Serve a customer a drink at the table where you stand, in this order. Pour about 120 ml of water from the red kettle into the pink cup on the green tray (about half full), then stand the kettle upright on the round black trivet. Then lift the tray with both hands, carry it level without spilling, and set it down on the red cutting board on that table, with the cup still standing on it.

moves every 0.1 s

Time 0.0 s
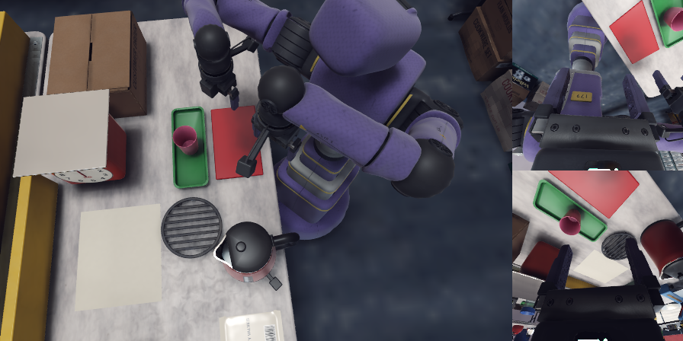C571 R482673355500600500578500437068e475645407 L511648314500600500422500563068e560611289

R502499500500500500485 L502500500
R503501498500501499500
R504504494500503497500
R507509487500506493500
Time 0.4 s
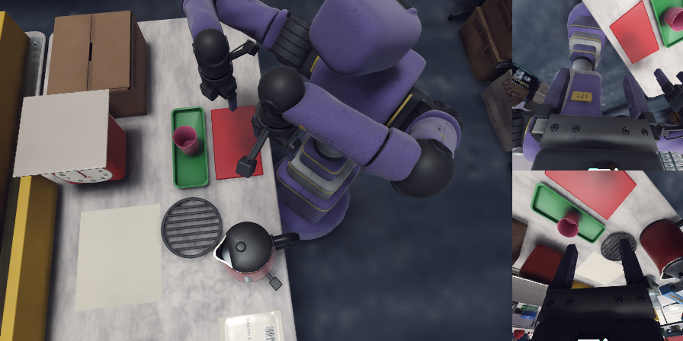C571 R482674354502600500577498436053e474644406 L511648314500600500422500563068e560611289

R510514479499509490500
R514521471498513487500
R518527465496516484500
R522532460494520482500
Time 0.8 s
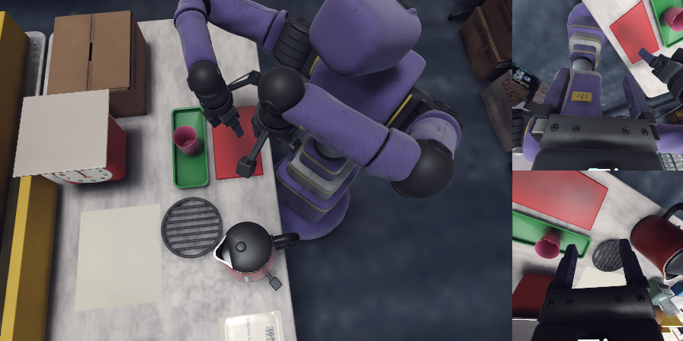C571 R489685339525597494558480421053e471641399 L511648314500600500422500563068e560611289

R525536457493523481500 L502499501
R528536457493524480500
R529534458492525479500e492509474
R529532461492525479500e493512476
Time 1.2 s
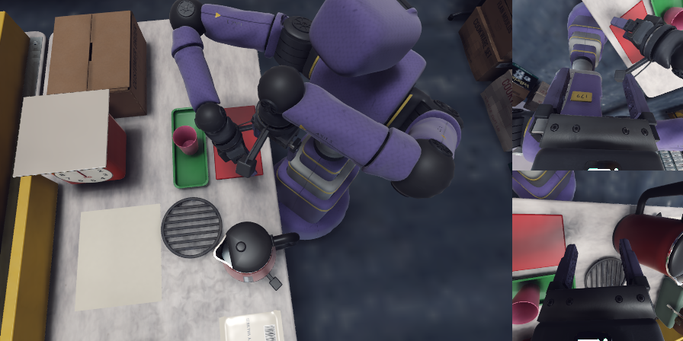C571 R499700323544586475523462410053e467644387 L511648314500600500422500563068e560611290

R528529465492525478500e495516478
R527524468492525478500
R526520471492525478500
R525516475492524477500
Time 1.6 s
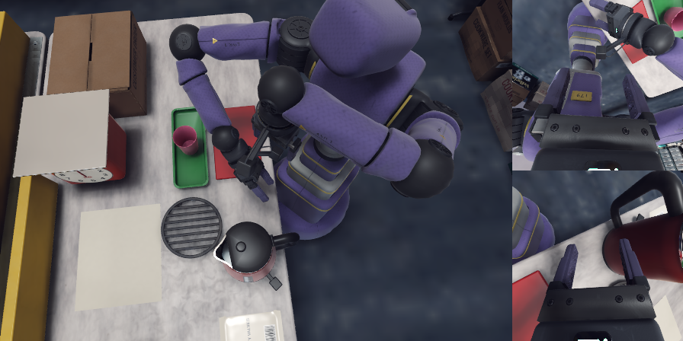C571 R510711308556565448476453415053e466652378 L511648314500600500422500563068e560611290

R524512479492524476500
R521508482492522476500
R518505485493520478500
R514503489493519479500
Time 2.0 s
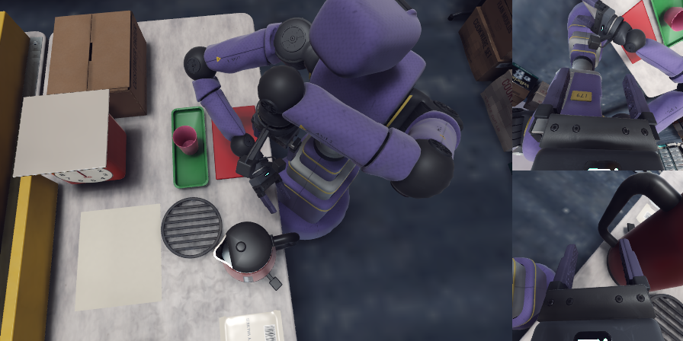C571 R520716299552536423432463437053e469671379 L511648314500600500422500563068e560611290

R512501491493518479500
R509500492494517480500
R508500492494517479500
R506501492494517478500
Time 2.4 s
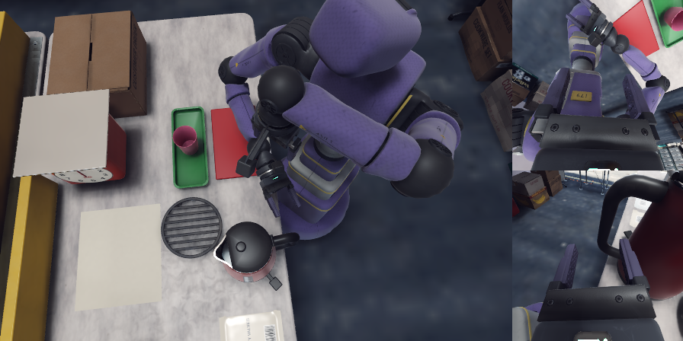C571 R523716295539513409410484459053e487695390 L511648314500600500422500563068e560611290

R504503493495516480500
R503504492496513484500
R502504491497509488500
R502504491498506492500
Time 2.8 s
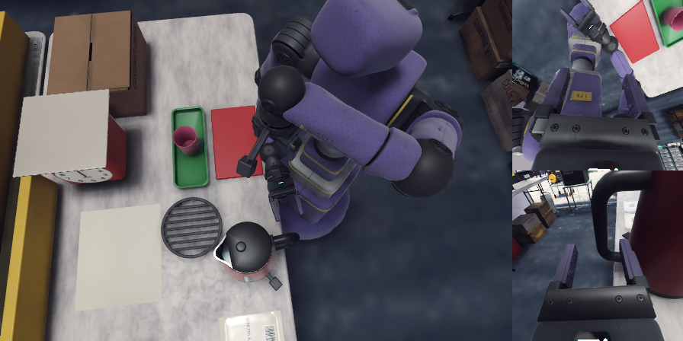C571 R524718292524501403403504476053e512707393 L511648314500600500422500563068e560611290

R502503494499503496500
R502500498500501499500
hold
hold
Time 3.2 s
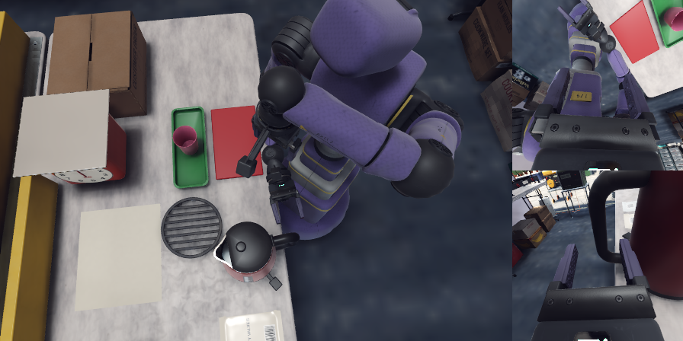C571 R524719290523500403403506477053e515708392 L511648314500600500422500563068e560611290

hold
R501500500
R501500499
R502501494
R503503488
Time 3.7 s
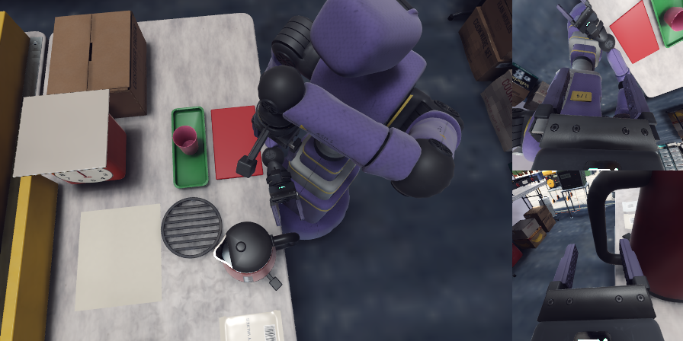C571 R525719288523500403403505477053e516708390 L511648314500600500422500563068e560611290

R505505480
R506506473
R507505470
R507503473
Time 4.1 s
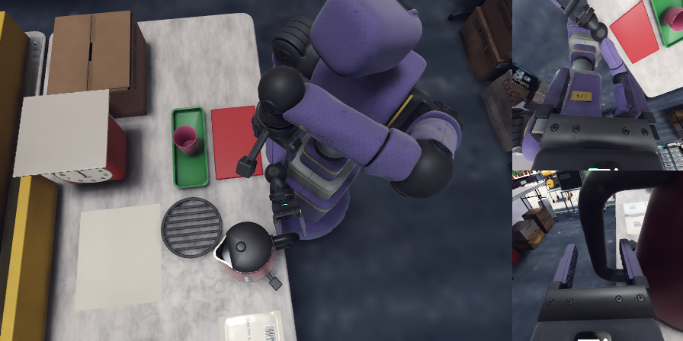C571 R527722276523500403403506477053e518710379 L511648314500600500422500563068e560611290

R506501480
R504500488
hold
R501499500500501500500
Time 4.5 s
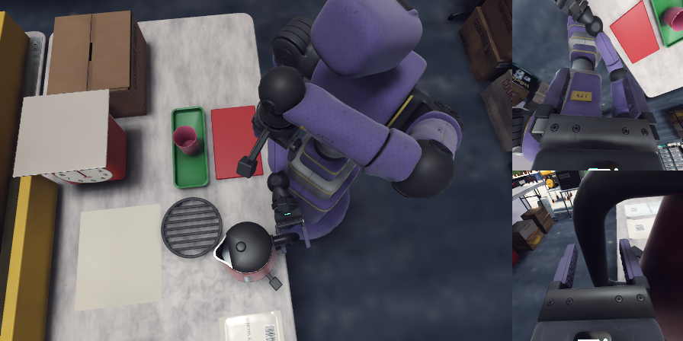C571 R528722272523500403403505477053e519710373 L511648314500600500422500563068e560611290

hold
R501500501500500500460
R501500501500500500460
R501499501500500500460
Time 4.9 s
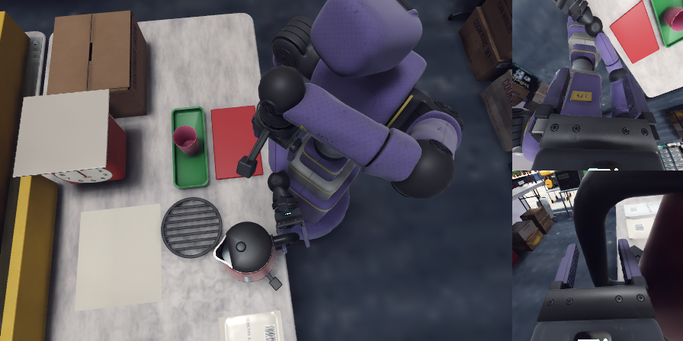C571 R528722272522500402403506478043e520710373 L511648314500600500422500563068e560611290

R501499500500500500460
R500499500500500500464
R501499501
hold
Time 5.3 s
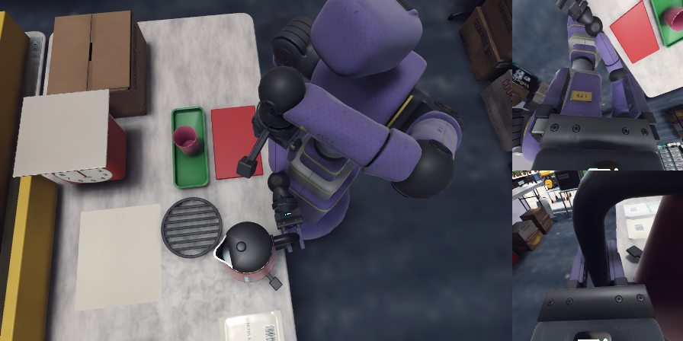C571 R528722272522500402403506478023e520710373 L511648313500600500422500563068e560611290

hold
hold
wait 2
R501499502
hold
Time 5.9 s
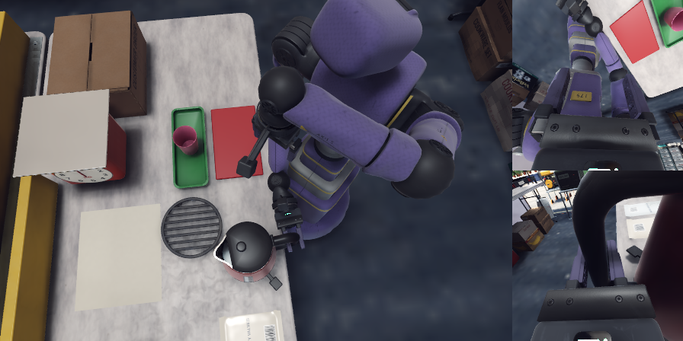C571 R528722272522500402403506478023e519710373 L511648314500600500422500563068e560611290

hold
R501498501499500503500
R501498501499500505500
R501498501498500510500
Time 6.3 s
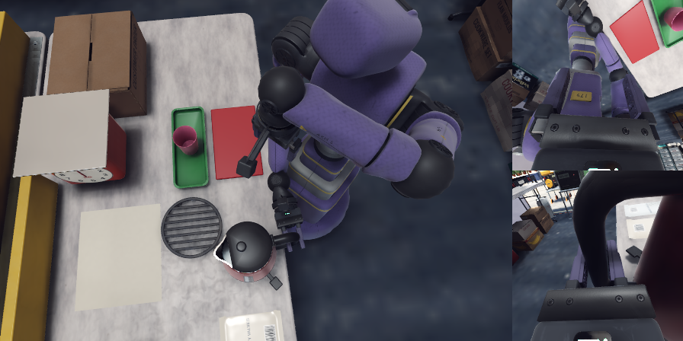C571 R528722272522500403403505478023e519710373 L511648314500600500422500563068e560611290

R501497501496500515500
R501497501496500518500
R501496501496500518500
R500495500496500518500
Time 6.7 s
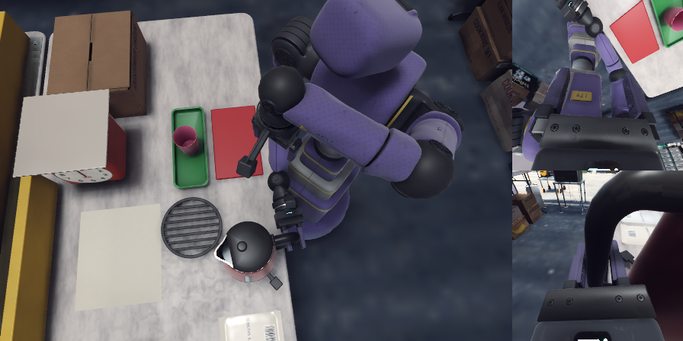C571 R528722272522500403404484478027e520710374 L511648314500600500422500563068e560611290

R500493500495500518500
R501490501495500518500
R501485500496500516500
R501478500497500511500
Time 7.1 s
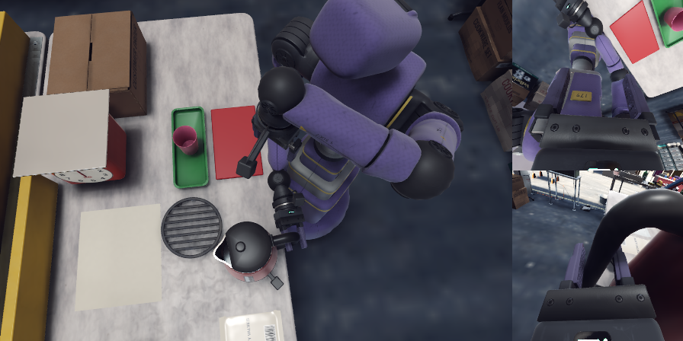C571 R528718272522500403409464479034e517710374 L511648313500600500422500563068e560611290

R501475500e442483489
R500478501e448481487
R499486502e470486490
Re486492493
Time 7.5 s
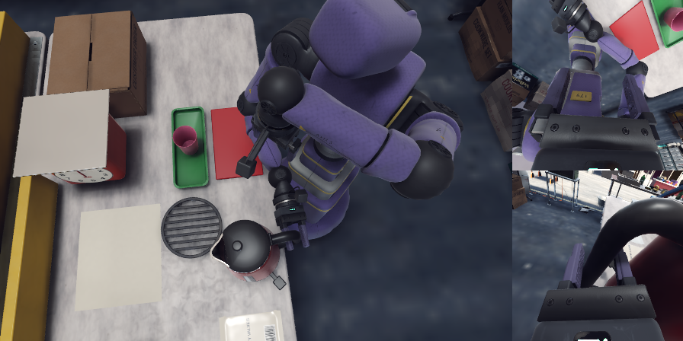C571 R528711272522500402409463480036e499704371 L510648313500600500422500563068e560611290

R501496501
hold
hold
R498497503
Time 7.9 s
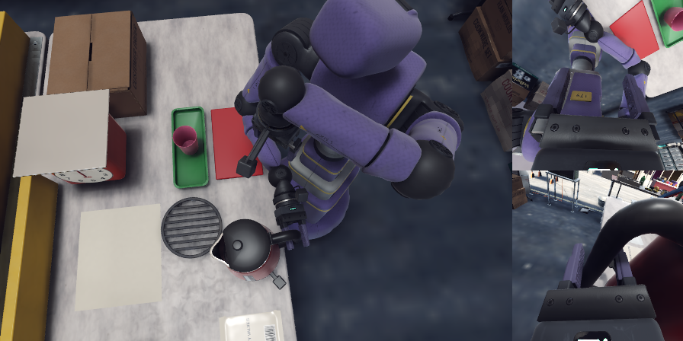C571 R528710272522500402409463480036e498704371 L511648314500600500422500563068e560611290

R496496507
R493494513
R490493518499499506500
R488492523
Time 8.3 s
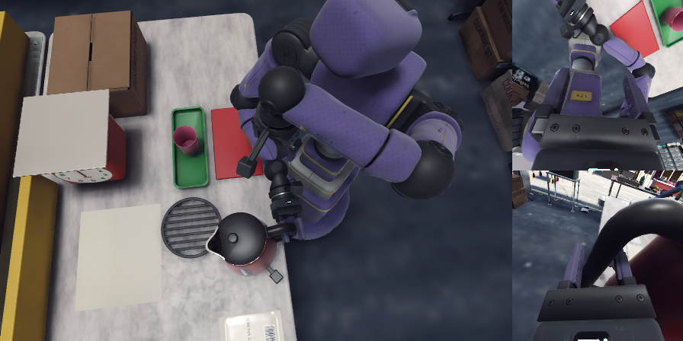C571 R525709277523500403410462479036e495702376 L511648314500600500422500563068e560611290

R486492529498498506500
R485492536498497506500
R485493542498497507500
R486495547498497508500
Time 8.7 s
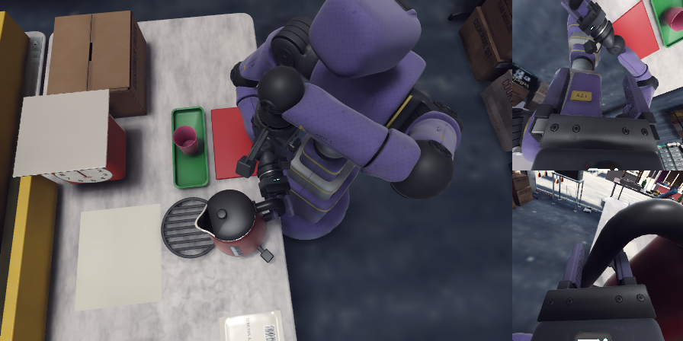C571 R519706290526500404411460476036e498701394 L510648314500600500422500563068e560611290

R488496552498498507500
R491496553498497506500
R494496553498496506500
R496496553499496505500
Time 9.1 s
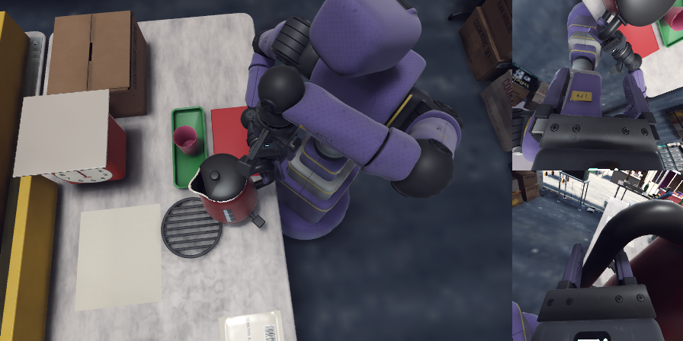C571 R513705316531500405415456472037e512694415 L511648314500600500422500563068e560611290

R499496553499495505500
R501496553498495504500
R503496553498495504500
R504496554498495504500e526477515
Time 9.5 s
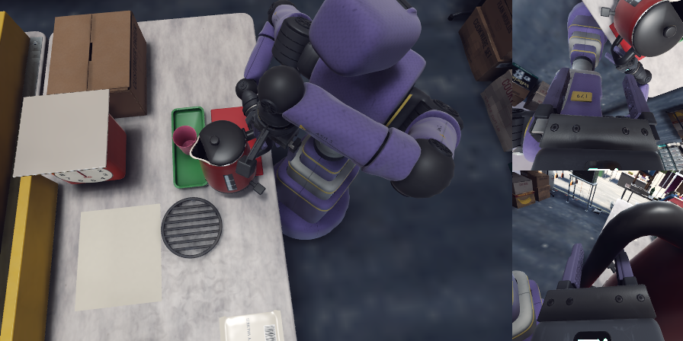C571 R513704337536500407416456467037e523681427 L511648314500600500422500563068e560611289

R505496553498495504500e533486507
R505497553499495504500e532492501
R505497554499494503500e526497497
R502494553499494501500e517501496
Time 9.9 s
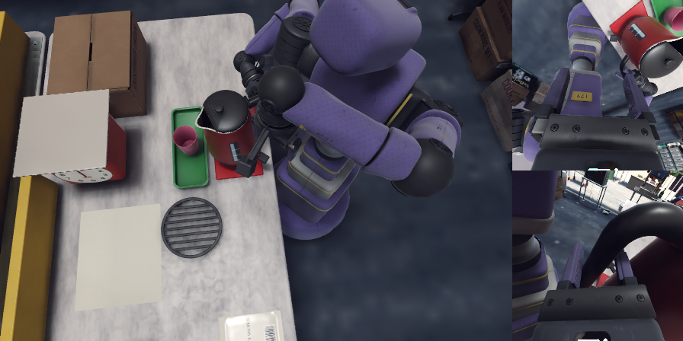C571 R514703364544500410419457460037e536675429 L511648314500600500422500563068e560611289

R496490549501494498500e507503497
R487481535504495493500e494503500
R480473519506496488500e485500503
R481471508507497485500e485501502
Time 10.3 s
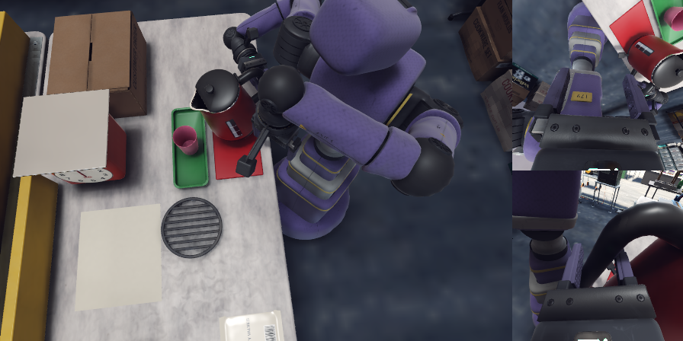C571 R508697380551501414417475451037e535675430 L510648314500600500422500563068e560611289

R485471502508499485500e489501501
R489473499509500485500e491503500
R491477497509500485500e492505499
R492482496508501484500e491506498
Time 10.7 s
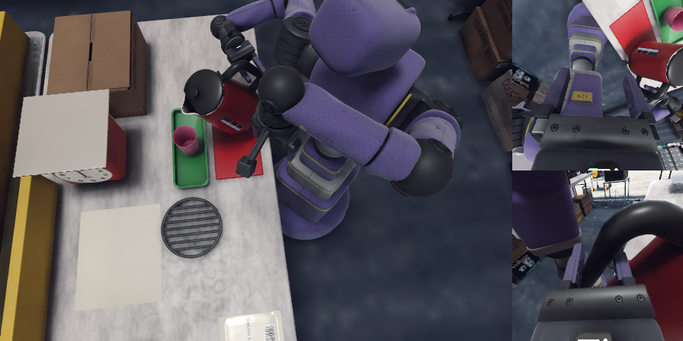C571 R502687380552501415415509448035e532675430 L511648314500600500422500563068e560611289

R492485496509501484500e491505498
R493488496510500484500e491507497
R494490496510500484500e492508497
R495493496510501484500e493507497
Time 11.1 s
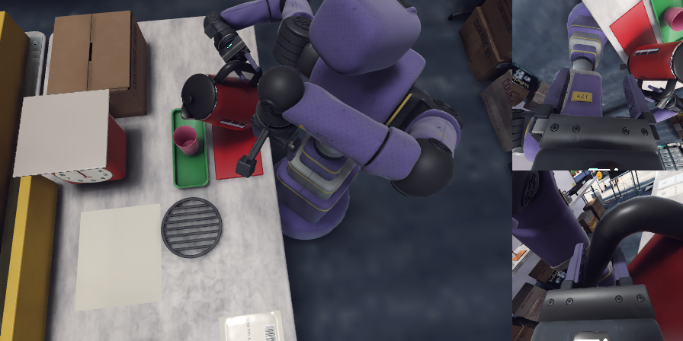C571 R499683378552500415421537452031e529677430 L510648314500600500422500563068e560611289

R495493496510500483500e492508496
R495493496510500483500e491508496
R495493495510500483500e491507496
R494494495510500484500e490505497
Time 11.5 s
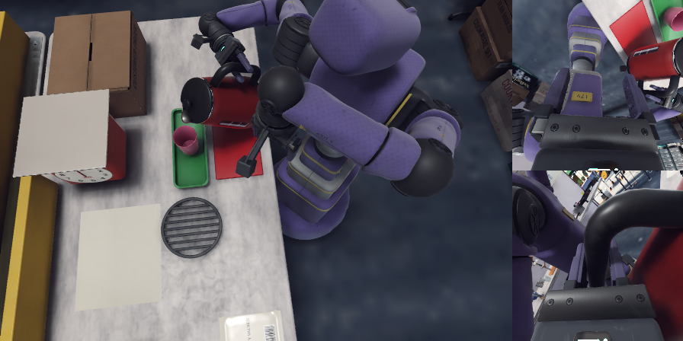C571 R495681376552500415439569462025e526680428 L510648314500600500422500563068e560611289

R494495496509500485500
R495495496508501487500
R496495496507501489500
R495497496506500492500
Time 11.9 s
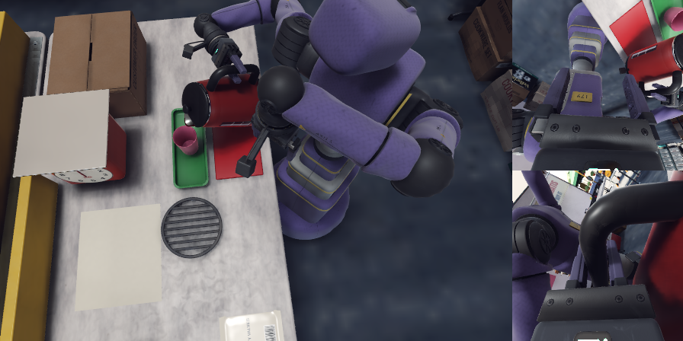C571 R492680374552500414457586474023e523677429 L510648314500600500422500563068e560611289

R494498496504500494500
R494497496502500496500
R497497497502500498500
hold
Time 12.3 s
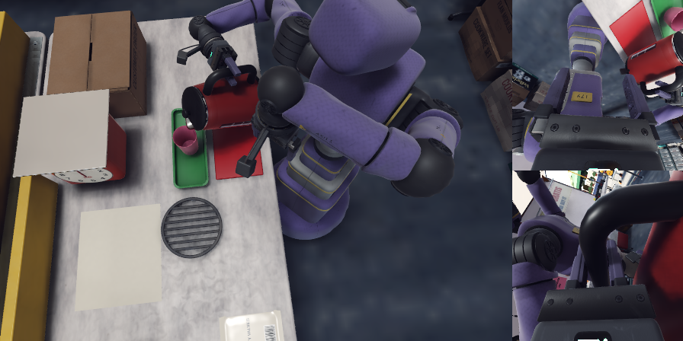C571 R489680373552500414464591478023e519676430 L510648314500600500422500563068e560611289

R502497500
hold
R501497500500500500500
hold
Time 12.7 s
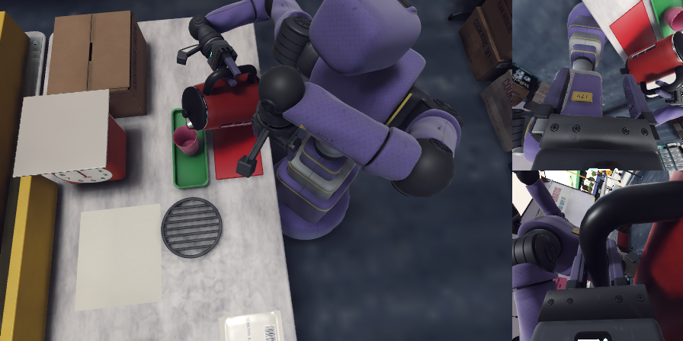C571 R489680373552500414464591478023e519676430 L511648314500600500422500563068e560611289

hold
hold
hold
hold
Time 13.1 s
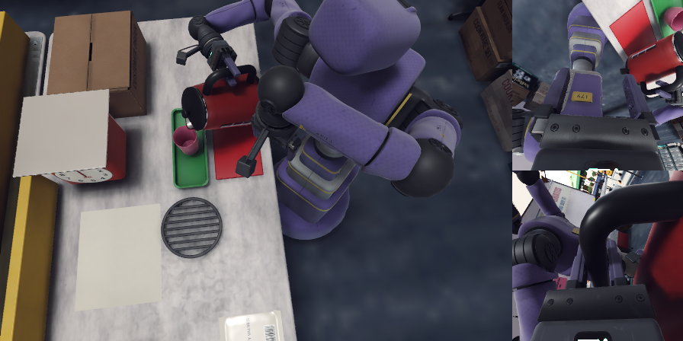C571 R489680372552500414464591478023e519676430 L510648314500600500422500563068e560611289

hold
hold
hold
hold
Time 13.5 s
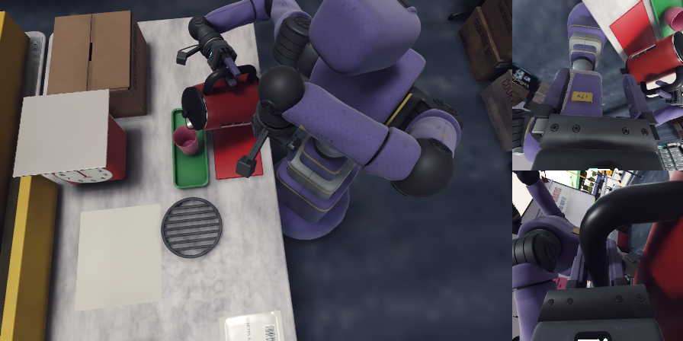C571 R489680372552500414464591478023e519676430 L510648314500600500422500563068e560611289

hold
hold
hold
hold
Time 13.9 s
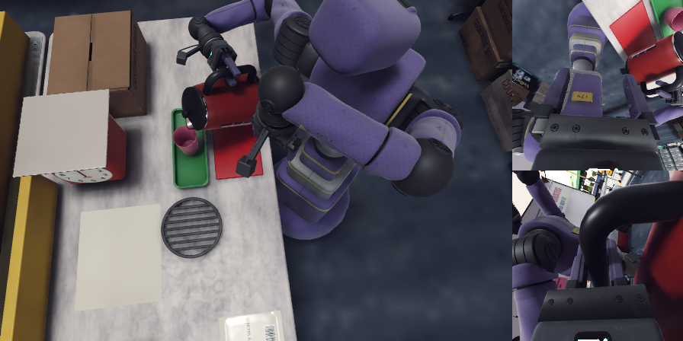C571 R489680372552500414464591478023e519676430 L511648314500600500422500563068e560611289

hold
hold
hold
hold
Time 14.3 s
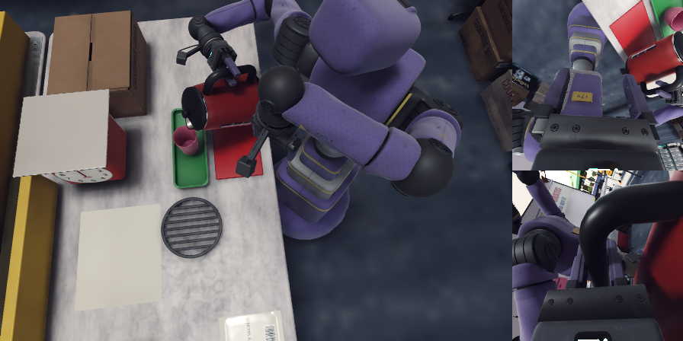C571 R489680372552500414464591478023e519676430 L511648314500600500422500563068e560611289

hold
hold
hold
R501498500500500500500
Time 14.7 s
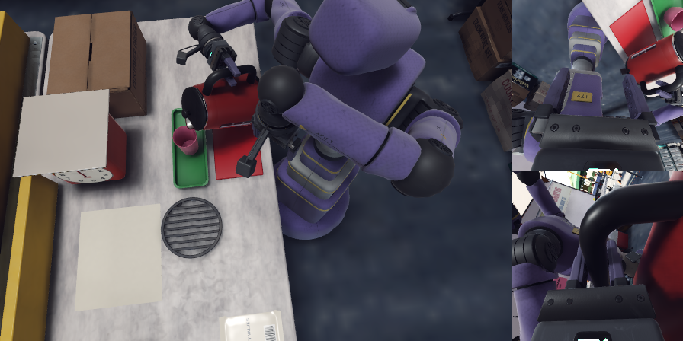C571 R489680372552500414464591478023e519676430 L510648314500600500422500563068e560611289

R498498498502500498500
R495497496503500496500
R494498495503500495500
R495499496503500496500e491505496
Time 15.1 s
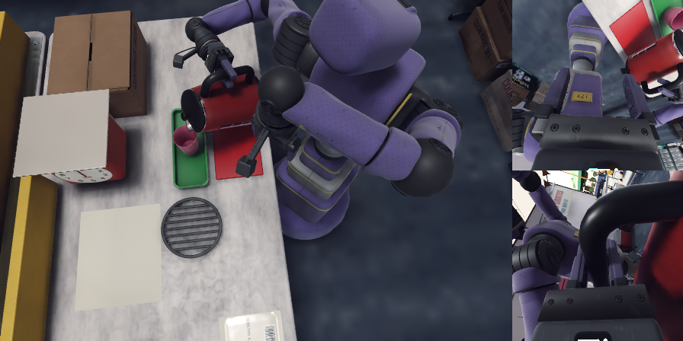C571 R487680371552500415468593481023e516675430 L511648314500600500422500563068e560611289

R496498496503500496500e492507495
R496498496502500496500e492505496
R496497497502500496500
R496496497503501496500
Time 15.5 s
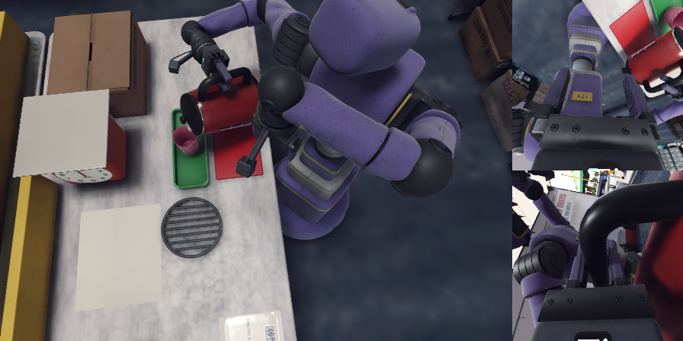C571 R484681369552500415475596485023e513677428 L511648314500600500422500563068e560611289

R497496497503501497500
R498496497502500497500
R498495498502500497500
R498495499
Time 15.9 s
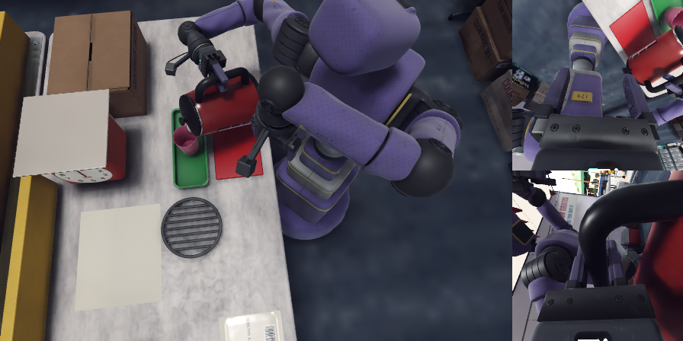C571 R482680368551500414480597488023e511676428 L510648314500600500422500563068e560611289

R500496499501500499500
hold
R502497500501500499500
hold
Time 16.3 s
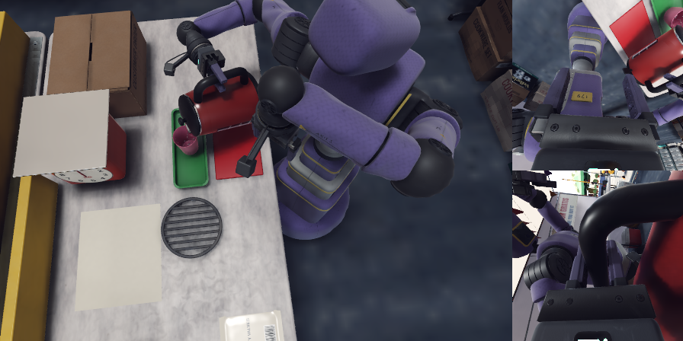C571 R482680368551500414481597489023e510676428 L510648314500600500422500563068e560611289

hold
hold
R501497500501500499500
R500496499501500498500
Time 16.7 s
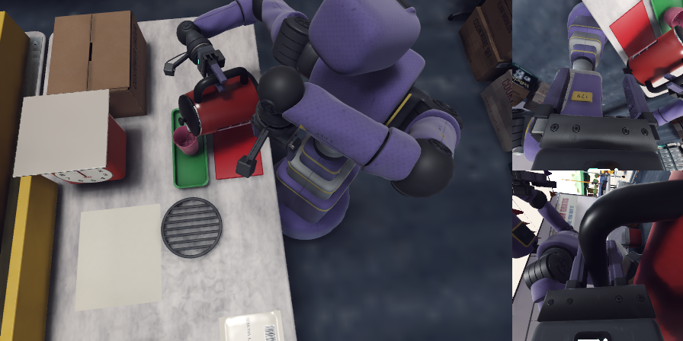C571 R482680368551500414481598489023e510676428 L511648314500600500422500563068e560611289

R500495499501500498500
R500496499501500498500
R500496499501500498500
R500496499501500498500
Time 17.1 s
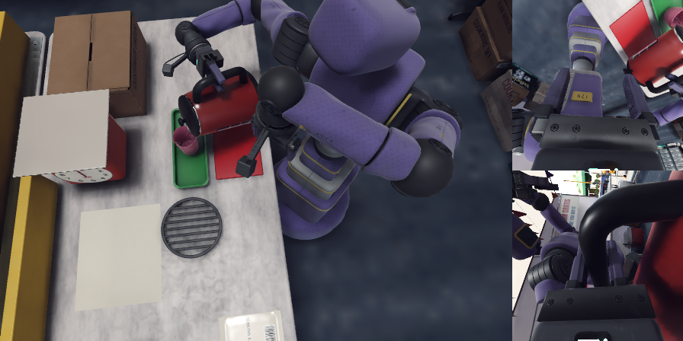C571 R481679367551499414483598489023e509675428 L510648314500600500422500563068e560611289

hold
hold
hold
hold
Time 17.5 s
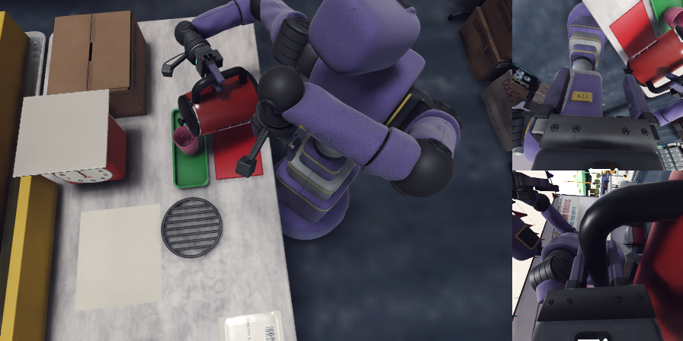C571 R481679367551499414484598490023e509675428 L510648314500600500422500563068e560611289

hold
R503496499
hold
hold
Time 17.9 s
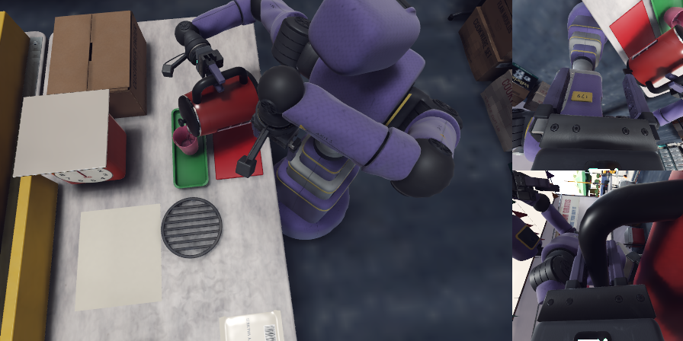C571 R481679367551499414484598490023e509675428 L510648314500600500422500563068e560611289

hold
hold
R501497500502500499500
R500496499502500498500
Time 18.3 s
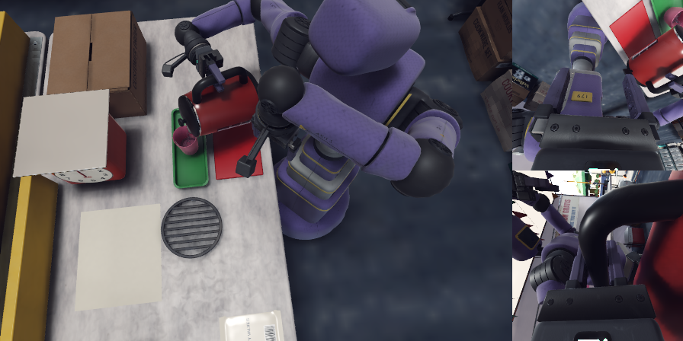C571 R481679367552500414484598491023e509675428 L510648314500600500422500563068e560611289

R500496499
R500496499501500498500
R500496499
R500496499501500498500
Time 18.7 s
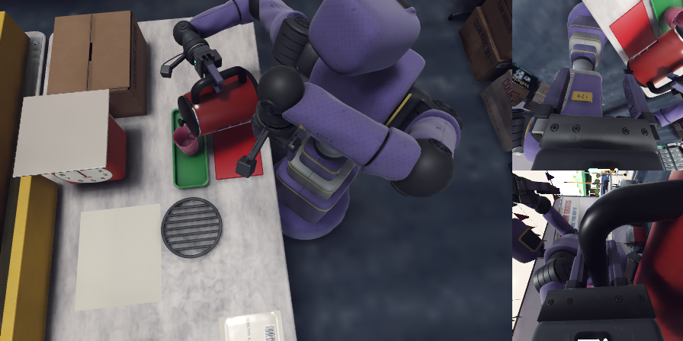C571 R480678366552500414486599492023e508674428 L510648314500600500422500563068e560611289

hold
hold
hold
hold
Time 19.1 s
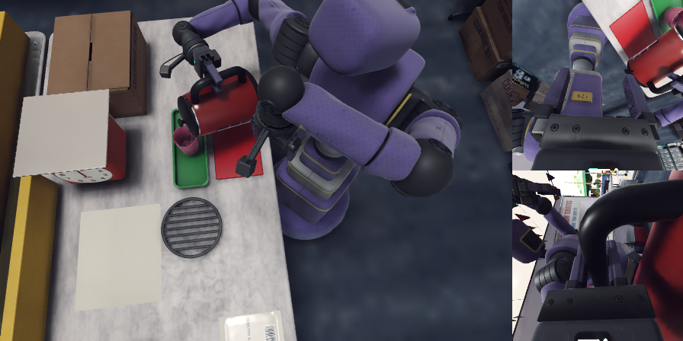C571 R480678366552500414487599492023e508674428 L510648314500600500422500563068e560611289

R501496499501500499500
hold
R500496499502500498500
hold
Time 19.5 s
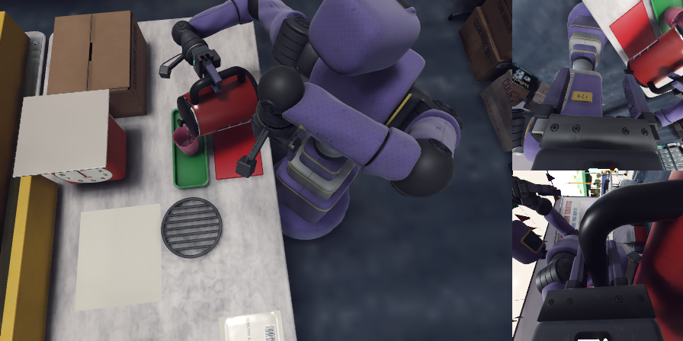C571 R479677366552500414488599493023e507674428 L510648314500600500422500563068e560611289

hold
R501497500
R501496500501500498500
hold
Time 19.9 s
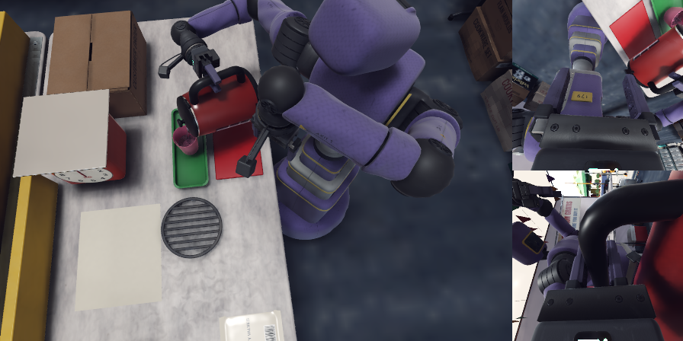C571 R479677366552500414488599493023e507674428 L511648314500600500422500563068e560611289

hold
hold
hold
R501497500
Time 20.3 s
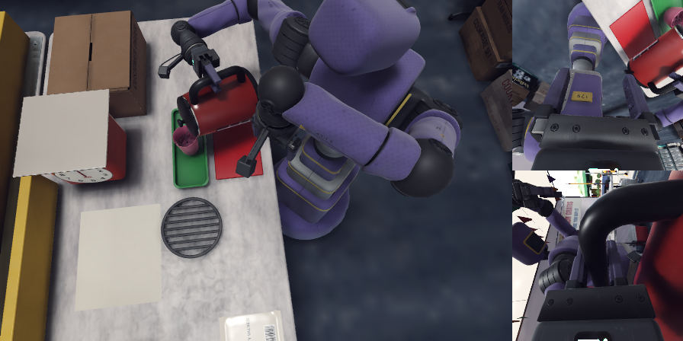C571 R479677366552500414489599493023e507674428 L511648314500600500422500563068e560611289

hold
R501497499
R501497499501500498500
R501497499
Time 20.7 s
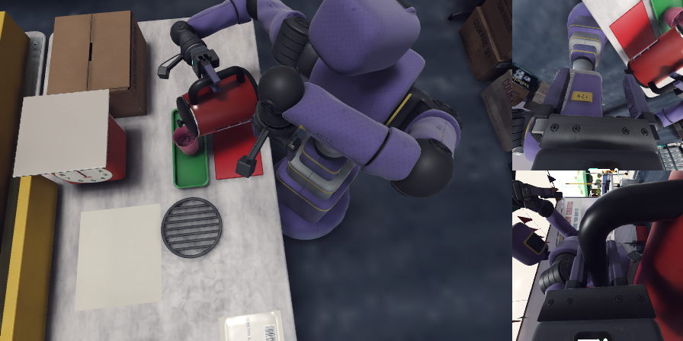C571 R478677365552500414489599493023e506674428 L510648314500600500422500563068e560611289

R500497500
R500497500502500499500
hold
R505498501500500500500
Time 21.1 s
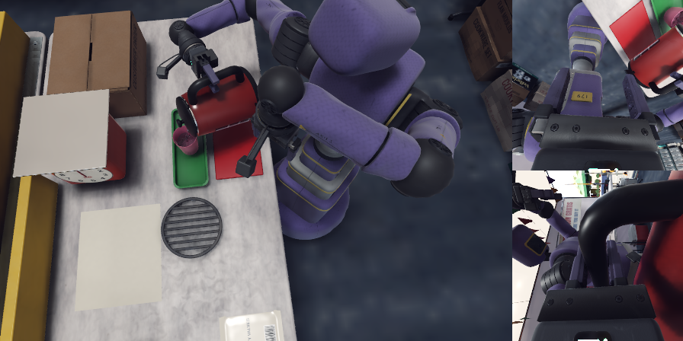C571 R478677365552501414490599495023e506673428 L510648314500600500422500563068e560611289

R509501504498500503500
R513505507497500506500
R516506509495500508500
R521503512493499512500
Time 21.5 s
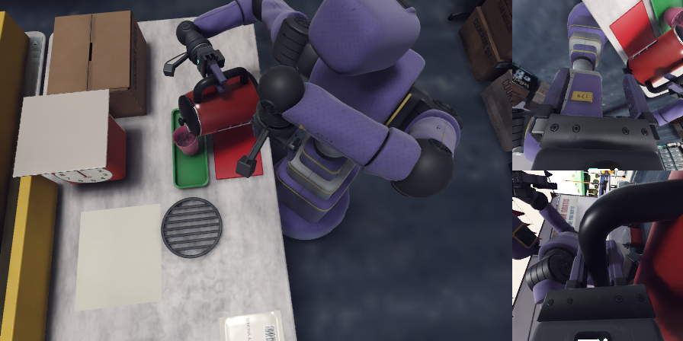C571 R482680368551500414480597488023e511676428 L511648314500600500422500563068e560611289

R524499514492499515500
R525497514490500516500
R524497514488500518500
R522500513488499519500
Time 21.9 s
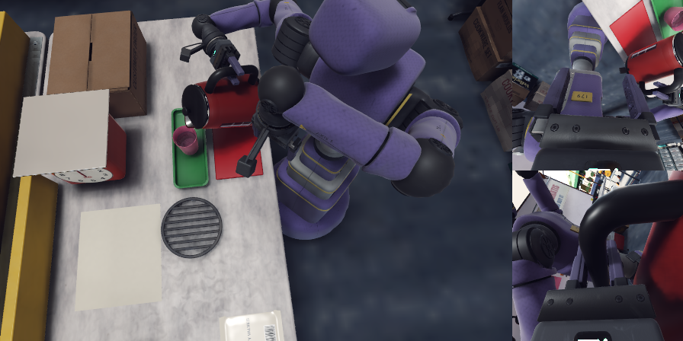C571 R491680373551500414459588476023e523680428 L511648314500600500422500563068e560611289

R520503511489499519500
R516505508488500519500
R513504507488500520500
R510503505488500520500
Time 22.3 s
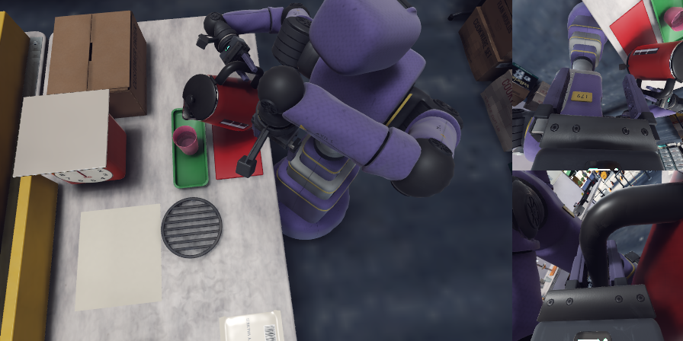C571 R499683378551500414434564461023e531685424 L511648314500600500422500563068e560611289

R508503504488499521500e503510492
R506502503487499521500e502503497
R506501502487500521500e502499501
R506501501487500522500e502501499
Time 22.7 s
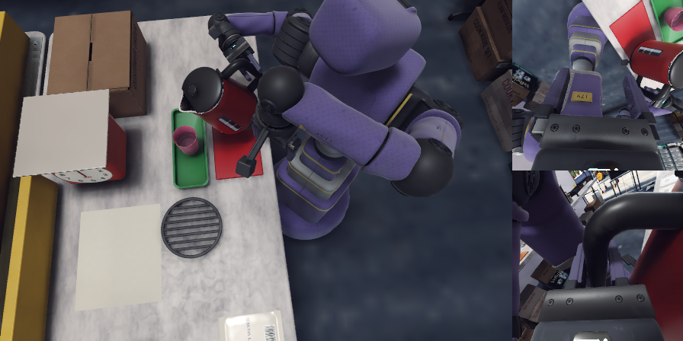C571 R502685379552500414420535452025e534687423 L510648314500600500422500563068e560611289

R505501500487500523500e501501499
R506503499486500524500e502498501
R509501498485500524500e505500499
R512498498486500523500e508501498
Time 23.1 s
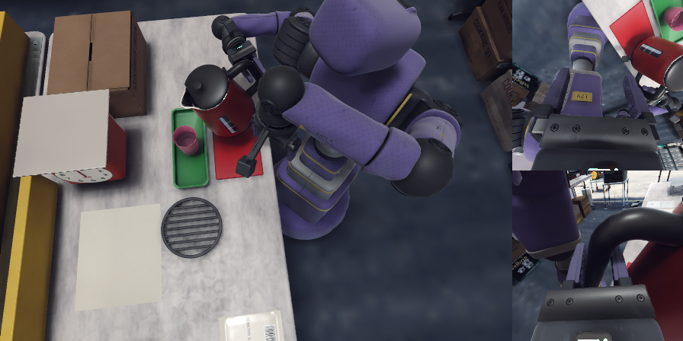C571 R503687379552500414414504448029e536687422 L510648314500600500422500563068e560611289

R513497495487500523500e508504495
R509495485488500521500e504507493
R504491473489500518500e496507495
R496489461492499513500e484510495
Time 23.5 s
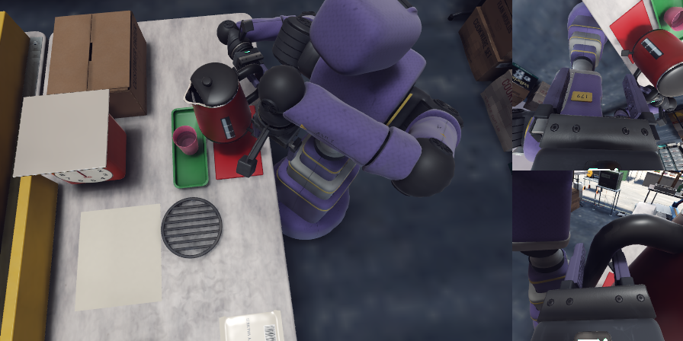C571 R507685372552500414418470451032e539688421 L511648314500600500422500563068e560611289

R488489452
R485494449
R484501449
R485507450
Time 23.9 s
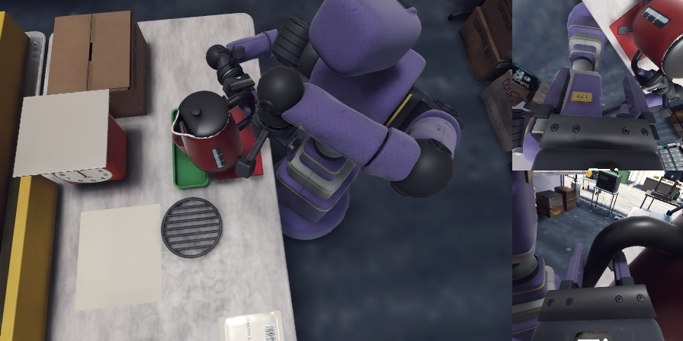C571 R501685350553500415420466450033e525695416 L510648314500600500422500563068e560611289

R485511451
R485515452e472518468
R485517452e474517464
R486518452
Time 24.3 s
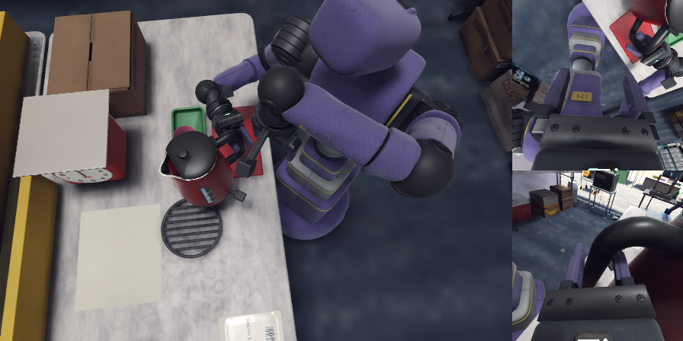C571 R494692328553499415420466450033e512702403 L510648314500600500422500563068e560611289

R486519453
R487518455
R488516459
R490513466
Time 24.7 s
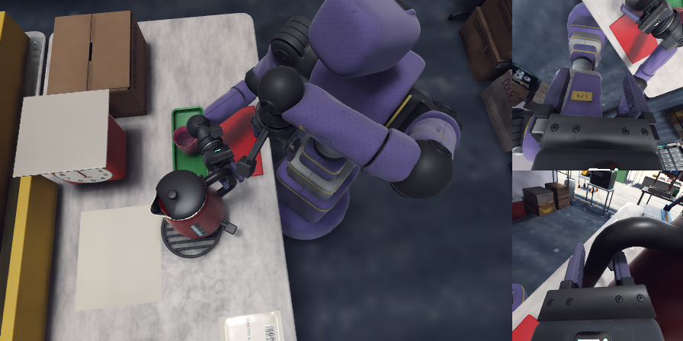C571 R488701308553499415420466450033e504705387 L510648314500600500422500563068e560611290

R492509473
R495505481
R498502488
R499499495
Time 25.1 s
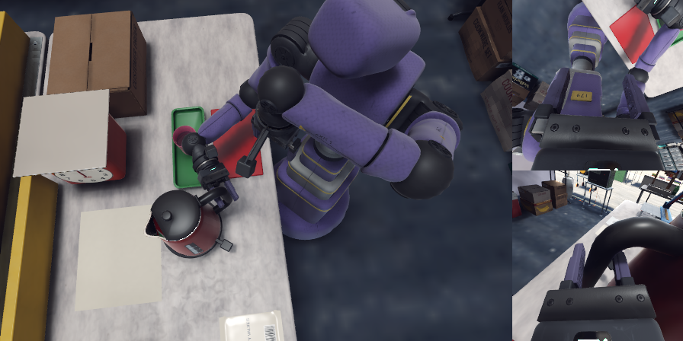C571 R485706299552500415420466451033e501705379 L510648314500600500422500563068e560611290

R501498499
R501497500
R501496500497500505500
R502496500497500506500
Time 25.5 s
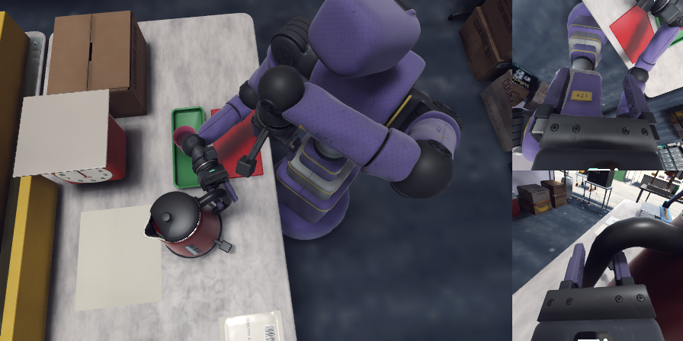C571 R485706299552500415420466451033e501705378 L510648314500600500422500563068e560611290

R502497500497500506500
R502497501497500505500
hold
hold
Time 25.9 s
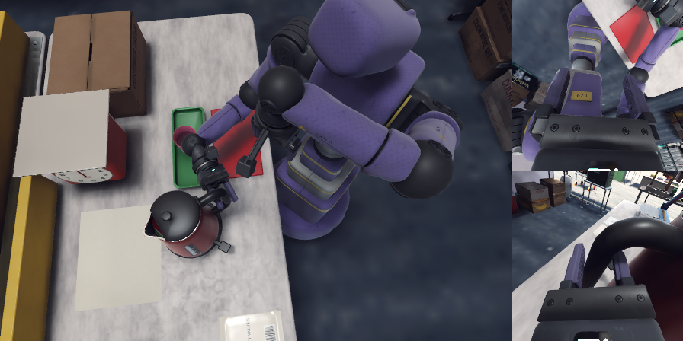C571 R485706299552500415420464451033e501705379 L510648314500600500422500563068e560611290

R501499500
R501502500497500505500
R502505500
R502507501
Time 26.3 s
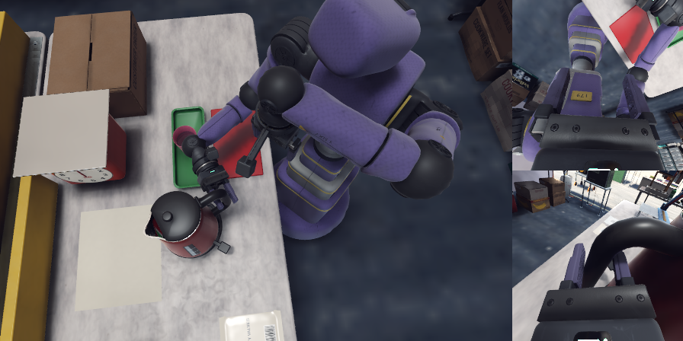C571 R485708298552500415421462452033e501705378 L510648314500600500422500563068e560611290

R502507501
R501505500
R501503500
R502501501
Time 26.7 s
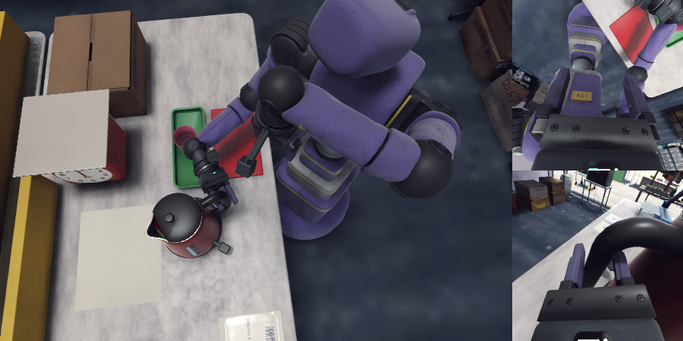C571 R485712298552500415421462452033e502706377 L511648314500600500422500563068e560611290

hold
hold
R501499500
hold
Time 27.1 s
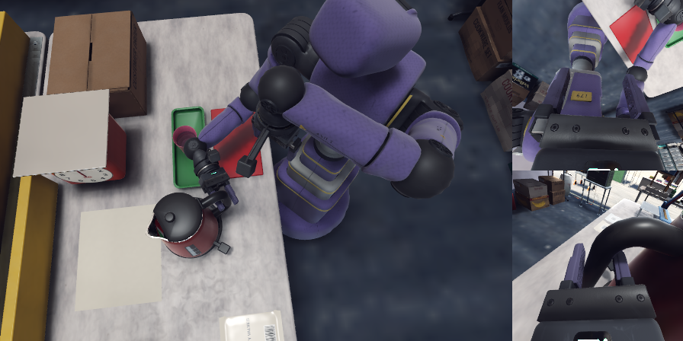C571 R485712299552500415421461452033e502705377 L511648314500600500422500563068e560611290

R501501500501500499520
hold
hold
hold
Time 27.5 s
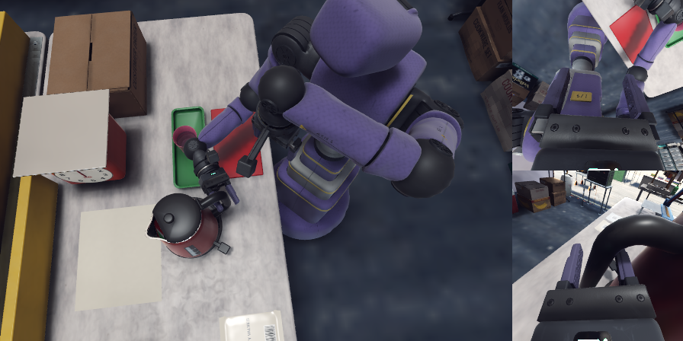C571 R485712298552500415420464451046e501705377 L511648314500600500422500563068e560611290

hold
R502499501
R502499502
R499499505
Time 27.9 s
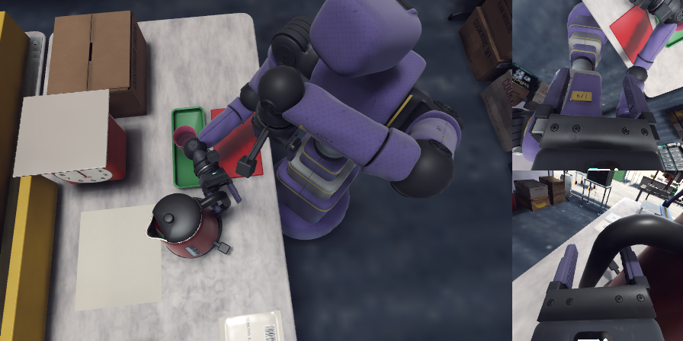C571 R485712299552500415421463452053e502705377 L511648314500600500422500563068e560611290

R496499510
R491497518
R487496524
R485494527
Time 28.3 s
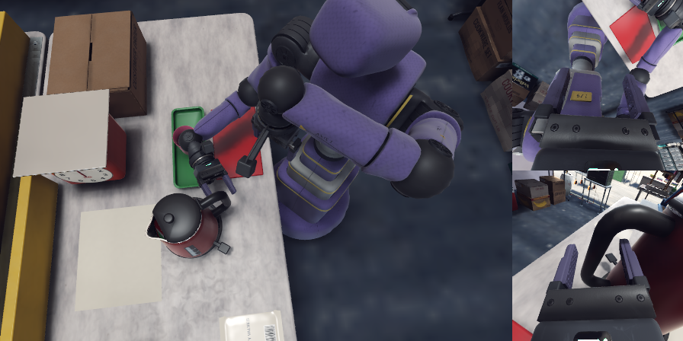C571 R480711306552500415421463452053e500704381 L511648314500600500422500563068e560611290

R486493526
R490494519
R495495512
R498497506
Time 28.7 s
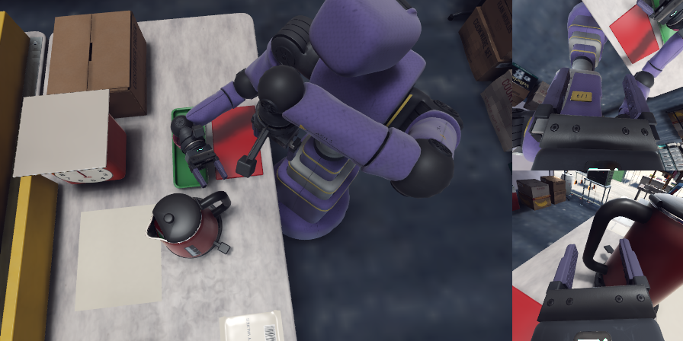C571 R475709315552500415421463452053e497703386 L511648314500600500422500563068e560611290

hold
hold
hold
R501498502500500501476 L501502500499503500461
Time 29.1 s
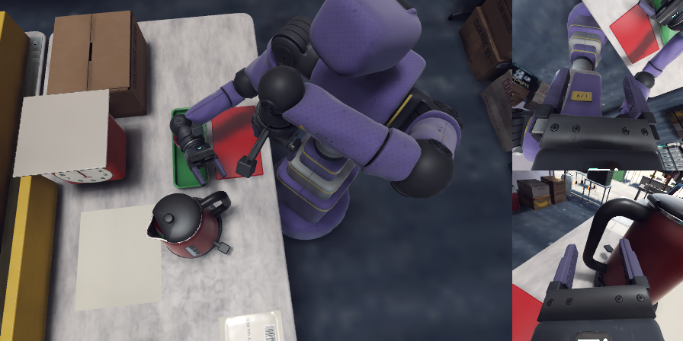C571 R475709315552500415421463452053e497702386 L511648314500600500422500563068e560611290

R500497505501499502500 L500505500497506500500
R499495508503498504500 L498508500496511500500
R498494511504497505500 L497511500494516500500
R498494514505496506500 L495514500492521500500
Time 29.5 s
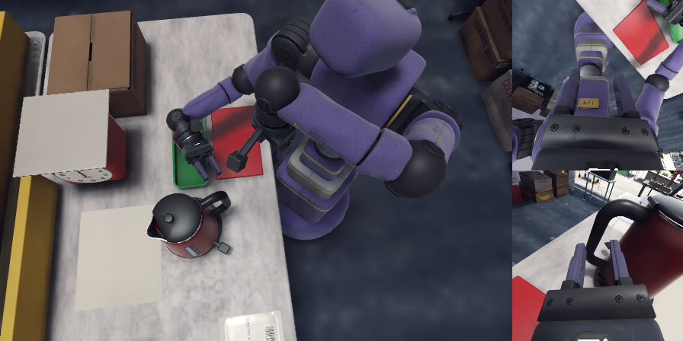C571 R474708318554506416424461448029e495701388 L509651313500600494433505574035e558612290

R497493517506496507500 L494516499490525500500
R497494518506495507500 L493516498489528500500
R497495518506494507500 L492515497488530500500
R497495518506495507500 L491514497488530500500e492504504
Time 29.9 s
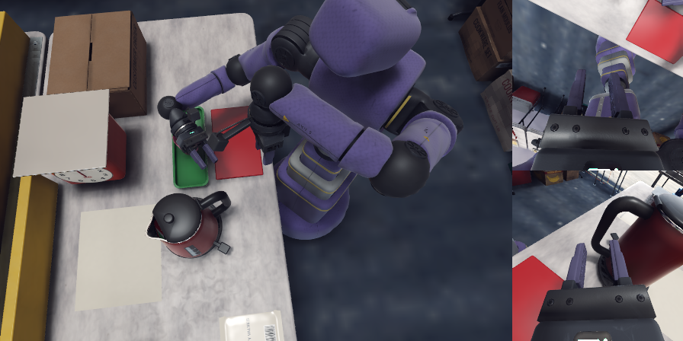C571 R471706326559520422433458439029e491697393 L505659313495597478469519593029e554615291

R497495518506495508500 L491512497487531499500e493503504
R497496517506494507500 L492511498487531499500e493504503
R497498517506495507500 L491510498487530498500e494505502
R497498517505495507500 L490509498487530498500e494505502
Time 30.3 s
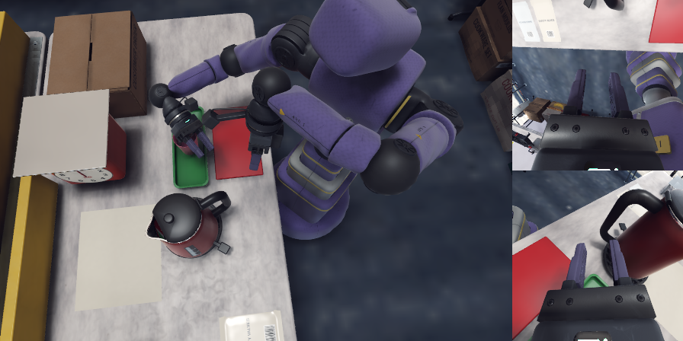C571 R469704334562533429442458430029e488692398 L500664311483592465515538591029e551616292

R496497517505495506500 L490508498487530498500e495505501
R496497516505495506500 L491507499487530497500e496504501
R496498516505495506500e490484508 L491506500486530496500e496503502
R496498516505495506500e490482508 L490505501485530496500e496503502
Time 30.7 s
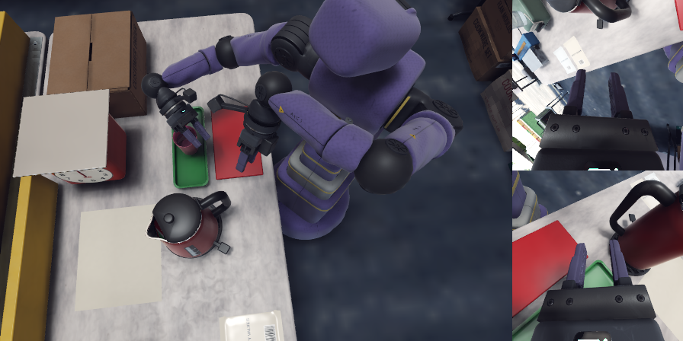C571 R467704341563544436452458423029e485686401 L495668311469585457554552566029e550618293

R495498516505495506500e491483507 L490505502486530497500e496503502
R495498516505495506500e491482507 L490505502486529496500
R494498517505495507500e491480507 L490505503485529496500
R493498517505495507500e492480506 L490505504484529496500
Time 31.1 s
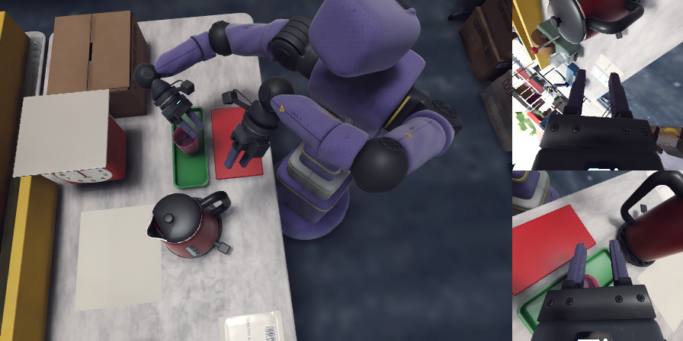C571 R464703347563553444461460417029e481678405 L490670312457579456576558528029e549618293

R493498517505496506500e493482504 L491506505484529496500
R493497518505496506500e493482503 L491506506484529496500
R492496519505495507500e494481503 L491506507484528496500
R491497520505495508500e494482502 L491507508483528496500
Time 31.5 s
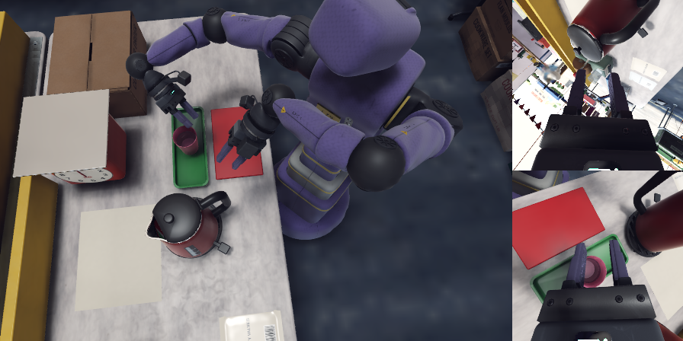C571 R459702356561565454472463411029e478670408 L485673314441571461581552472029e548619294

R490496520506495508500e494481501 L491508508483528495500
R490495521507494509500e494479501 L491509508483528496500
R489494523507494509500e496481501 L491510509483528496500
R488493526508493510500 L490512510483528496500
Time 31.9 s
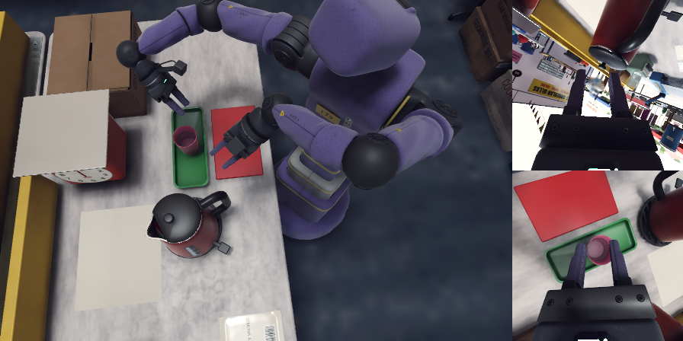C571 R453701365555576465484469406029e476661409 L480678318431566471562533429029e546620295

R487491528510492511500 L489514509483528497500
R486489531512491512500 L489517509484527497500
R485487532513491512500 L489520508486524497500
R487487531513491511500 L489520506488520498500e490517501
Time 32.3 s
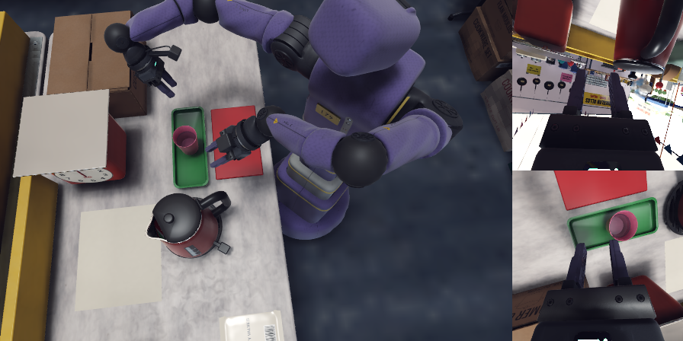C571 R445696378544589486500484401029e475653408 L474686322425564484529510405029e543623297

R489487528512492510500 L490518504491516499500e491521497
R494489521509494507500 L493514502495510500500e493519496
R498492515507496505500 L496510501497505500500e495514498
R502496508 L500505500499502500500e497508500
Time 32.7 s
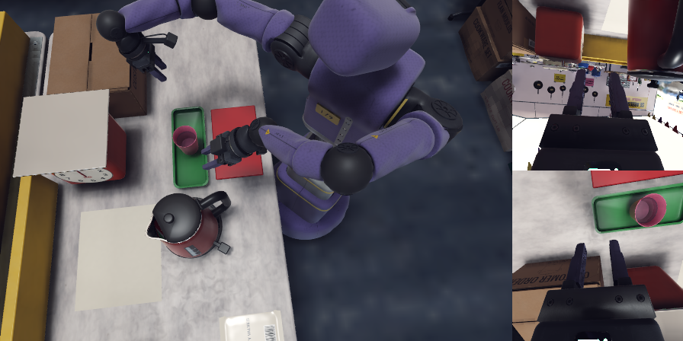C571 R439692387535594502510499401029e475652408 L470693323424564491512500401029e540630296

R504498504 Le499504499
hold
R505499501
L501499500
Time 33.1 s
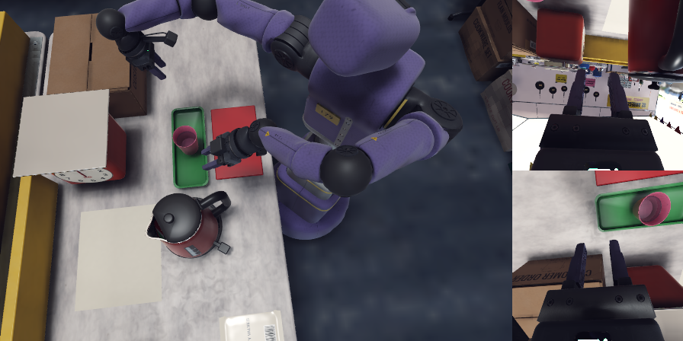C571 R439692387534594503511500401029e475652408 L470693323424564491511500401029e540631295

hold
hold
hold
L503499500
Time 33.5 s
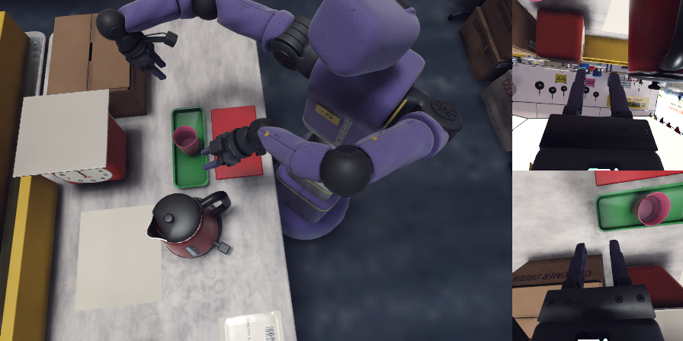C571 R439692387534594503511500401029e475652408 L469693323424564491511500401029e540631295

L504499500
hold
hold
hold
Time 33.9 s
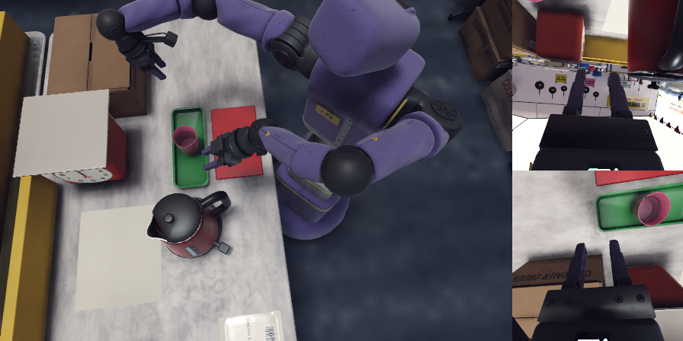C571 R439692387534594503511500401029e475652408 L470693323424564491511500401029e540631295

R504502502 L502502501
R504508502e499507499 L502508500e498512499
R505515501501499500500e499520499 L502515500e498520497
R505520501e499525499 L501520500e497525497
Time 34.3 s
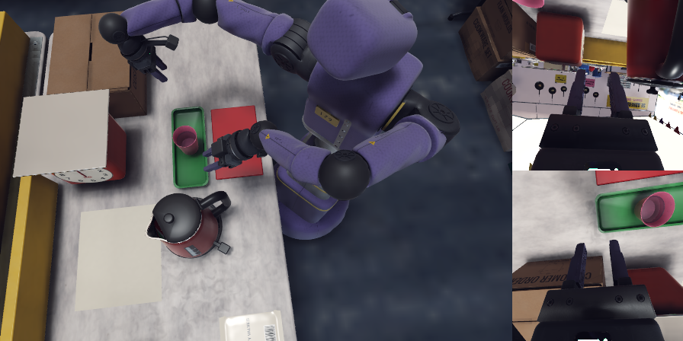C571 R439695388534594504511500401029e475656408 L470696323424564491512500401029e540636294

R504524501500500500500e500520500 L501524500e496528497
R504521501e500516500 L502521501500500500500e497525498
R504518501e499517499 L502519501e497523498
R504517501e499516499 L502518500e497522498
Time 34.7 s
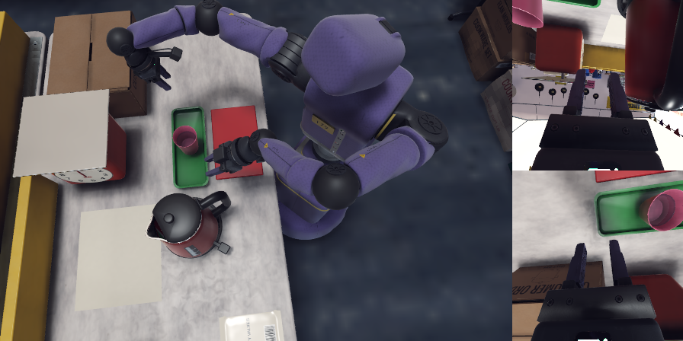C571 R439706387534594504511500401029e475666408 L470707323424564491511500401029e539646292

R504515501e499512499 L502515500e498519499
R504514501e499511499 L502515500e498518499
R503514501e498512498 L502514500e498518499
R503514500e498513498 L502515500e498519498
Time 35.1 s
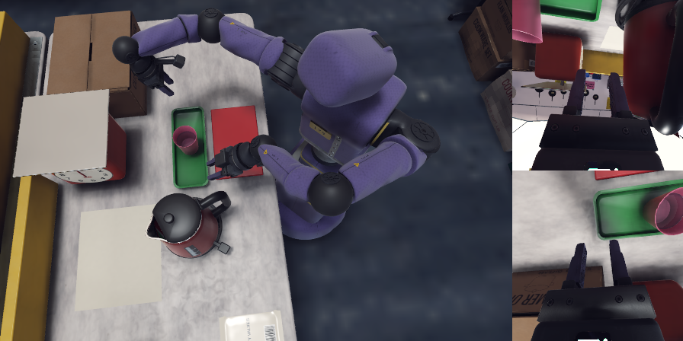C571 R440713387534594504511500401029e475673408 L470714323424564491512500401029e538654291

R503515500e498513498 L501515500e498520499
R503517501e498514498 L501517500e497520498
R503514501e498513498 L502515500e498519499
R502512500e498512498 L502513501e498517498
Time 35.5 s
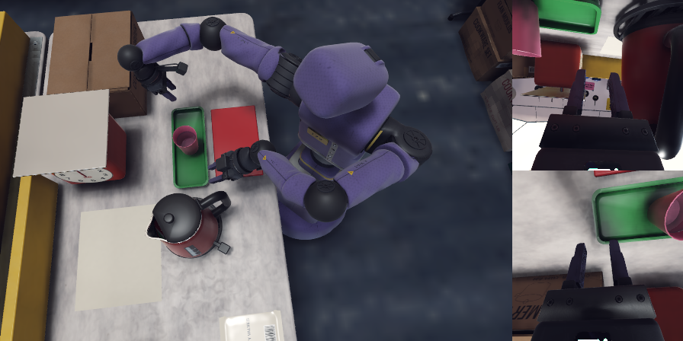C571 R440720387534594504511500401029e475680409 L470720323424564491512500401029e537662290

R502515500e498513498 L502514501e497519498
R502515501e498513498 L502515500e498520498
R503514501e498513498 L502514500e498519498
R503513500e498513498 L501513500e498518498
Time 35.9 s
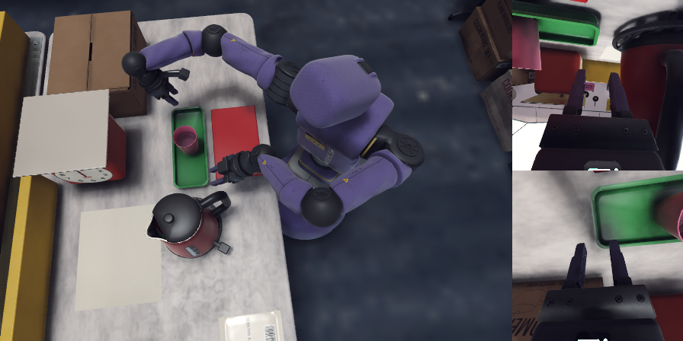C571 R440727388534594504511500401029e475687409 L470728323424564491511500401029e537670289

R502510500e498513498 L501510500e498516498
Re498510497 L502505500e499512498
Le499506500
hold
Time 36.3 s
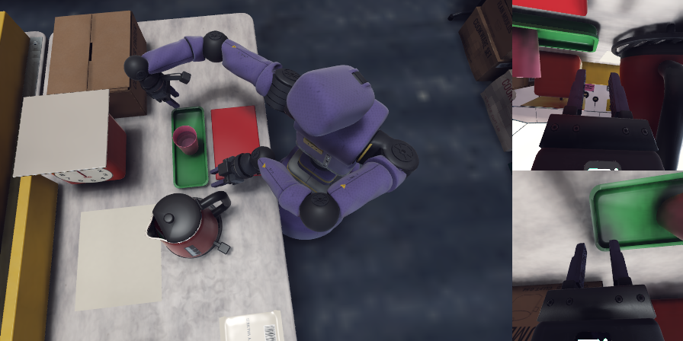C571 R440730388534594504511500401029e475692409 L470731323424564491512500401029e537674287

hold
hold
R503505501 L498503500
R504509501 L493507500
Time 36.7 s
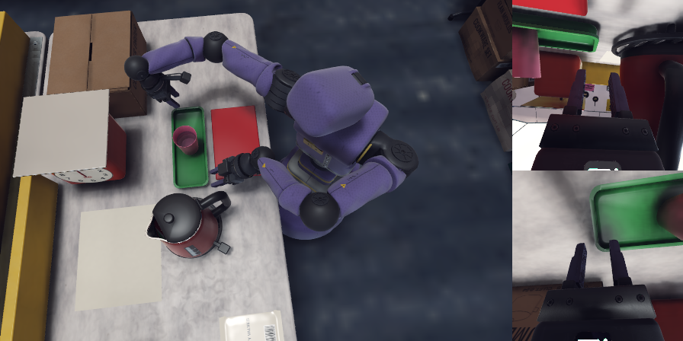C571 R440731388534594504511500401029e475693409 L469731323424564491512500401029e536675288

R505513501 L485512500
R505517501 L479516499e490523509
R506519501 L475517499e491531508
R506519501 L474517499e491534511
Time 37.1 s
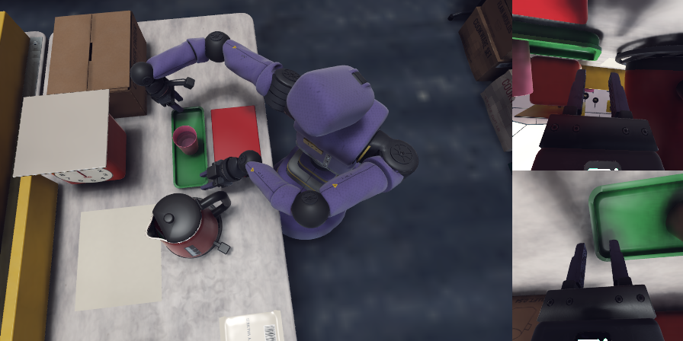C571 R442738388534594504511500401029e477694410 L460738323424565491512500401029e533684291

R506520501 L480518499e493534511
R505520501499500501500 L486519500e496530510
R505515501 L492514499e498522508
R504509501 L497509500e499515506
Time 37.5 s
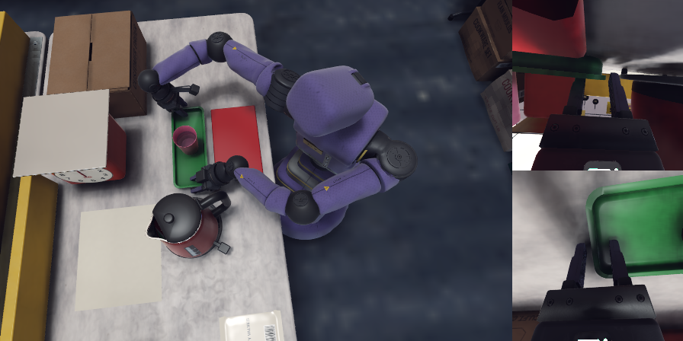C571 R443747388534594504511500401029e478696412 L452746322424565491512500401029e531695295

L500504500
R502500500
hold
hold
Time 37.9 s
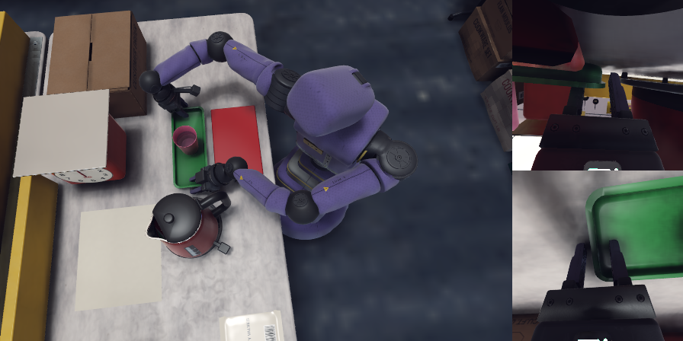C571 R443748388534594503511500401029e478696412 L452747322424564491511500401029e531697295

L502500500500500500471
hold
hold
hold
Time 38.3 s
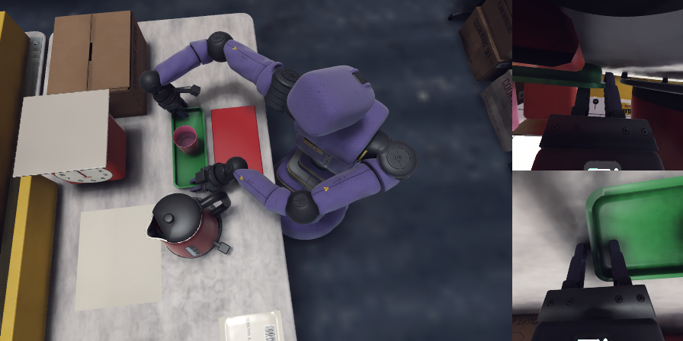C571 R443748388534594503511499401029e478696411 L452747322424564491511500401009e531697295

hold
hold
R502500500501500500471
hold
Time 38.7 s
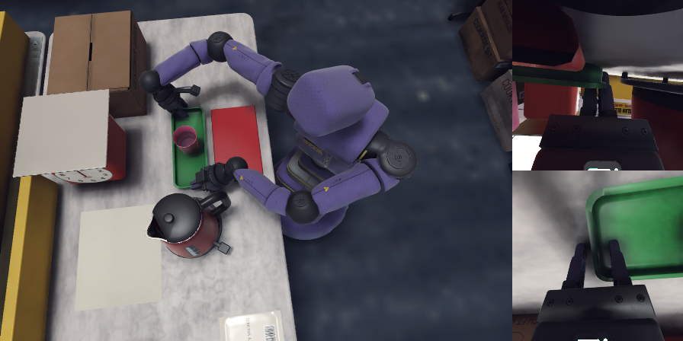C571 R443748388534594504511500401025e478696411 L452747323424564492511500401003e531697295

hold
hold
hold
hold
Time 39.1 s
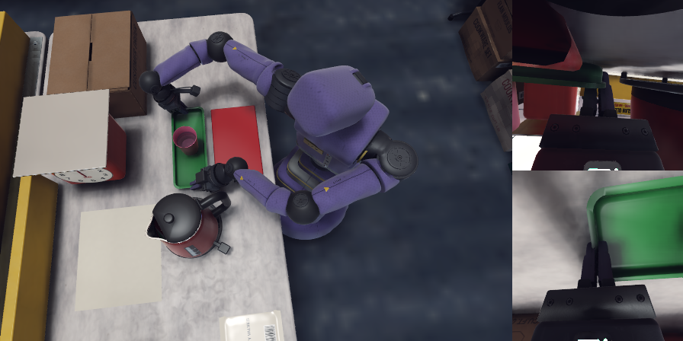C571 R443748388534594504511500401002e478695411 L452747322424564492511500401003e531697295

hold
hold
R502498500 L501497501
R502495500 L501494501
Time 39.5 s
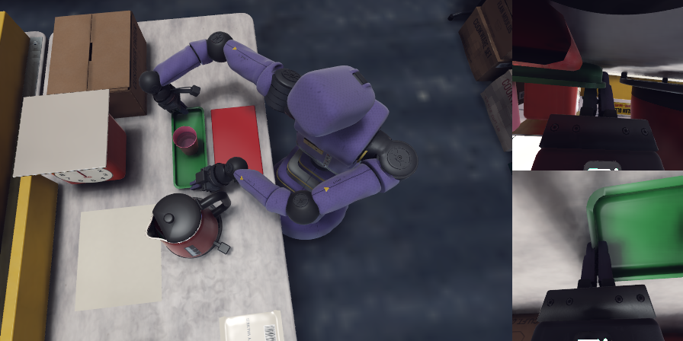C571 R443748389534594504511500401002e478696411 L452747322424564492511500401003e531697295

R502490500 L502490501
R503485500 L503486501
R506481500 L505482501
R509480501500501500500 L507479501500500500500
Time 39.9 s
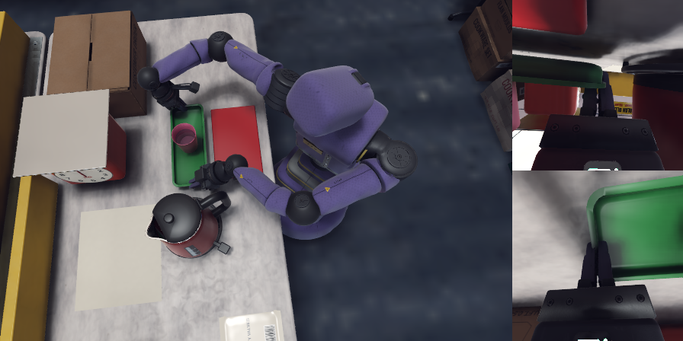C571 R444742389534594504511500401002e479696412 L452741322424564491511500401003e531693293

R517482502 L513482502500501500500
R526487503500502500500 L520487504500502500500
R531493504500503500500e518507514 L524493504500503500500
R532497505e520503515 L525497505501503500500
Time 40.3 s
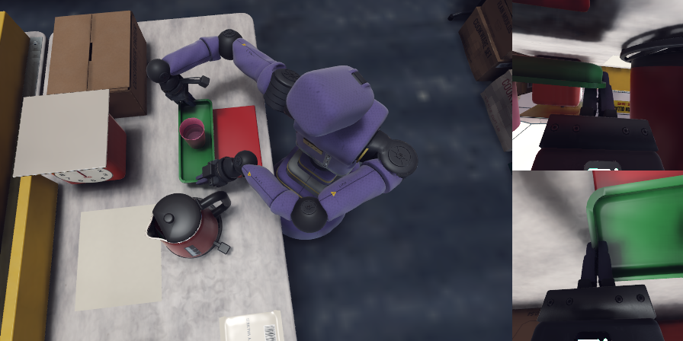C571 R453737390533594503508500400002e486700418 L460736324424564494508499400003e534689288

R533498505500502499500e521503514 L526499505501502500500
R533498504500503499500e522503513 L526499505500503500500
R533499504500503499500e521502511 L526499505500503500500
R533499505499503499500e524503511 L526500505500503500500
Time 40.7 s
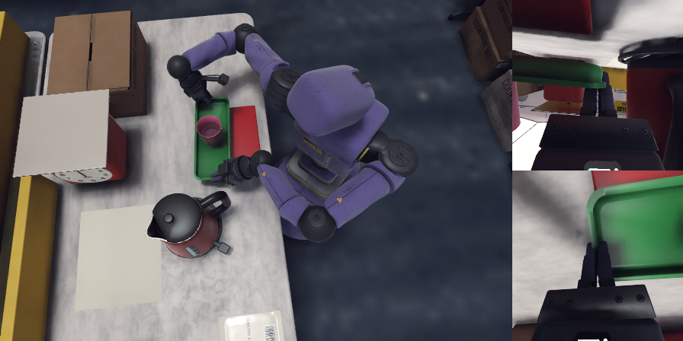C571 R467737392534594501503500400002e496702424 L471736325423564497503500400003e538688283

R533499505499503500500e524502509 L525500506500503500500
R532500504500502500500e524501508 L525500505500502500500
R529504504500502499500 L523504505500502500500
R525508503500502499500 L519509504500502500500
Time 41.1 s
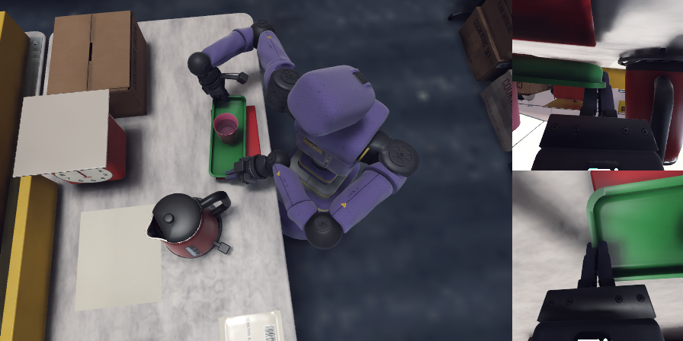C571 R480738394533594500499500400002e509703428 L481737327423564500499500400003e541689279

R517512502 L513513503
R510513501 L508514502
R505512500 L504512502500500500500
R502510500 L502509501
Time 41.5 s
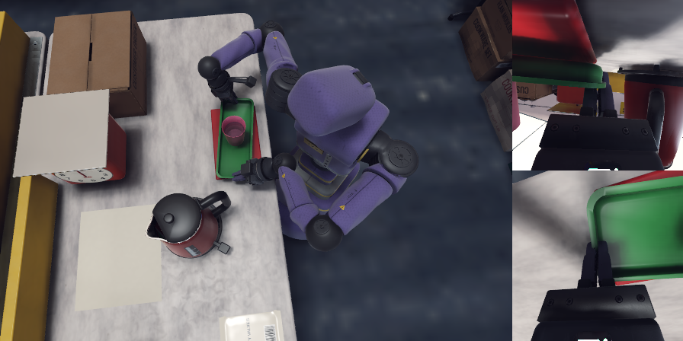C571 R485744395534594500498500400002e514705428 L485742328424564502498500400003e541693279

R501507500 L501507501
R501504500500500500500 L501505501
hold
hold
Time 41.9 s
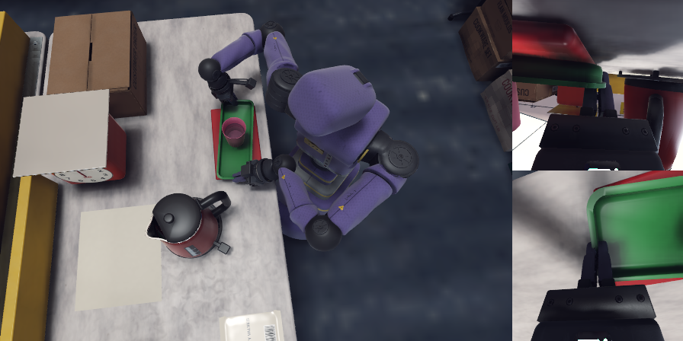C571 R485745395534594499498500400002e514705428 L485744328423564502497500400003e541694279

R501501500 L501500501
R501500500499500500527 L501499501
hold
hold
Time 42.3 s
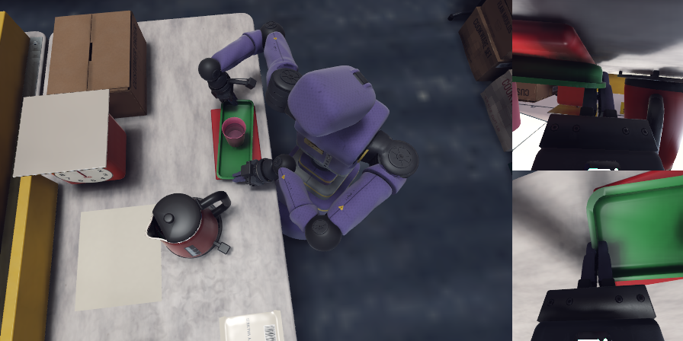C571 R485745395534594499497500400002e514705428 L485744328423564502497500400003e541694279

hold
hold
hold
hold
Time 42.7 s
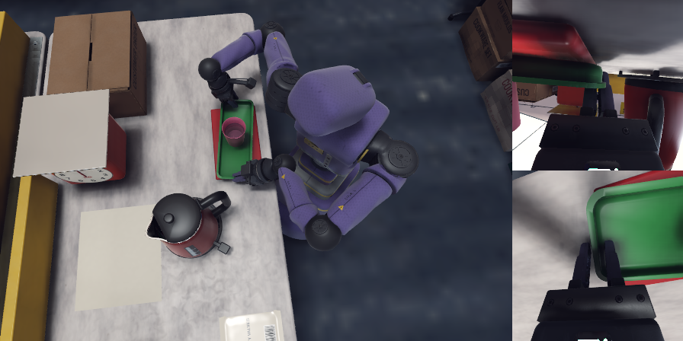C571 R485745395534594499497500400025e514705428 L485744328423564502498500400003e541694279

hold
L501499500500500500526
hold
hold
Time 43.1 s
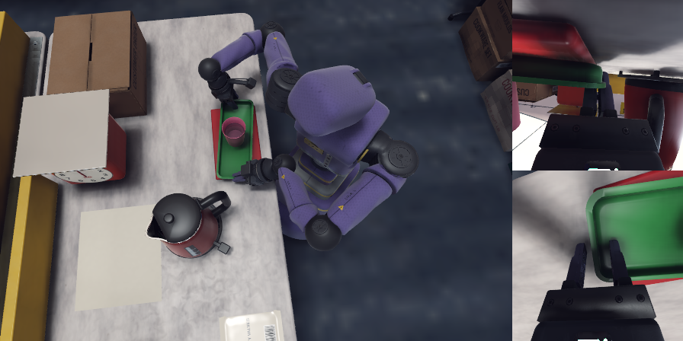C571 R485745395534594499497500400029e514705428 L485744328423564502497500400003e541694279

hold
hold
hold
R501499500 L502499500
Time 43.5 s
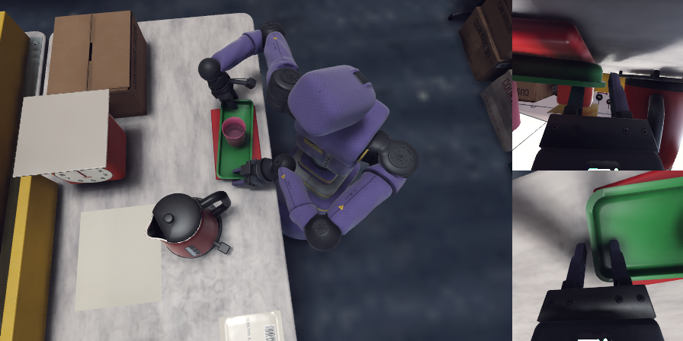C571 R485745395534594499498499400029e514705428 L485744328424564502498500400029e541694279

R501495500 L503496500
R501490500 L503491500
R501484500 L505483498500500498500
R500479500 L507476495500500495500
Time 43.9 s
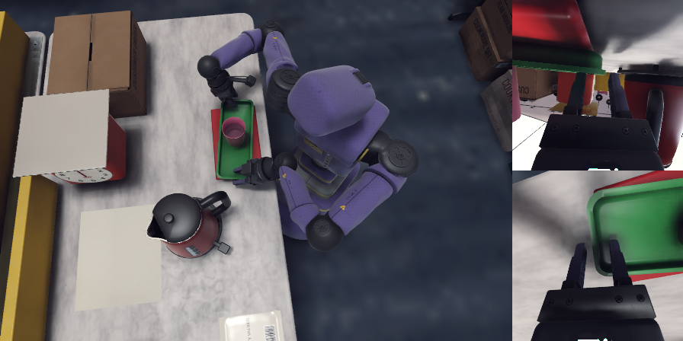C571 R485741395534594499497499400029e514704428 L486740328424565502498500400029e542691278

R501478500e494490502 L509476491500500489500
R502480500e494486502 L510478488499500485500
R502484500e495487502 L510480488499500485500
R502488500e497490502 L508484489500500487500
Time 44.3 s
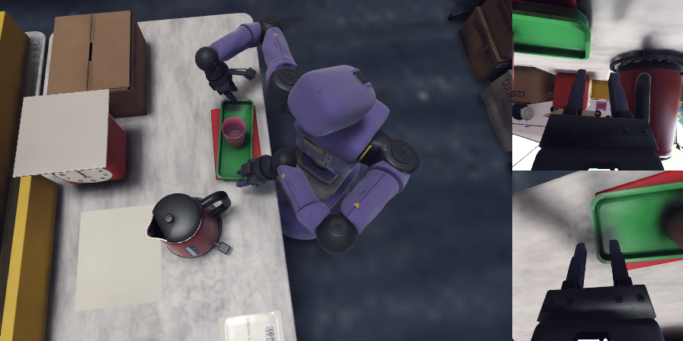C571 R485733395534594499498500400029e512699429 L489732324436577501498499400029e545677276

R502492500 L506489492500500490500
R502496500 L505493496500500494500
R502498500 L503496499
hold
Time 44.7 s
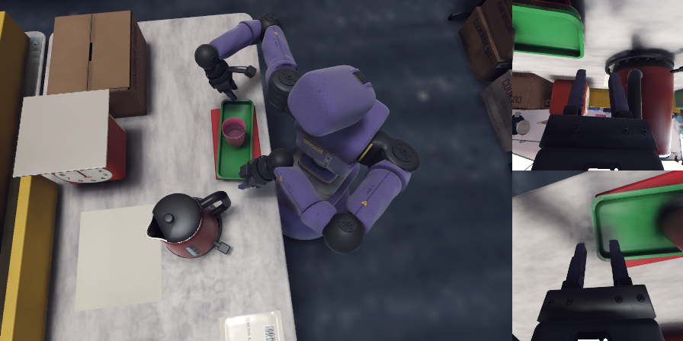C571 R485731395534594499497500400029e512698429 L491727321447585501497500400029e547673276

hold
L501500500
hold
hold
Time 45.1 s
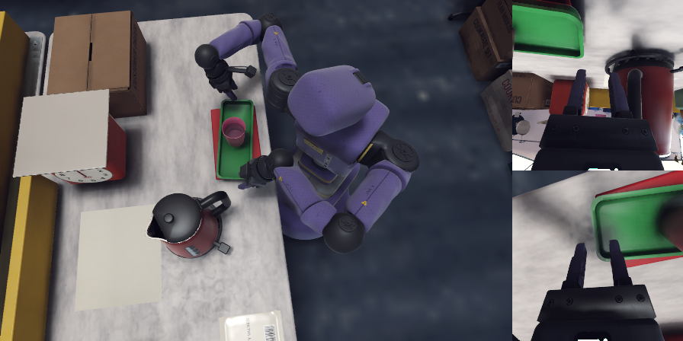C571 R485731395534594499497500400029e512698429 L491727321447585501497500400029e547673276

hold
hold
hold
hold
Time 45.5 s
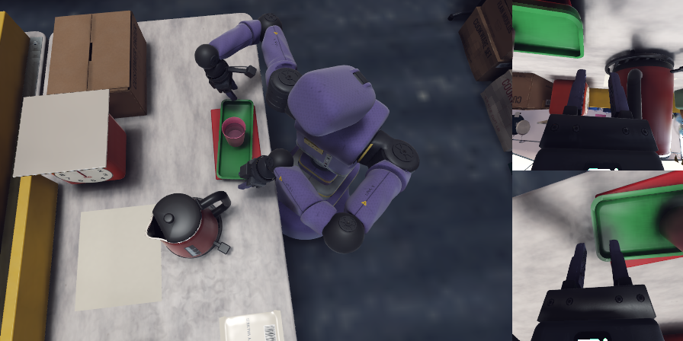C571 R485731395534594499497500400029e512698429 L491727321447585501497500400029e547673276

hold
hold
hold
hold
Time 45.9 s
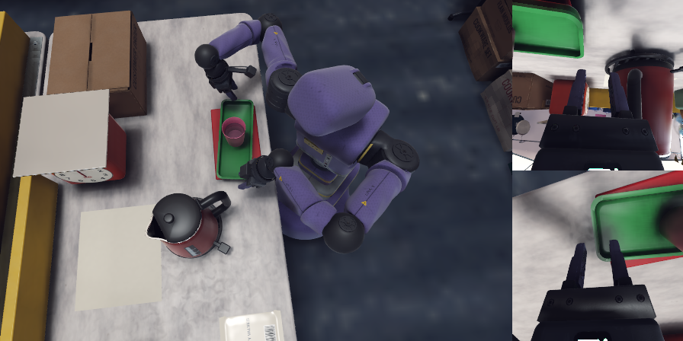C571 R485731395534594499497500400029e512698429 L491727321447585501497500400029e547673276

hold
hold
hold
hold
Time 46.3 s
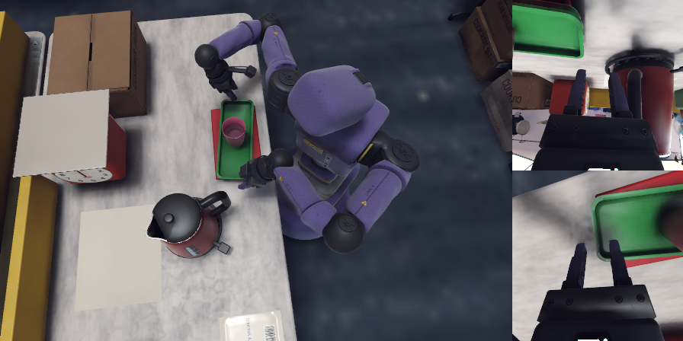C571 R485731395534594499497500400029e512698429 L491727321447585501497500400029e547673276

done
